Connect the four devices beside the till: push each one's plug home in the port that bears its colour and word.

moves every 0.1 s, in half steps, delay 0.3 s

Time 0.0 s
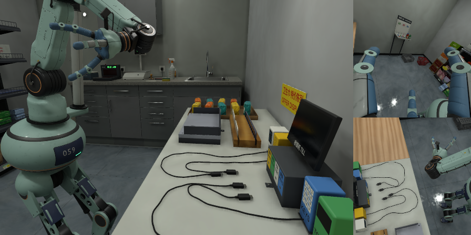C515 R428493406428517433433510574142t500418647i571541647m429541647e403436469

hold
B504502500
B515506500
B529511500
B542516500
B550519500
B552520500
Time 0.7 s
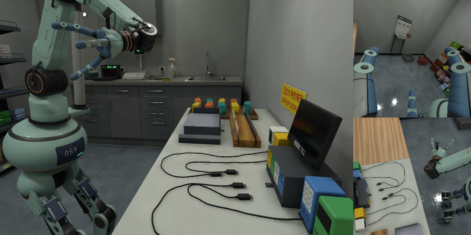C515 R434493406428517433433510574142t500418647i571541647m429541647e409436469

B549519500
B542516500
B530512500
B516506500
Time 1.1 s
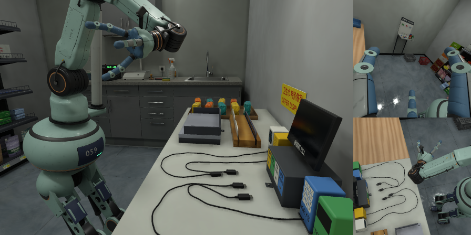C515 R459493404428516433433510574142t500418647i571541647m429541647e433436467

hold
hold
hold
hold
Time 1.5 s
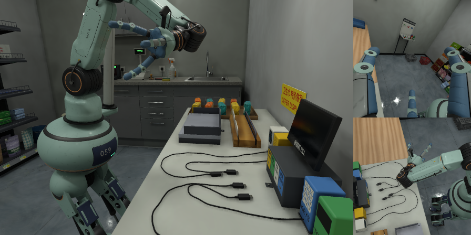C515 R469493403428516433433510574142t500418647i571541647m429541647e443436466

hold
hold
hold
R502504499t500505500i495497500m505497500
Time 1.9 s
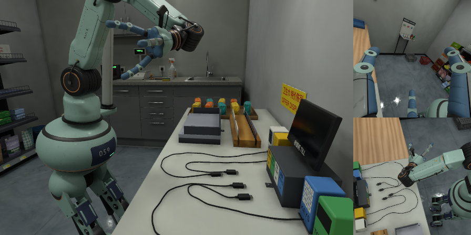C515 R468493403428517433433510574142t500418647i571541647m429541647e442436467

R503508497t500512500i490494500m510494500
R500508497i490494500m510494500
Rt500510499i491495499m509495499
R500500500t500506500i491495500m509495500
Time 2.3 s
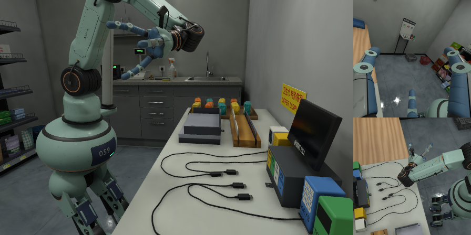C515 R468494403428517433433510574136t500423647i566538647m434538647e443437466

Rt500505500i490495500m510495500
Rt500505500i490494500m510494500
Rt500507500i490494500m510494500
R500504500499500498500t500508500i490494500m510494500
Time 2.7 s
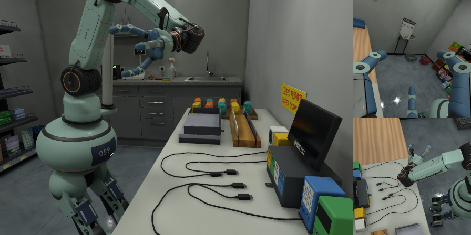C515 R468494403428517433433510574111t500434647i554531647m446531647e443437466

R502510496498500494500t500508500i490494500m510494500
R505520493496498485500t500508500i490494500m510494500
R508532491494498479500t500508500i490494500m510494500
R511542488493498472500t500509500i489494500m511494500
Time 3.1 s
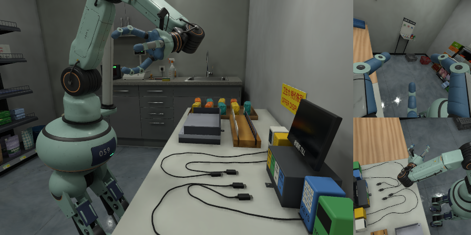C515 R468495402428517433434512574087t500443647i542524647m458524647e443437466

R513552487491498463500t500510500i489494500m511494500
R514560486489500458500t500512500i489494500m511494500
R518570488488502450500t500512500i490494500m510494500
R522578490489506445500t500512500i495497500m505497500
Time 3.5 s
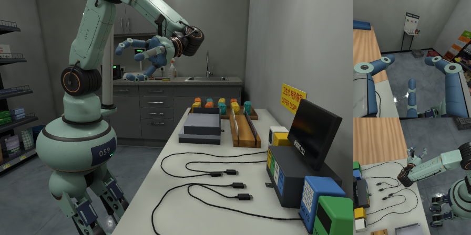C515 R471505400434528430437530572062t500453647i530518647m470518647e444437465

R526582494491510438500t500512500i496497500m504498500
R530588499492516432500t500509500i499499500
R532592505494522428500t500506498i490494496m510494496
R536594510495528424500t500505500i499500500m501499500
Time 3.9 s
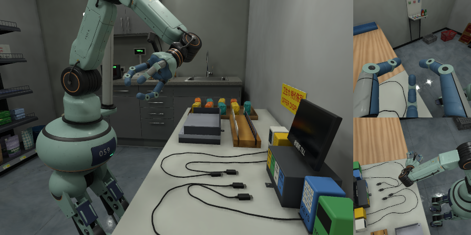C515 R476522398446547430459558570039t500468647i522513647m478513647e445439464

R538592516497534420500t500507498i492495497m508495497
R542590520502542419500t500512496i487493494m513493494
R546586525506548418500t500500501i503502501m497502501
R548578531512554419500
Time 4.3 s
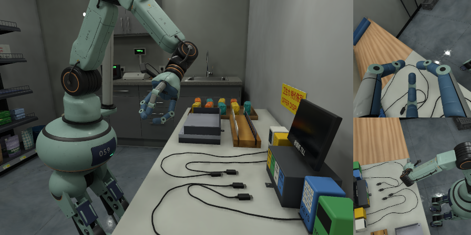C515 R484543400465569437512570570026t500476646i517510646m483510646e447440462

R549570535516558421500t500494503
R550560534520562425500
R550552537525564429500
R549542535527564432500
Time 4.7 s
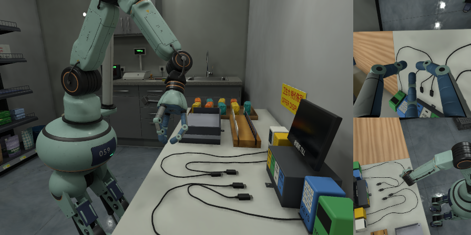C515 R497563408494589454579532552029t500477647i519511646m481511646e449441460

R548534534530566435500
R547524529532564441500
R543516527534562447500
R540510524535558451500
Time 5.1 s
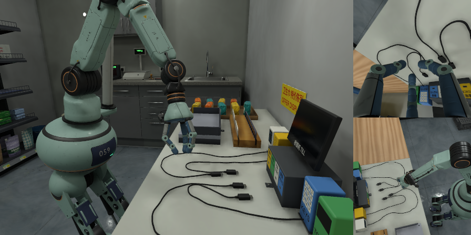C515 R507571415518593468598486513030t500476647i520512647m480512647e450443458

R536504522536552456500
R532500518534548460500
R527498514531542465500
R522498511529536472500
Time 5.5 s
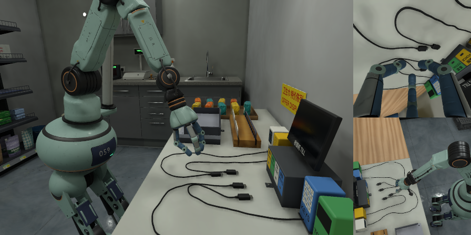C515 R517574421540589479581455463030t500476647i520512647m480512647e451444456

R518496509524528476500
R515494506521522481500
R510494502514518486500
R507496502510512490500
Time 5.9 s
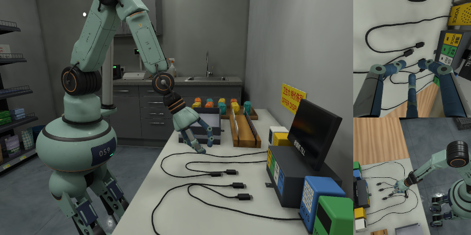C515 R523573424555582485555451432030t500476647i520512647m480512647e451445454

hold
R500500500502500499500
hold
hold
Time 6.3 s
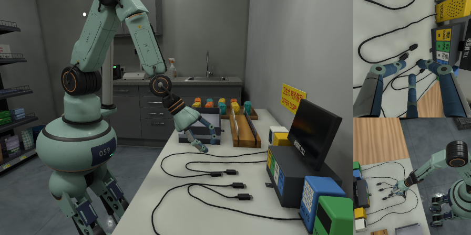C515 R525572424560579486544453424030t500476647i520512647m480512647e452445454

R506510501505504493500
R513520500510506487500
R516528500513508484500
R518532501516510482500
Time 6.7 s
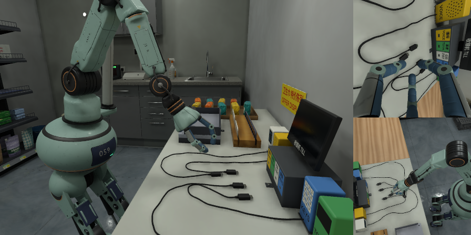C515 R525572424561578487542453422030t500476647i520512647m480512647e452446453

R518534501517510479500
R518532501517510479500
R513526500513508484500
R508518501508504488500
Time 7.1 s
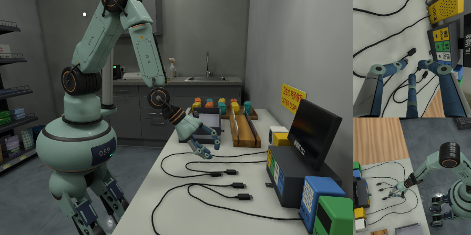C515 R529579424570571491531458415030t500476647i520512647m480512647e459453447

R506508501
hold
hold
R500500500500502500500
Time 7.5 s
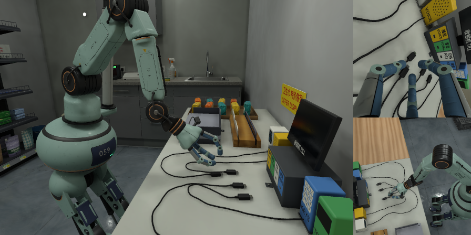C515 R532583425576565493524462411030t500476647i520512647m480512647e463459444

hold
hold
R514504499
R532510495
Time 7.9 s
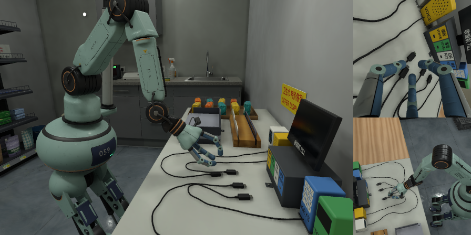C515 R532583424576565492523462411030t500476647i520512647m480512647e463459444

R546514494
R551516493
R542520495
R527524496
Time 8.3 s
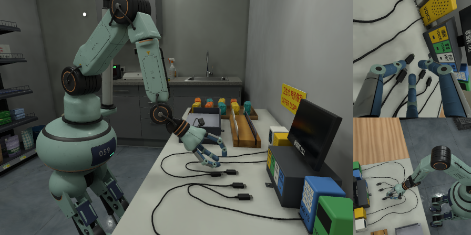C515 R540585424576565492523462411030t500476647i520512647m480512647e466462444

R514524499
R504524499
R502522499
R502520499
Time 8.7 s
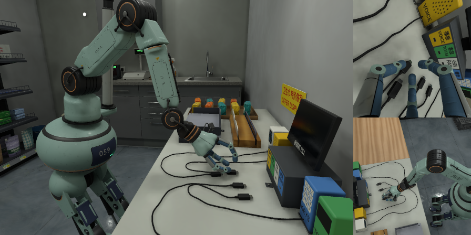C515 R545590423576565492523462411030t500476647i520512647m480512647e470468443

R500512500
R498508501500500500500
Rt500501500i497498499m503498499
R499508498t500504499i492495497m507495497
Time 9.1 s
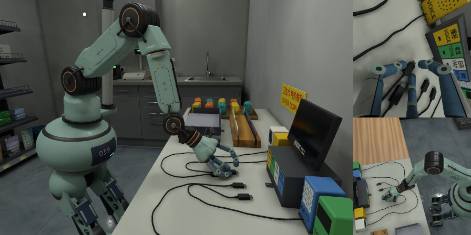C515 R545593423576564492523462411029t500479646i520512647m480512647e472471442

Rt500505498i490494496m509494496
Ri493496497
Rt500500501i499499500m502498500
Rt500504499i497498498m505495497
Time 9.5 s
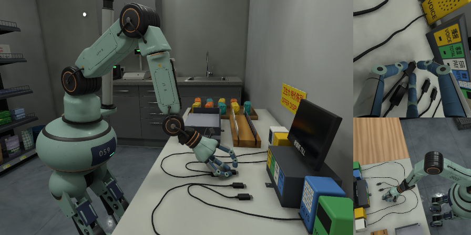C515 R545594423576564492523462410018t500483644i514508644m485510645e472471442

R499504498t500509496i491495495m511491493
Rt500516492i482490488m520485486
R500506500t500517491i483490488m522484484
Rt500518491i488493492m521481485
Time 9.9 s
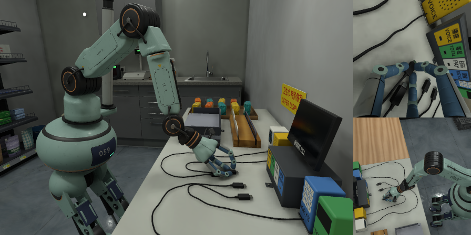C515 R545594423576564492523462410011t500484644i507504641m487511644e472471442

Ri491495495m521481484
Ri493496496m522480483
Rm522479482
hold
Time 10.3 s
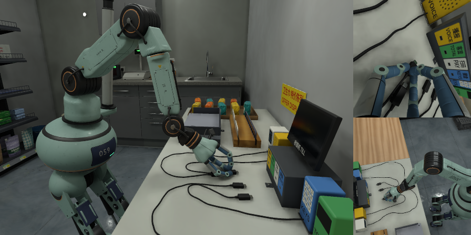C515 R545594423576564492523462410005t500486644i501501637m488511645e472472442

hold
R500490500m521478481
R503476500
R516464500500502500500t500515492i496499499m518479484
R531460501500506500500t500511494i502502502m513481488
R555468505500510497500
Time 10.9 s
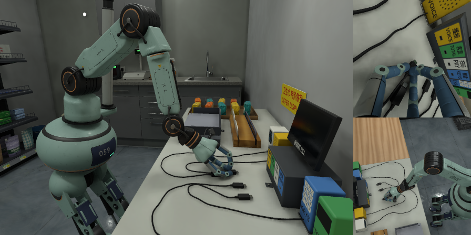C515 R545592423576564492523462411005t500486644i500500637m488511645e471469443

R573482505499512496500t500512494i502502502m513481488
R571492502499510498500i500501501
R560494498499506498500t500514492i496497497m514481488
R540496496t500513493i497497498m512482490
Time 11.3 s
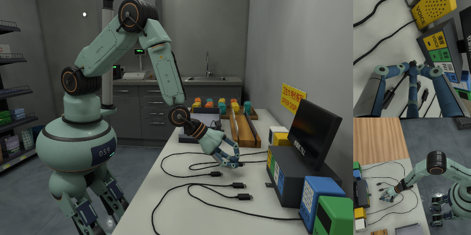C515 R556585424577563487516461409006t500484645i502502639m488510645e472468448

R526498497t500510495i502501502m508484493
R512500498t500512493i501500500m511482490
R504500499t500514493i499500500m513481489
Rt500509496i503502501m507487494
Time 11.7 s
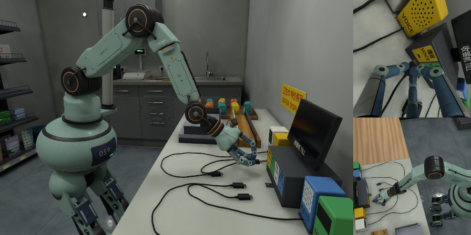C515 R566584423576563485514461409006t500484645i501501638m487509645e475471450

hold
Ri504502502m506488494
hold
hold
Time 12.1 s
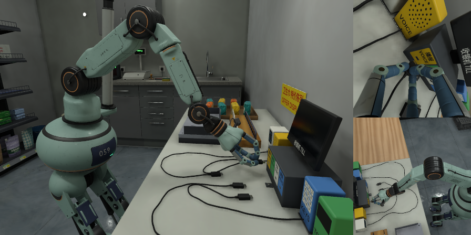C515 R567584423577562485514461409007t500484645i502502639m487509645e476471450

R506502498503502500500
R513502497503504500500
R516500497503502500500
R513500497
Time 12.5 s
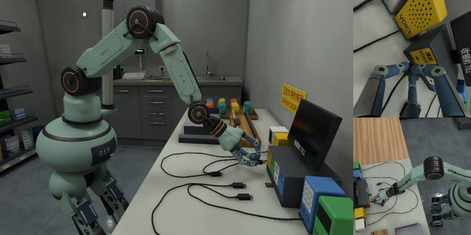C515 R567584423576563485513462409010t500484645i505503640m486509645e476472449

R510502497
R510500497
R513500497
R516502495t500511494i497498498m511488492
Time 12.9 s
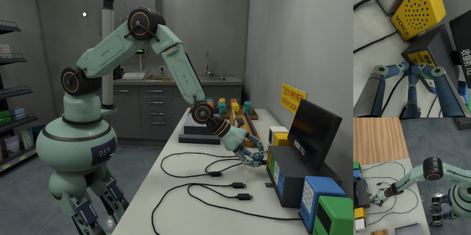C515 R570584422576563485513463408010t500484645i505503640m486509645e477473449

R516502495t500513493i494497496m516487490
R515500496t500515492i492495495m519485488
Rt500516491i492495494m521484485
R506500498t500518490i493495494m523482483
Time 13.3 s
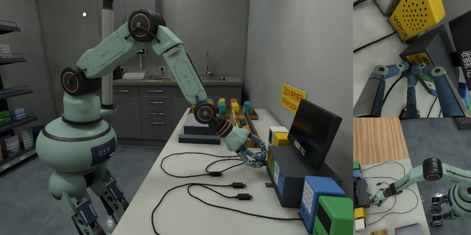C515 R572585422576563485513463408010t500484645i504502640m483507645e477474449

Rt500519489i493496495m524482482
Ri495498497
Rm522481483
hold
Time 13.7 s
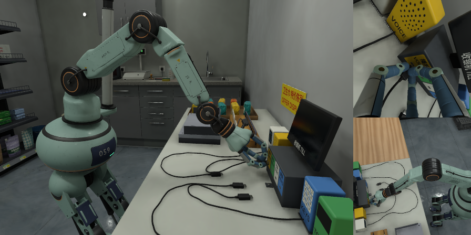C515 R573585421576563485513463408007t500484644i498498635m486508645e478475449

hold
R500500500
R493500501
R487502503
R485500504t500515492i501502502m515483488
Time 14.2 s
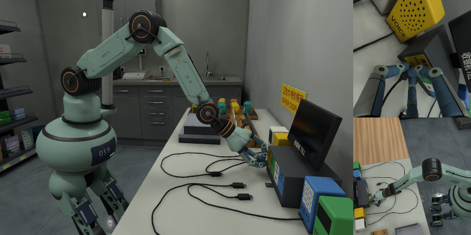C515 R573585421576563485513463408007t500484644i498498635m486508645e477475449

Rt500513493i502503503m514484489
R497500500
hold
Ri500499499
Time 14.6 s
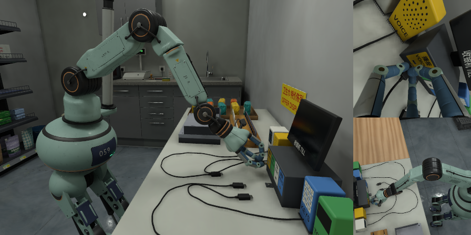C515 R571584422576563485512463408006t500484644i499500637m486509645e477473449

hold
Rt500511495i502500501m510486492
Rt500508497i507504505m507488495
Rt500509496i505503503
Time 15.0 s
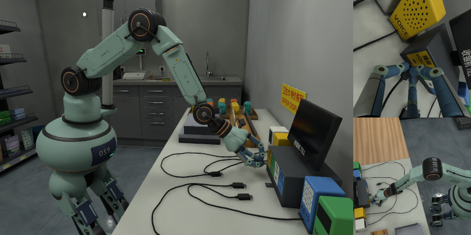C515 R571585422576563485512463408006t500484644i500500637m487509645e477473449

hold
hold
R503500500497496500500
R507500502494494499500
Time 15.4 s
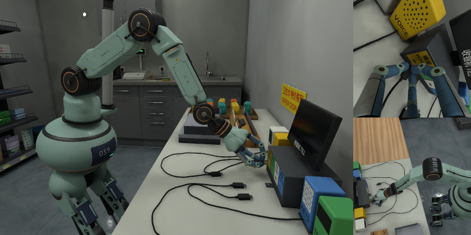C515 R571585422576563485512463408010t500484645i505503640m486509646e477473449

R507500502493492498500
R507498502494492499500
R503498500497496500500
hold
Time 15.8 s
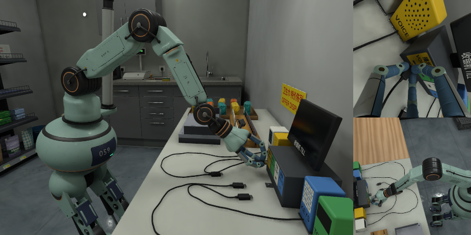C515 R572585422577562486516460410010t500484645i505503640m486509646e477474449

R500500500
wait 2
R503498500494500499500
R503498500492500499500
R503498500493502501500
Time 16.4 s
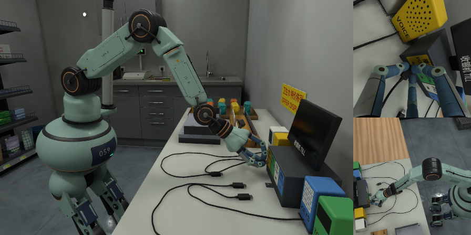C515 R572585422578562486517458411010t500484645i505503640m486509646e477474449

R507500499
R509500498500500500500
R509500498
R509500498
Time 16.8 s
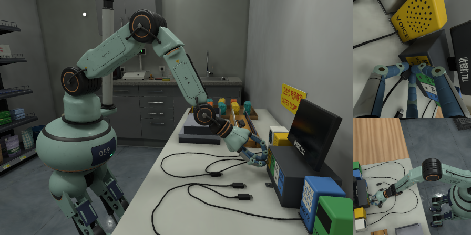C515 R573584422578561483517454413010t500484645i505503640m486509646e478474450

R509500498t500511495i497498499m511487492
Rt500513493i495497497m514485489
Rt500515492i494496496m517484487
Rt500517491i492495494m519483486
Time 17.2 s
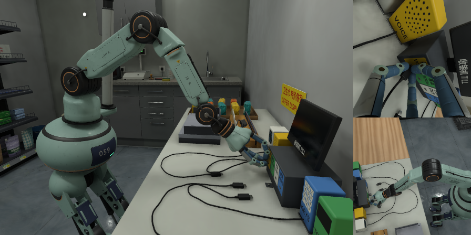C515 R574584422578561483517454413009t500484645i504502640m485508646e478475450

Rt500519489i492495493m522482483
Rt500520489i493496495m523481482
hold
Ri495497497
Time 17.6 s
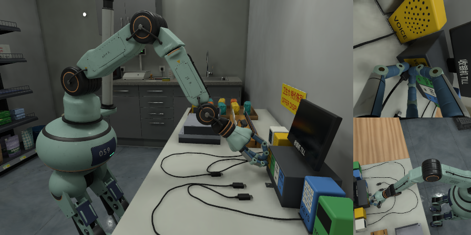C515 R574584422577561483517455413006t500484645i499499637m486508645e478475450

hold
Rt500515492i496498498m518486488
Rt500505498i499499499m506494497
R503502500t500499500i501501500m499500500
Rt500497500i503502500m497501500
R502502499t500495500i505503501m496502500
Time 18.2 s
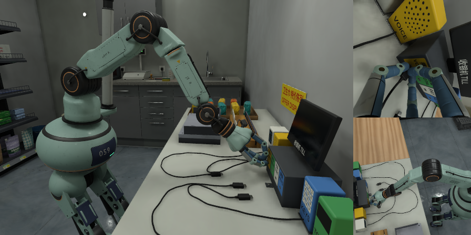C515 R574584422577561483517455413007t500484645i498499636m486508645e478475450

R500500500t500492500i514508506m494503500
R496500501t500492501i517510508
R487500503t500496501i518511509m496502501
R483498504i519511509
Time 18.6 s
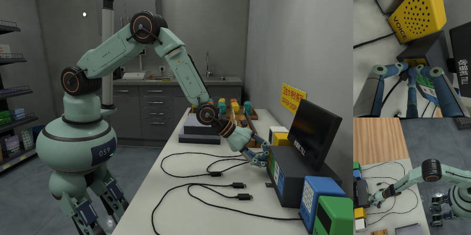C515 R574584422578561483517454413015t500478645i503501637m482511646e478475450

R478498505t500501501i517510507
R471502505i513508504
R473508504503502497500i503501500
R478514502505502493500t500505500i492495499m505497500
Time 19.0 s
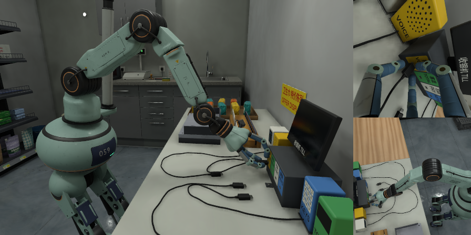C515 R571584423578561483517454413035t500474646i522513647m478513646e477473450

R487510500505502493500t500511500i486492498m510494500
R496504501503500495500i487493499
R500502500502500496500t500505500i494497499m505498500
R502500499503502497500i497499500
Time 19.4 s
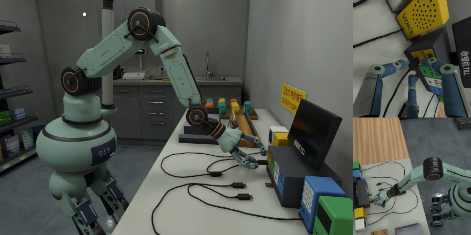C515 R566586423580558484514456411028t500479647i521512647m481511647e476473449

R502498499503502497500t500504499i495497498m505497498
R502500499503500497500t500501500i498498500m501499500
R504500499t500503499i496497498m505497498
R509496498t500499501i500500501m499501501
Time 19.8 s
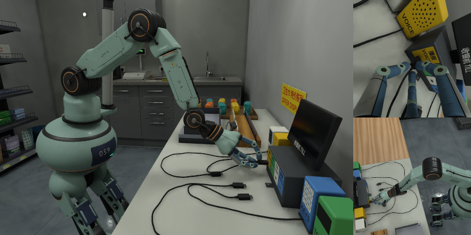C515 R566586423581557484512458410015t500485646i514508647m487508646e477474448

R507494497
R509492495i501501501
R511494494
R513496494
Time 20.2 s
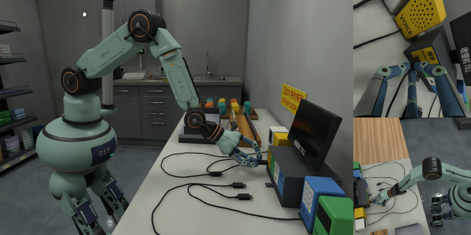C515 R567585423581557485512459410011t500486647i512507646m489506646e477474448

R515500493t500501499
R516500495
hold
Rt500503499
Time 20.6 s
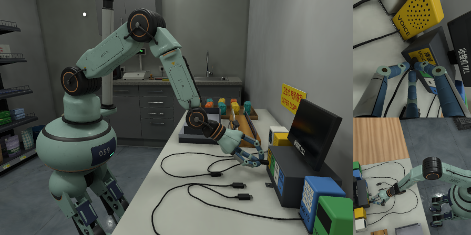C515 R568585422581557485513459410013t500484647i512507647m488507647e477474448

hold
Rt500504500
Rm500499500
R513496494
Rt500504499
Rt500505499
R513498494t500499499i505503500m495502499
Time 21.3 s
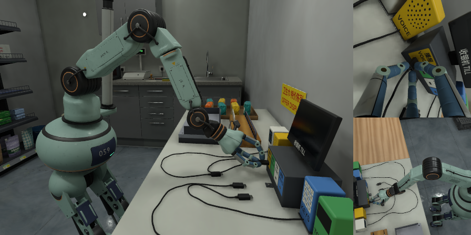C515 R568585422581557486513459410014t500484647i512507647m487507647e477474448

R512498496t500498499m494503499
R507498497
R502498499t500498499m498502500
R494496499t500496499i504502500m497502501
R490484500t500495499
R481472502t500496500
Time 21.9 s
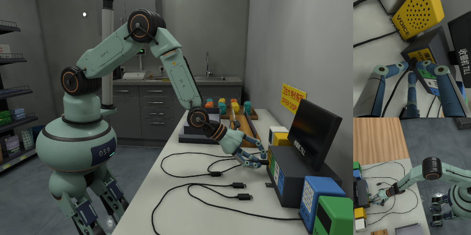C515 R569585422581557486513459410023t500481646i517510647m482510646e477474448

R460468501500496500500t500498501m499501500
R439472500500492503500t500500501
R421486497501490504500
R409500496501486507500
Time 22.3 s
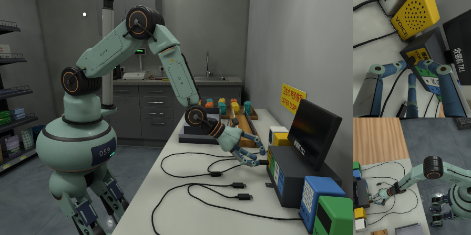C515 R565580422581556486513458410030t500476646i520511647m480511647e473468448

R405506497501484507500
R405506497501484507500
R405508497502486506500
R408512497502486506500
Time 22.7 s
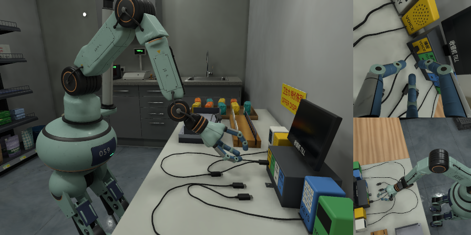C515 R544578421580560494524459412030t500477646i520511647m480512647e465461444

R428520496501488507500
R446530497502492506500
R470530498501496502500
R489524499
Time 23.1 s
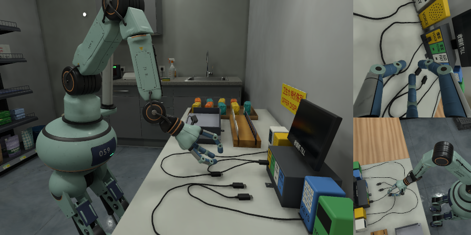C515 R527580421578563501533461414030t500477646i520511647m480512647e458458438

R500514500
hold
hold
R500500500
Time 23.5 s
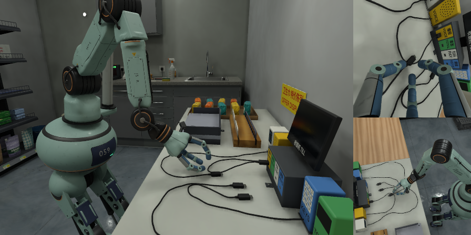C515 R521586421577564504536462415030t500477646i520511647m480512647e459462434

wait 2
R514500499
R533500497
R546500496
R552500497
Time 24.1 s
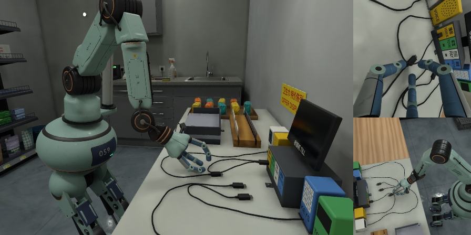C515 R522586421577564504536462415030t500477646i520511647m480512647e459462435

R554500497
R555500495498500501500
R550504496
R543510499500500500500
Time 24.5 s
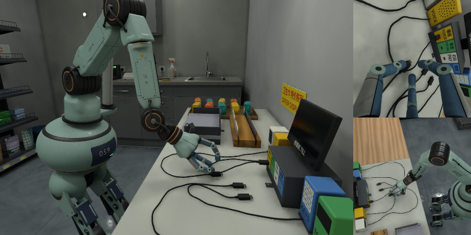C515 R532586420577564504536462415030t500477646i520511647m480512647e463464437

R523514510
R506514521
R499510531
R499506537
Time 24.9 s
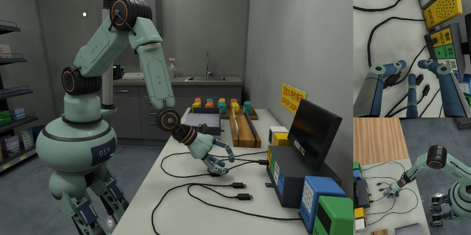C515 R542588420576564504536462415030t500477646i520511647m480512647e467468438

R497504538
R497502538
R496502537
R496504537
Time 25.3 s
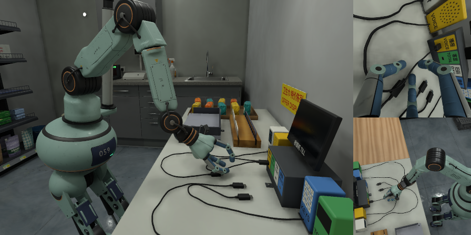C515 R542590427577564504536462415030t500477646i520511647m480512647e469468441

R494504538
R494500538
R493494533
R493488523
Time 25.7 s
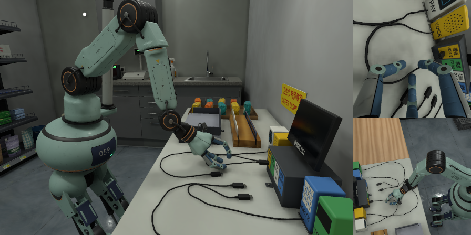C515 R541591435576564503536462415030t500477646i520511647m480512647e471467445

R487478500
R481470477
R469480461
R458496454
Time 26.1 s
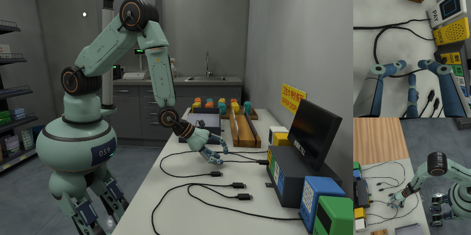C515 R539588441576564503536462415031t500477646i520511647m480512647e469464448

R454504449
R454504449
R455504454
R459504459
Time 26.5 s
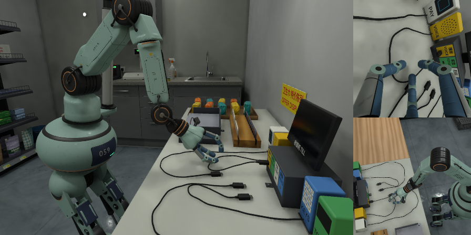C515 R532586432576564504536462415030t500477646i520511647m480512647e464461442

R468502467
R480502478
R491500489
R497500497
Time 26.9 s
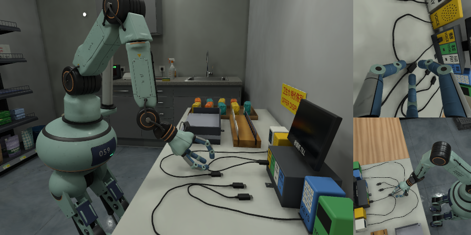C515 R522586422577564504536462415030t500477646i520511647m480512647e459462435

hold
hold
hold
R510512497500504500500
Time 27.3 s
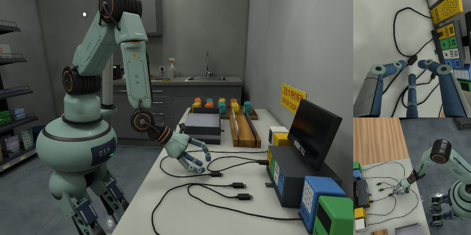C515 R521587420576564504536462415030t500477646i520511647m480512647e459462434

R522522495500506500500
R529526495500508500500
R531524493500508500500
R527516496
R524506498500502500500
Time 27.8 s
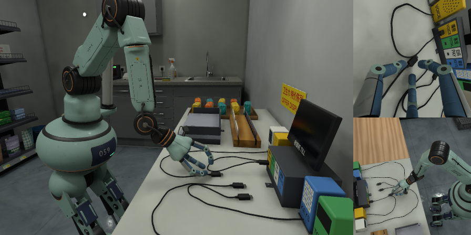C515 R525590419577564501533462414030t500477646i520511647m480512647e462465434

R520506499
R513510500
R504508499
R502508499i499500500m500499500
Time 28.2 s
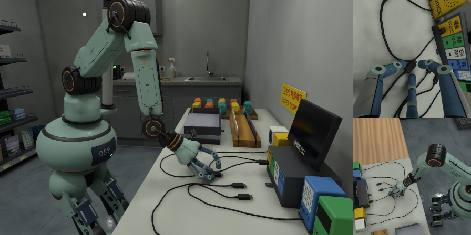C515 R531593419577564499531462413029t500478646i520511647m480512646e465468435

Rt500501500i495497498m504496498
R502508499t500504499i491495496m508494497
Rt500506498i489494495m510493495
Rt500507498i489494495m511493495
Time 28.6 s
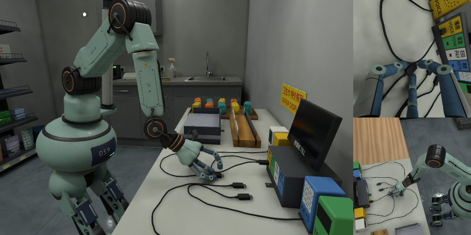C515 R531593419577564499531462413027t500480645i519511646m482512646e466469435

R502504499t500513494i484491491m518488489
R501504502t500516493i484491490m520486487
R501504502t500517491i486492490m521483485
Rt500517491i488493492m521482484
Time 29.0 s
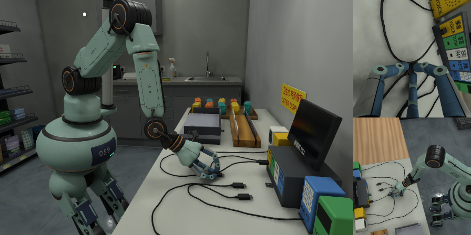C515 R531594419577564499531462413010t500484644i506504640m489511644e466470435

R500504500t500517491m522482483
Rt500517491
hold
hold
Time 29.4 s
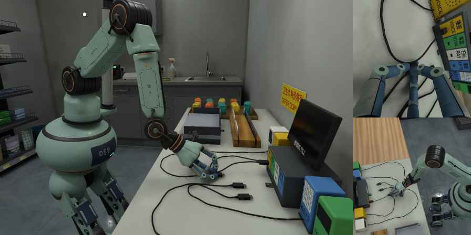C515 R531594419577564499531462413005t500486644i501501637m489512645e466470435

hold
R499490496
R500474487
R514462476500502500500t500516492i492495495m521483485
R532462467500506500500t500512495i497497499m516486490
R556474458499512498500m516486489
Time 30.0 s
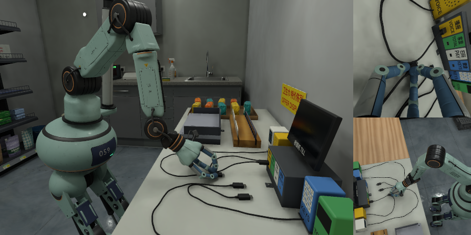C515 R531590417577564499531462413005t500486644i500501638m489512645e465468435

R575488453499516498500t500513494i496497498m516485489
R581494451499516498500t500515492i493496496m518484487
R579492452500516497500t500517491i491495494m521482485
R573494460500512497500t500520489i489493492m523481482
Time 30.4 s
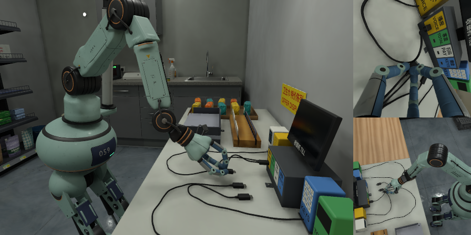C515 R545586407577564492522462410005t500485645i501501639m489512645e465467437

R565496469499510498500t500521488i487493490m524480480
R549498481m524480480
R531500491
R515498496t500518490i490494493m522482483
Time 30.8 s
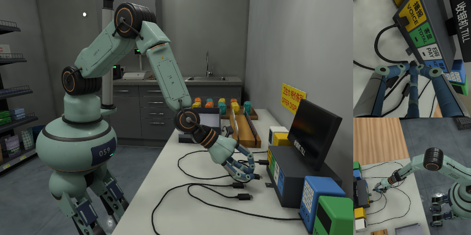C515 R559584400576563486515461409004t500486645i501501639m490512646e470473437

Rt500514493i494496497m517484488
hold
hold
Rt500515492
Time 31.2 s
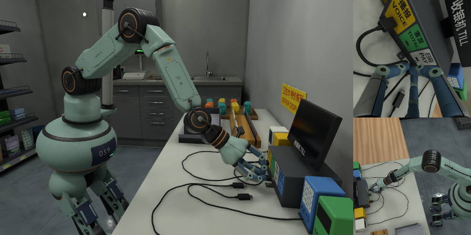C515 R563584399576563485514461409005t500485645i500501639m490512646e471475437

hold
hold
R500502500501498492500
R500502500505498483500
R497502500505498483500
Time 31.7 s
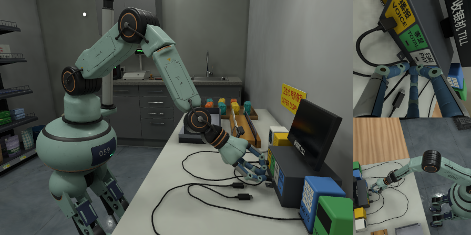C515 R563584399576563485514461409005t500485646i500500640m490512646e471475437

R500500500502498486500
R500500500501498492500
R500502500
hold
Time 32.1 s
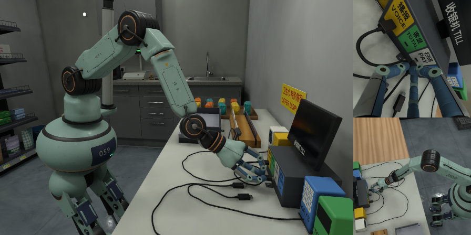C515 R563584399584553488511462408005t500485646i500500640m490512646e472478434

hold
hold
R502500499503498497500
R504498499505498496500
R506500498
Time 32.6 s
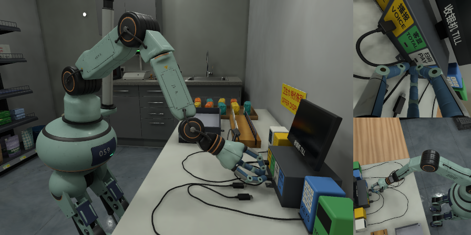C515 R563585399584553488511462408005t500485646i500500640m490512646e472478434

R509500498
R510500500
R512500498t500517492i493496495m519483486
R513500497t500519490i490495492m521482483
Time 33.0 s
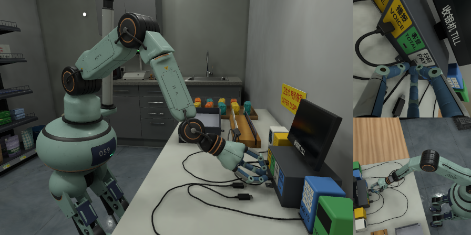C515 R564584398585552490511464407004t500485646i500500640m490512646e472480433

R513500497499500498500t500521488i489493490m523480481
R512502498t500522488i488493490m522479481
Ri491494492
Ri499498502m514486487
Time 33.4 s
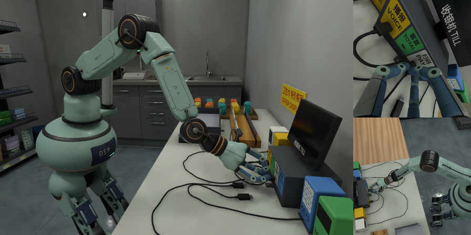C515 R565584398585552490511464408004t500486645i498499638m493512645e472480433

Rt500491504i519510518m491499507
Rt500491504i518510518
Ri516510517m492498507
Rm499498503
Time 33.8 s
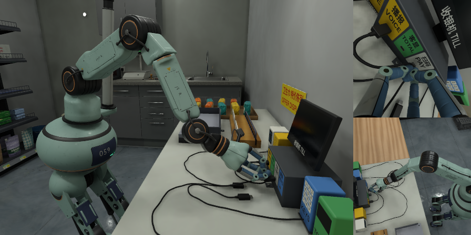C515 R567584398585551490511463408002t500494643i487493629m503505639e473481433

Rm501497501
Rt500464504i512508507m503493499
Rt500486504i503503502m506490494
Rt500519495i499503501
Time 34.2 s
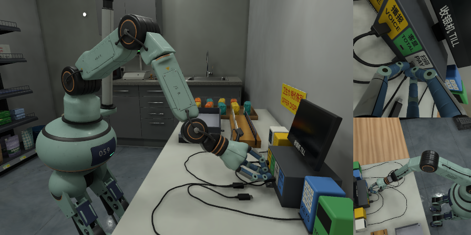C515 R567584398585551490511463408005t500485647i495495640m497508648e472481433

Rt500535492i496502500m506489494
Rt500525493i498504501m504491496
Rt500510498i506507505m502492500
R502502499t500509498
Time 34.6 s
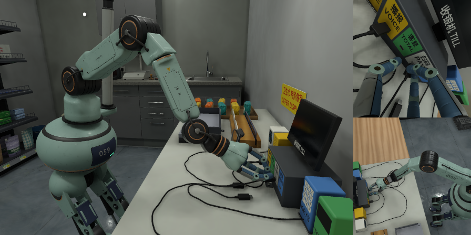C515 R567584398585551490511463408005t500481649i499494642m499507647e473481433

Rt500501498i512509504m492497499
R498500501t500498497i513510503m489499498
R496496501t500503497i509507503m493496498
R494492499t500492499i514510503m485501500
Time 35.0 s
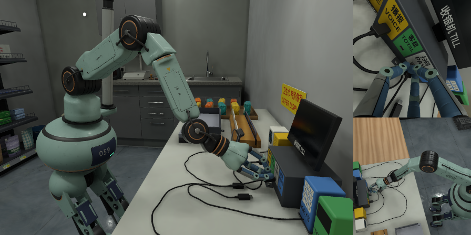C515 R567584398585551490511463408001t500487650i500498643m499510649e473481433

R493490501m485504501
R488490502m483504501
R486492501m486502500
R483496501
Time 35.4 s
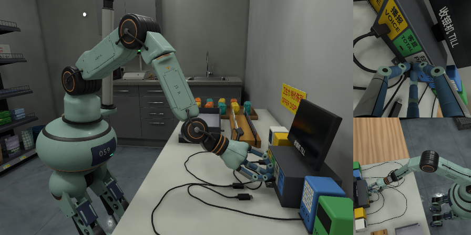C515 R566583398585551490511463408018t500481647i514508646m488510646e472479434

R484498500i501501500m497500500
Rm504499501
R497500500m506499501
Rm506499500
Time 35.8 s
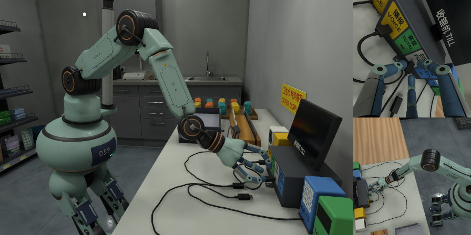C515 R562581398585551490511463408031t500478647i518510647m475512646e470477434

hold
hold
R497508500497500505500t500503499i497498499m503499499
R495518497493502508500t500506498i493496497m506496497
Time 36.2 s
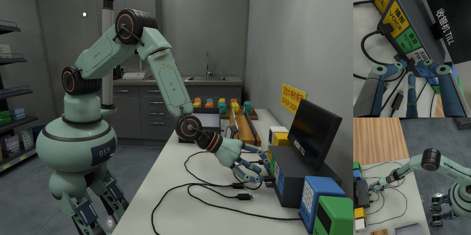C515 R562582398585551490511463408028t500478647i519511647m480511647e470477433

R493520495492502509500t500502499i498499499m502499499
R493518495493502508500t500505498i494497497m506496497
R496510498495502504500t500502501i499499502m501500502
R500504500
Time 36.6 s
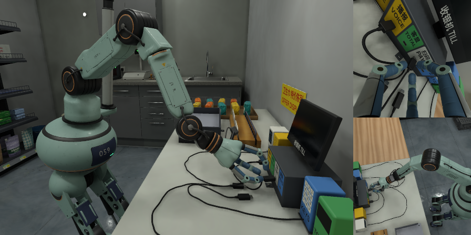C515 R561584398583554487512461409020t500482646i515509645m484509645e471477434

R503500503t500501501i500500502m500500502
R504500505t500502500i497499499m502498499
R506500508t500510496i487493493m513492493
R508498509t500502499i496498498m503498498
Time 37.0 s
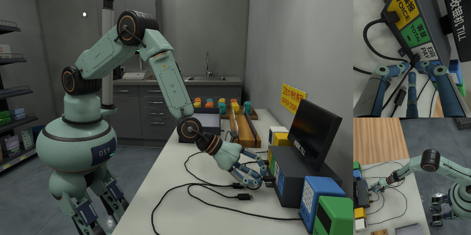C515 R561586397582556485512458410016t500484646i513508646m486509646e471477434

R508498507t500503499i495497498m505497498
R508496501
R507496497t500503499m504498499
R509494495t500502499m503499499
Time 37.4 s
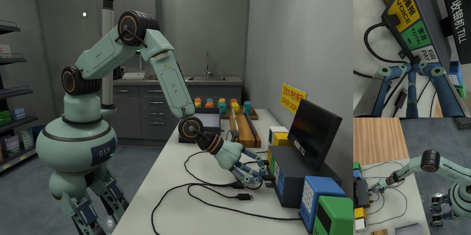C515 R562586399581556485512458410004t500489645i507504643m491505644e472477435

R512496496m504498499
R513496497
R515498496
R515500496i501500501m504498499
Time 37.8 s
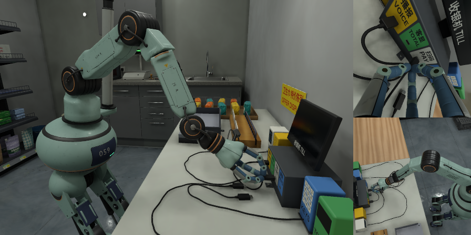C515 R563585398581556485512459410004t500488645i505503643m490506645e472477435

R513500497t500503499m503499499
hold
R513500497t500503499
Ri501501500m503500499
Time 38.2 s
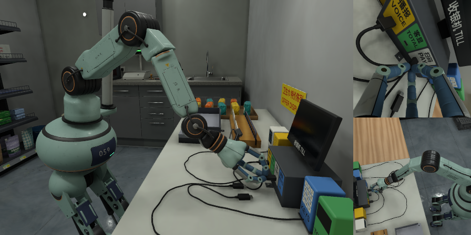C515 R564585398581557485512459410005t500487645i506503643m489505645e472478435

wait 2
R510500497t500502500i501501501m502501500
R506500498t500498500i505503501m499502500
R502500499t500495501i509505502m495505501
R497496500t500493501i510506502m493505501
R491484502t500490502i510506502m491506502
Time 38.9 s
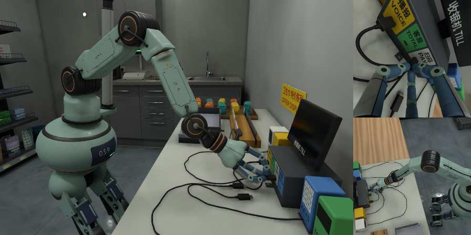C515 R564585398581557485512459410007t500486646i508505644m489505645e472478435

R483470504t500492501m494504501
R456468509500496503500t500496500
R430476515501492507500m499501500
R415492519503490510500t500501500
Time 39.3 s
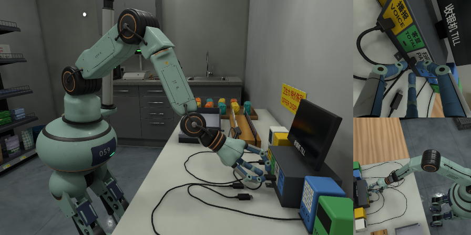C515 R561580399581556485512458410030t500476647i520512647m480511647e470474436

R411508520503490510500
R421524517503490510500
R439534513502492509500
R465534508
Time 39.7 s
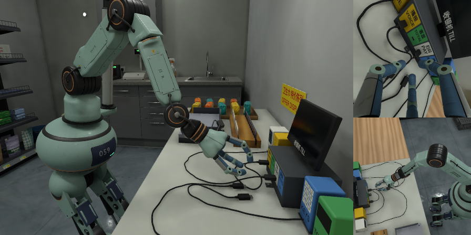C515 R545579402579561491520460411031t500476647i520512647m480512647e463465436

R488528504500498503500
R498516501
R500504500
hold
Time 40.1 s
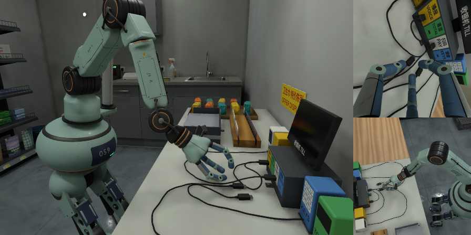C515 R536586404576564494525462411031t500477647i520512647m480512647e462466433

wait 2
R506500485
R513498469500502500500
R521496455
R527496450500504500500
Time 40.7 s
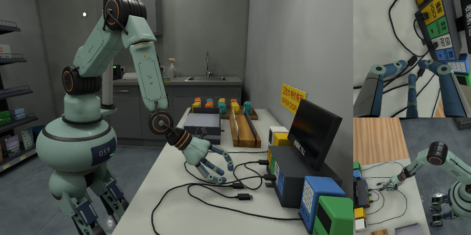C515 R536586403576564494526461411031t500477647i520512647m480512647e462467432

R526504456
R526514469500502500500
R519516492
R514512514
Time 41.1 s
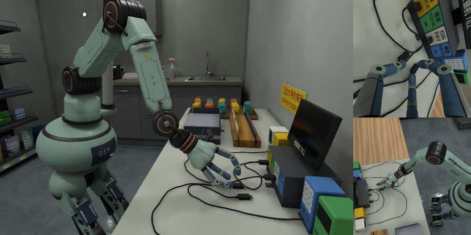C515 R542586393576564492524462411031t500477647i520512647m480512647e462471429

R508508529
R505504535
R505502535
R503504533
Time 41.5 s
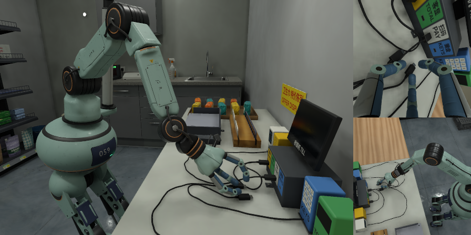C515 R545589394576565492523462411031t500477647i520512647m480512647e465473430

R502510522
R500518510
R500522503
R502520499
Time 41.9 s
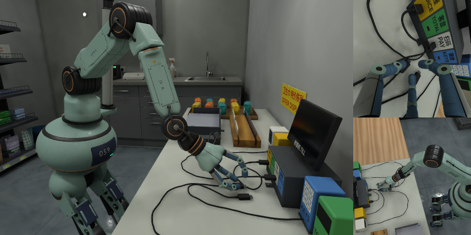C515 R546590401576564492523462411031t500477647i520512647m480512647e467473432

Rt500499500
Rt500499500i498499499m501499499
R500508497t500499501i499499500m501498500
R500510497
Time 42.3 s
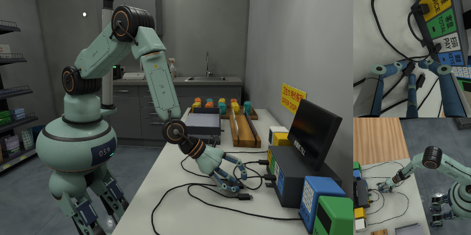C515 R546593402576564492523462411029t500479646i520512647m480512647e468475432

Rt500504499i492495497m507495497
Rt500510496i484490492m515490492
Rt500514494i479488488m519488489
Rt500509497i489494494m513491493
Rt500511495i492496496m514488491
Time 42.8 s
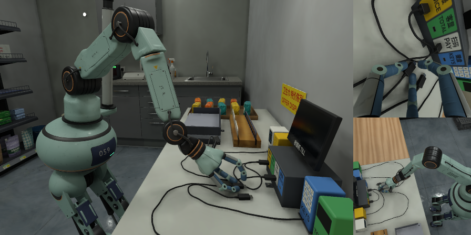C515 R546594402576564492523462410020t500483645i516509645m484510645e468476432

R500506500t500512495m515486491
Ri494497497m515486490
Ri494496497
R500506497t500512494m516485489
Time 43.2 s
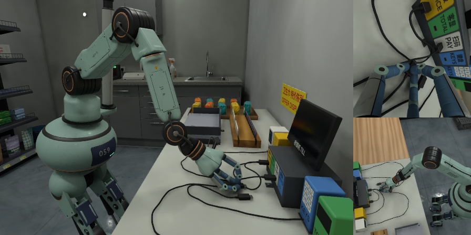C515 R546594402576564492523462411007t500485644i503502639m489512644e468476432

hold
hold
hold
R502492499
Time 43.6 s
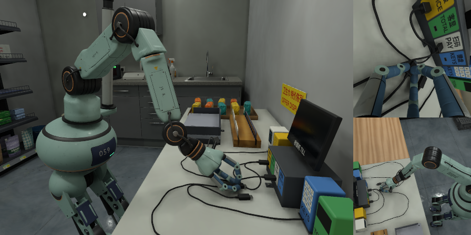C515 R546594402576564492523462411007t500486644i503502639m489512645e468476431

R502476499
R503458500t500511495i496497498m514487491
R505450503500502500500t500508497i499500500m511488493
R520450512502506499500
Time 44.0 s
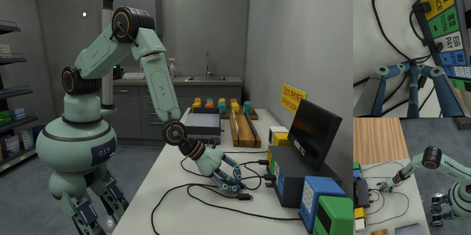C515 R546592401576564492523462411006t500486644i502501639m489512645e467474432

R538456521500510497500t500510496i499499500
R556470532500514497500i498499500
R570488539502516496500
R566508531501514494500t500512495i497499498m513487492
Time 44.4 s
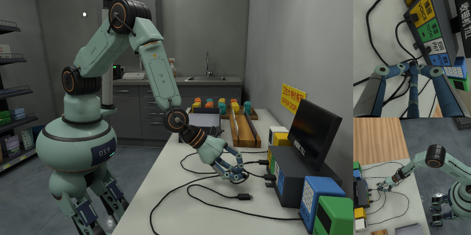C515 R550581404576564489519462409006t500485645i503501640m490512645e466467438

R551522518500508497500t500513493i495497496m515486490
R532526508t500515492i492496495m517484488
R518520501499502498500t500511495i497499499m512487492
R506512498
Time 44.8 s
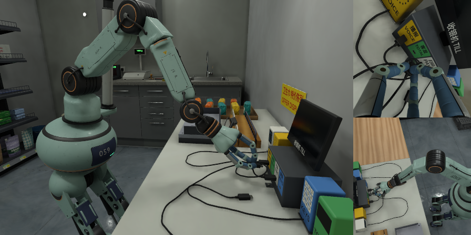C515 R563582410576562483510463408006t500485646i503501640m490512646e472471444

R502506499
hold
hold
hold
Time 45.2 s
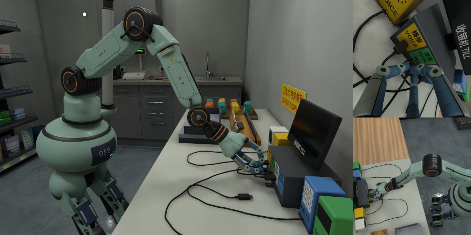C515 R566585410577562482508462408006t500485646i502501640m489512646e474474444

R496504501
R491510502
R484508503
R478504505
R475502504
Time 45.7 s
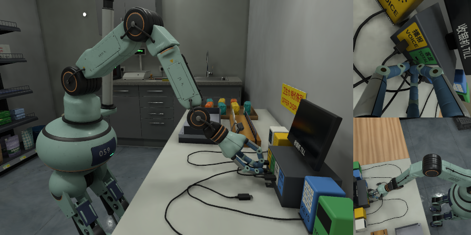C515 R565585411577562482508462408006t500485646i502501640m490512646e474474444

R478500505502500499500
R485494504505502493500
R495484504508502488500
R501482502510502487500
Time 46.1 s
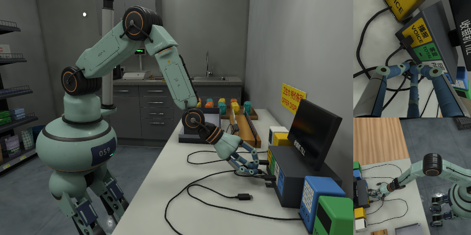C515 R560586411577561482508462408006t500485646i502501640m490512646e473472443

R503484500508502488500
R503492500504502492500
hold
R501500502502500499500
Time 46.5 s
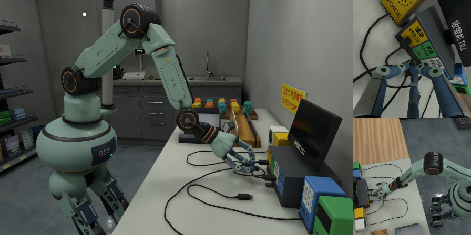C515 R560583412581556484504467406006t500485646i502501640m490512646e472471442

hold
hold
R500488500
R500478500
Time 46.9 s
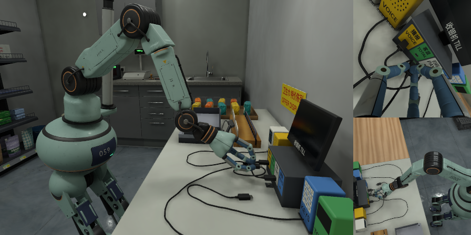C515 R560582412583554484502469405006t500485646i502501640m490512646e472472442

R506476498
R513480497
R525488496
R529500495502498499500
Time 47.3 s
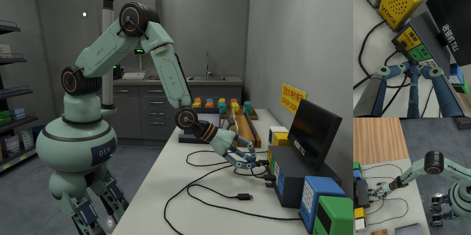C515 R560579412583554484502469405006t500485646i502501640m490512646e471469443

R523512494
R513518497
R506522501
R503522500
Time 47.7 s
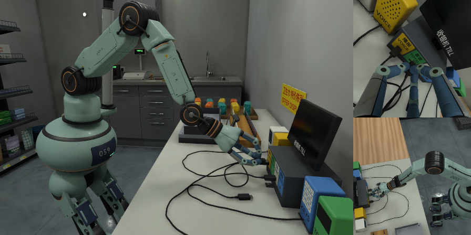C515 R565578411583554485503469405006t500485646i502501640m490512646e472471443

R500522500
R500518500
R500510500
R500504500
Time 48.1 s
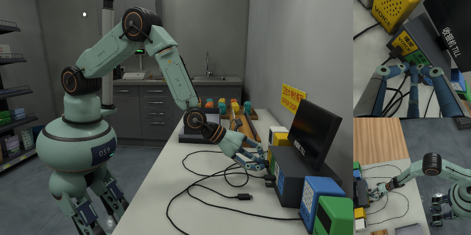C515 R567582411583554485503469405006t500485646i502501640m490512646e474475442

hold
hold
hold
R502500499
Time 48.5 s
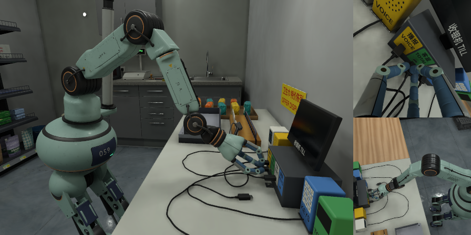C515 R567584411583554485503469405006t500485646i502501640m490512646e475476442

R506502498
R507502497
R509500498
R507500499
R507502499t500513494i496498498m514486491
Rt500514493i494497497m516485489
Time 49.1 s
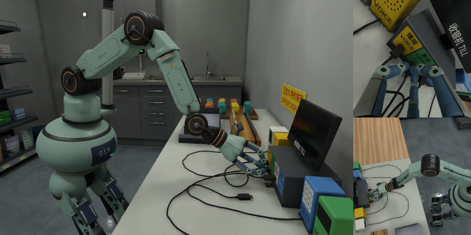C515 R568585410583554485503469405006t500485646i502501640m489512646e475477441

Rt500516492i493496495m518484487
R504500499t500516491i492496494m519483486
hold
Ri492496495
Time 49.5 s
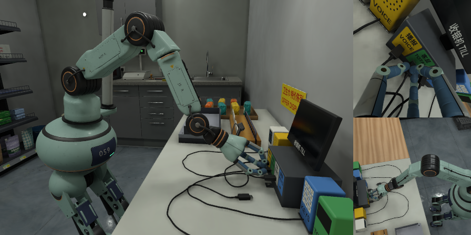C515 R568585410583554485503469405005t500486646i502501640m489512646e475477441

hold
hold
Rt500508496i496498497m510491494
Rt500501500i500500499m501500500
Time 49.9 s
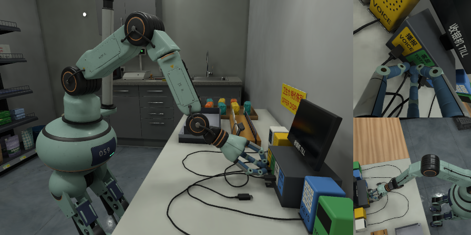C515 R568585410583554485503469405005t500486646i502501640m489512646e475477441

R502500499t500498500i502501500m498501500
R500500500t500496500i504502501m496502500
Rt500492500i511506504m493501500
R497500503t500491500i513508505m491500500
R490500503t500495500i513507505m494499500
R481502502i509506503m496498500
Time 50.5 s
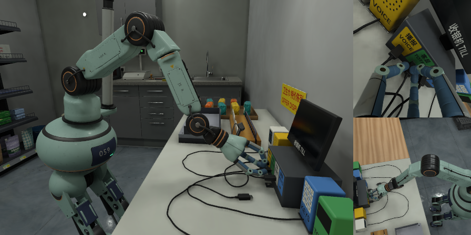C515 R568585410583554485503469405011t500483646i504502640m487514646e475477441

R477506503494496502500i506503502
R480508503488492504500t500505501i499499502m503496501
R488506502488492504500t500510500i498499501m508495500
R496502501493494503500t500507500m504497500
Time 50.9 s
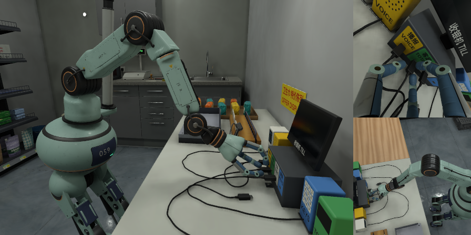C515 R566585411583554485503469405029t500476646i517510645m480513646e475476441

R500502500494496502500t500505500i495498500m505497500
R502500499494498502500t500501500i498499499m502499499
R502500499494496502500t500506497i491495496m509495496
R502500499494496502500t500502499i497498499m503498499
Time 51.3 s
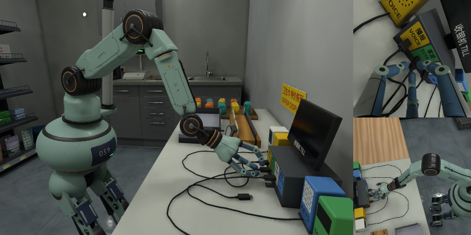C515 R563586411582555485510461408018t500484646i516509647m485508647e474476441

R503500497t500507497i492495496m508495496
R506498498t500509496i489493494m512493493
R509496498t500508496i491495494m510494494
R510494497t500503499i497499499m505498498
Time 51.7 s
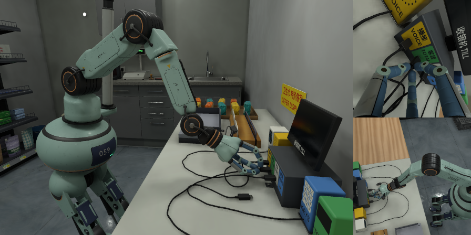C515 R564586411582556485512458410007t500488645i510506644m490505645e474476441

R510494497t500502500i500500501m503499499
R512496496i500500501
R512498496t500504499i499499500m505497498
R513500497t500503499i499500500m504498498
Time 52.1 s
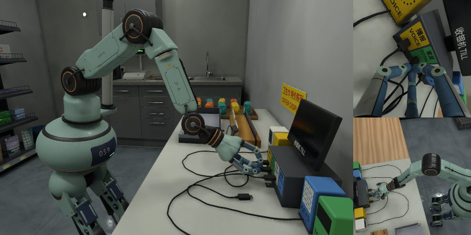C515 R565585410582556485512458410003t500489645i507504642m491505644e474475441

R516498495t500503499i500500501m503498499
R518498493t500502499i502501501m502499499
Rt500502499i503502501m501501500
R516498495i504502501
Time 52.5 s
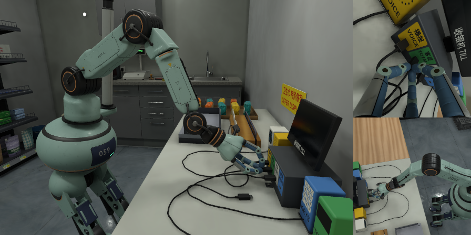C515 R566585410581556485512458410004t500487646i506503643m490505645e474476441

hold
Rt500505499i499500500m504500499
Rt500507498i495498498m506498498
Rt500508497i494497497m507497497
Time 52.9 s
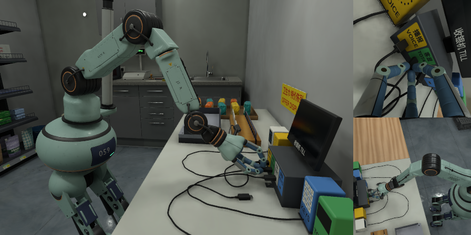C515 R566585410581556485513458410008t500485646i509505645m490504645e474476441

Ri496498498
Rt500507498i500499500m505498498
Rt500506498i502501501m505499498
R510498497t500503499i504502502m502500499
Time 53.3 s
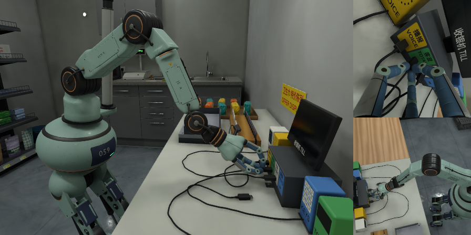C515 R566585410581557485513458410005t500486646i506503643m490504645e474476441

R507498497t500498500i508505503m497503501
R502498499t500495500i510506503m493505501
R496496498t500494500i509505502m492506501
R490486500t500491500i508505501m492505501
R483472501500500500500
R466468486500496503500t500497500
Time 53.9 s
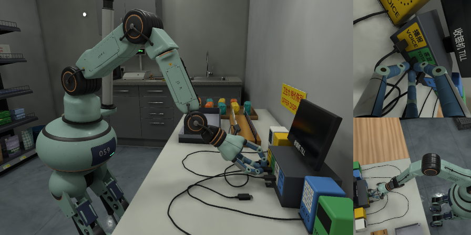C515 R566584410582556485512458410019t500482646i515509646m485508646e474475441

R447474469502492506500
R433488451503488507500i501500500
R427502441502486509500
R427508438502486509500
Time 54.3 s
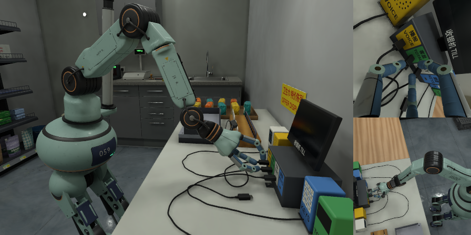C515 R558578407581557488516459410031t500476646i520512646m480511647e469469440

R428512440502486509500
R441522452501488507500
R457530465499490506500
R478530482
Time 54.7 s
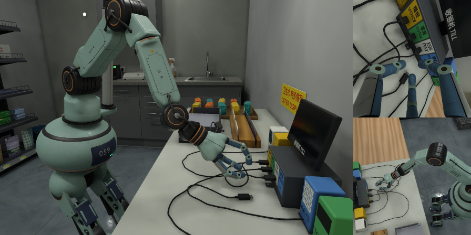C515 R544579395579562496526461412031t500476646i520511646m480511647e460467430

R494524492
R500514500
hold
R500502500
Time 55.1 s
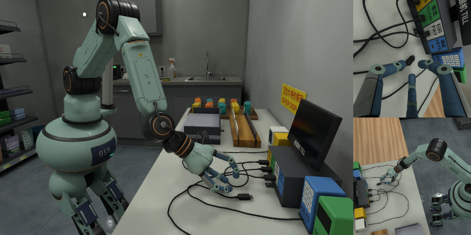C515 R536585389577564500532462414031t500476646i520511646m480511647e459472424

hold
hold
hold
R513502500
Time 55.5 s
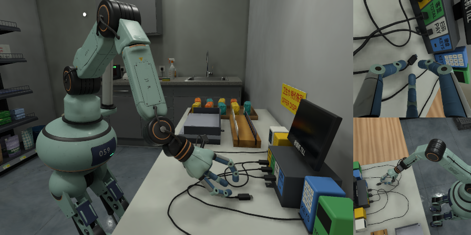C515 R536587388577564500532461414031t500476646i520511646m480511647e459472424

R529506497
R539510494
R542514495
R530520496
R519524498
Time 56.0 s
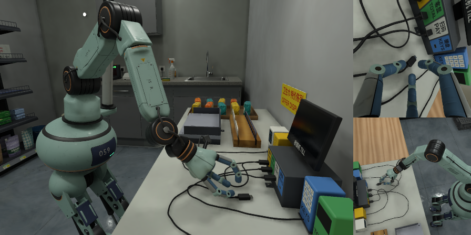C515 R540588388577564500532462414031t500476646i520511646m480511647e461475424

R509522498500500500500
R502516499
R500510500
hold
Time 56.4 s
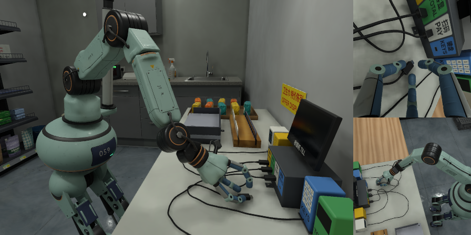C515 R546593387577564500533462414031t500476646i520511646m480511647e464480423

R499508498t500500501i497498499m503498499
Rt500504499i492495497m508494497
R500508497t500508497i487493494m513492494
Ri489494495m511493495
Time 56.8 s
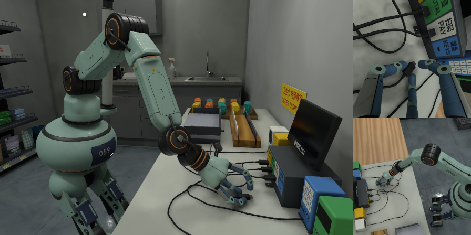C515 R546593388577564501532462413027t500480645i519511646m482511646e465481423

Rt500511495i486492492m515490491
R499504498m513489492
R499506498t500514493i489494493m515485488
Rt500515493m515484488
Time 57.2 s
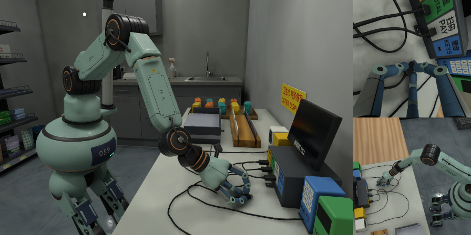C515 R546594387577564501533462413011t500483644i507504640m489510644e465482423

Rt500516492i492495495m517482487
R500506500i493496496
Ri495496497m518481485
hold
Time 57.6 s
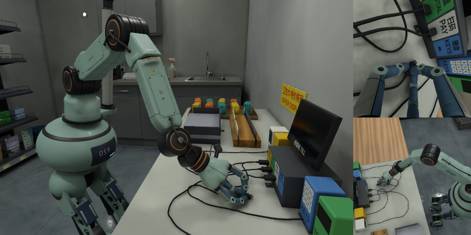C515 R546594387577564500532462414005t500485643i501501637m489511645e465482423

Ri496497499m519479484
hold
Rm518478483
hold
hold
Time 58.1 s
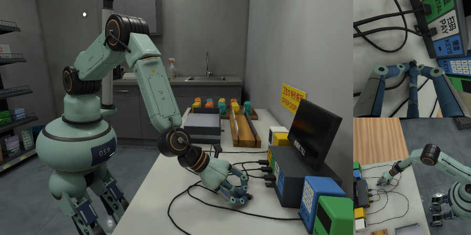C515 R546594387577564500532462414005t500485643i501501637m488511645e465482423

R500494500
R500480500i496498499m518477483
R507464499502504499500t500514493i500501500m515479485
R517460502500512497500t500511495i505504503m511481489
R532468502501520494500i505504504
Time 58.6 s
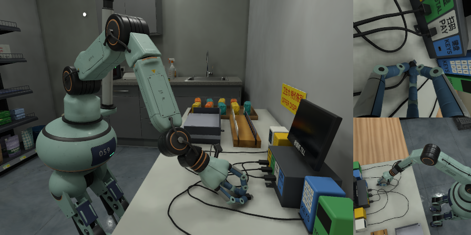C515 R546593387577564500532462413005t500485644i500500637m488510645e464480423

R542482502502524493500t500512494i500499500m511483490
R547490498503522495500t500507497i503501502m506489495
R547494498502518496500
R536496497500510497500
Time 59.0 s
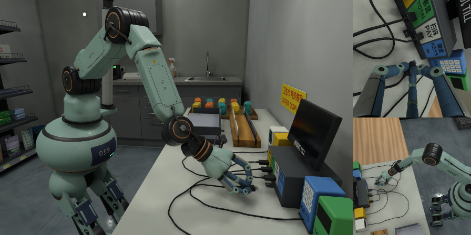C515 R552586387578562493522462410008t500483645i504503640m487508645e466476428

R523500497t500508496
R510500497
hold
hold
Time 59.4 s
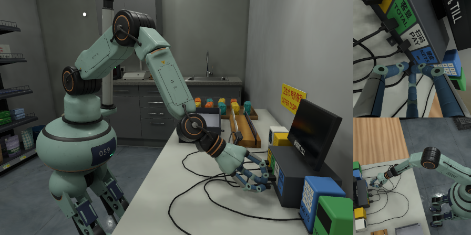C515 R560584387578560485511463408010t500483645i505503641m487508645e469479430

R500500500
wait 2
R506500498500498503500
R512500496499496506500
R515500496
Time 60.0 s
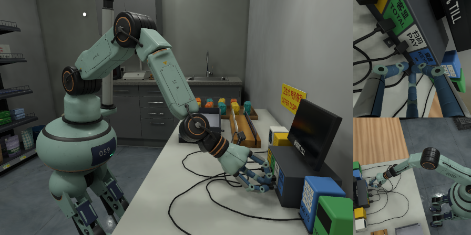C515 R561584386579560485511463408010t500483645i506503641m487508645e469479430

R513498497
R510500497
R510500497m505490495
R513502497t500511495i498499498m508488493
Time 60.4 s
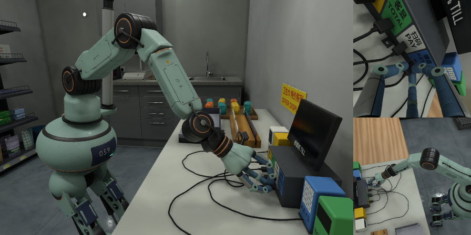C515 R564584386577562486514463408010t500483645i506503641m487508645e470480430

R515502496t500512495i495497497m511487492
R512502498t500514493i493496495m514486490
Rt500516492i493496495m517485488
Rt500518490i493496494m519484486
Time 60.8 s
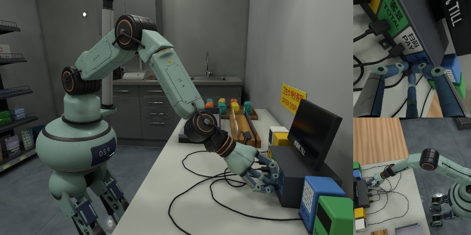C515 R565584385577562486514463408010t500482645i505503640m485507645e471482430

Rt500518490i495497496m520483485
Ri497498498m519482485
Ri498499500
hold
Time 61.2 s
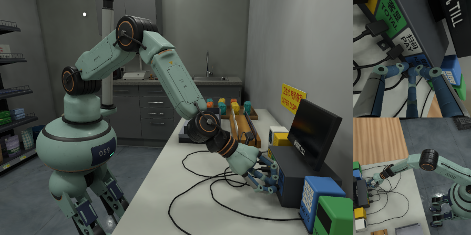C515 R566584385577562486514463408007t500484644i497499635m486508645e471482430

hold
Rt500509496i499500500m510491494
R502500499t500501500i500500499m501500500
Rt500498500i502501500m498501500
R500502500t500496500i504502501m497502500
Rt500493500i513507505m495502500
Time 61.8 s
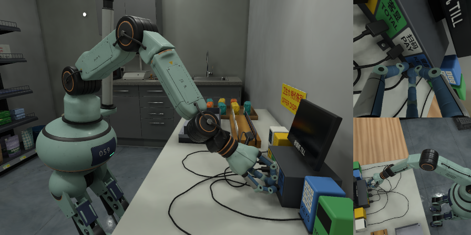C515 R566584385577562486514463408009t500483645i497498635m486509645e471482430

R497500500t500491501i517510508m493503501
R490500500t500495501i518510509
R483500504t500498501i514508507m497502501
R478500505i509505504
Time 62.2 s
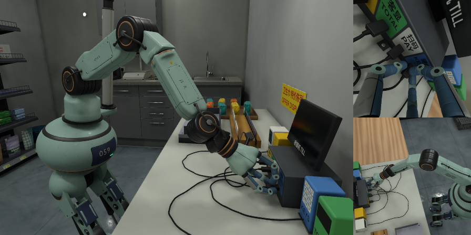C515 R566584385577562486514463408020t500476645i507504639m481511645e471482430

R477502506t500500501
R479506506499498496500i503502501
R484510505497498493500t500505500i497498501m504497500
R490508503497498493500t500512500i491495501m510494500
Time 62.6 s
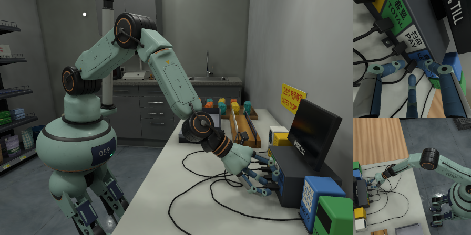C515 R562585386577562486514463408034t500474646i520512646m478513646e469479430

Rt500504499i499499499m502499499
R500502500497500497500t500509497i489494495m511494495
R502502499t500501499i498499499m502499499
R502502499497500497500t500509497i488493496m511493496
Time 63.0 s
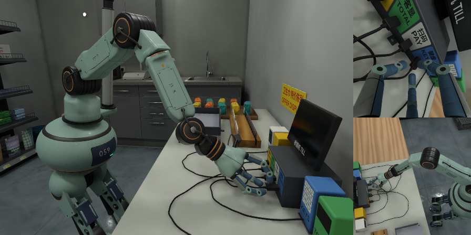C515 R559586387580558486513460409021t500482647i516509647m484509646e469480429

R502500499t500514494i483490491m517490491
R503498497t500501502i500500502m500500502
R507496497t500499501i500500501m500500501
R510494497t500499501m500500501
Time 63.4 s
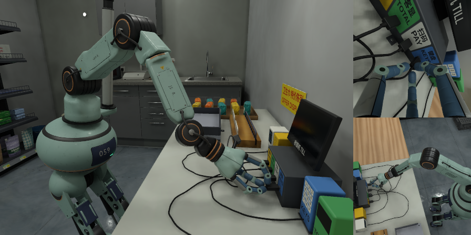C515 R560586387581556485512458410000t500490643i506503642m493504642e469480429

R512494498t500502499i498499499m503500500
R515496496t500503499i497498499m505501499
R517498496t500502500i498499500m504502500
R517500496
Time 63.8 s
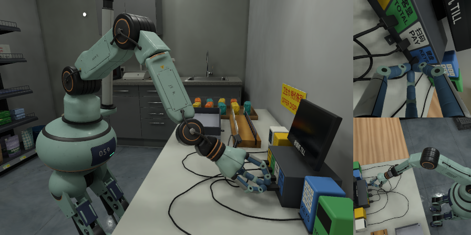C515 R560585386581556485512458410004t500488645i507504644m490502643e469480429

R520500497
Rt500503499m504502500
R519502495
Rt500503499i501501500m503504501
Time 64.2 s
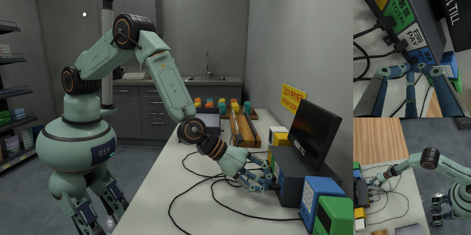C515 R561584386581557485513459410003t500487646i506503644m490500643e469481429

Rt500502499m502504501
Ri502502501m502505502
Ri502501501
Rt500504499i499500500m504504501
Rt500505499i498499499
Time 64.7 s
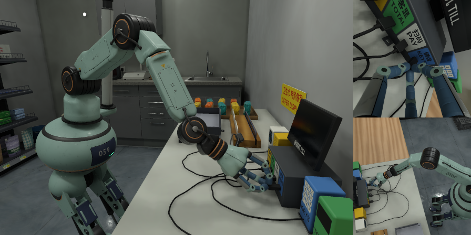C515 R561584386581557485513459410005t500486646i506504644m490500643e469481429

Rm503502501
R514504499t500502499i502501500m501503501
R512504498t500497500i508504502m496506503
R504504499t500494500i511506503m492508503
R498500501t500492501i510506503m490509504
R493488501t500490501i509505501m489512503
R484470503i506504501m494507502
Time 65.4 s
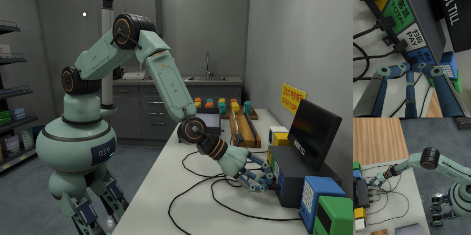C515 R561584386581557485513459410008t500486645i510506644m490500643e469480429

R469454507501500502500t500485500i515508500m487510500
R453444509501500504500t500478500i521512500m481511500
R440444512502500509500
R433448515503500510500
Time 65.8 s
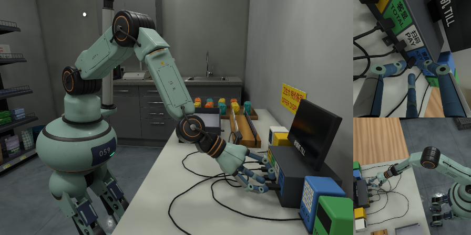C515 R559580386581556485512458410032t500475647i520511646m479512647e466474430

R437456514502502509500
R448466511502502509500
R462476507
R477484503501500504500
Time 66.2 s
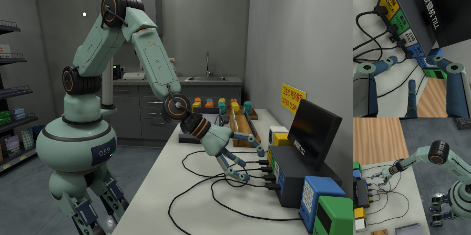C515 R545568389578561485514460409073t500455647i539522646m462522647e457460435

R490492503
hold
hold
hold
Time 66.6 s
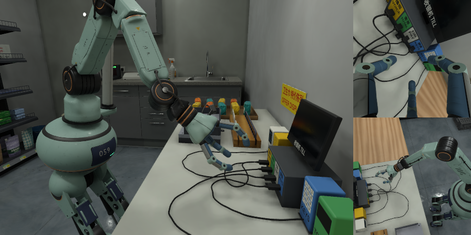C515 R538563390575564485515461409075t500454647i540523646m461522647e453454437

hold
hold
hold
hold
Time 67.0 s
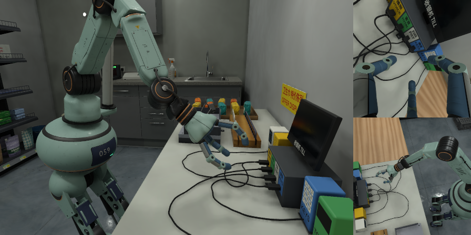C515 R538563390575564485515461409075t500454647i540523646m461522647e453454437

hold
hold
hold
hold
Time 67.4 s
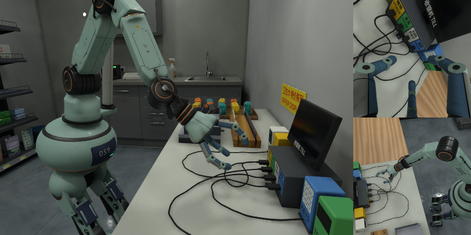C515 R538563390575564485515461409075t500454647i540523646m461522647e453454437

done
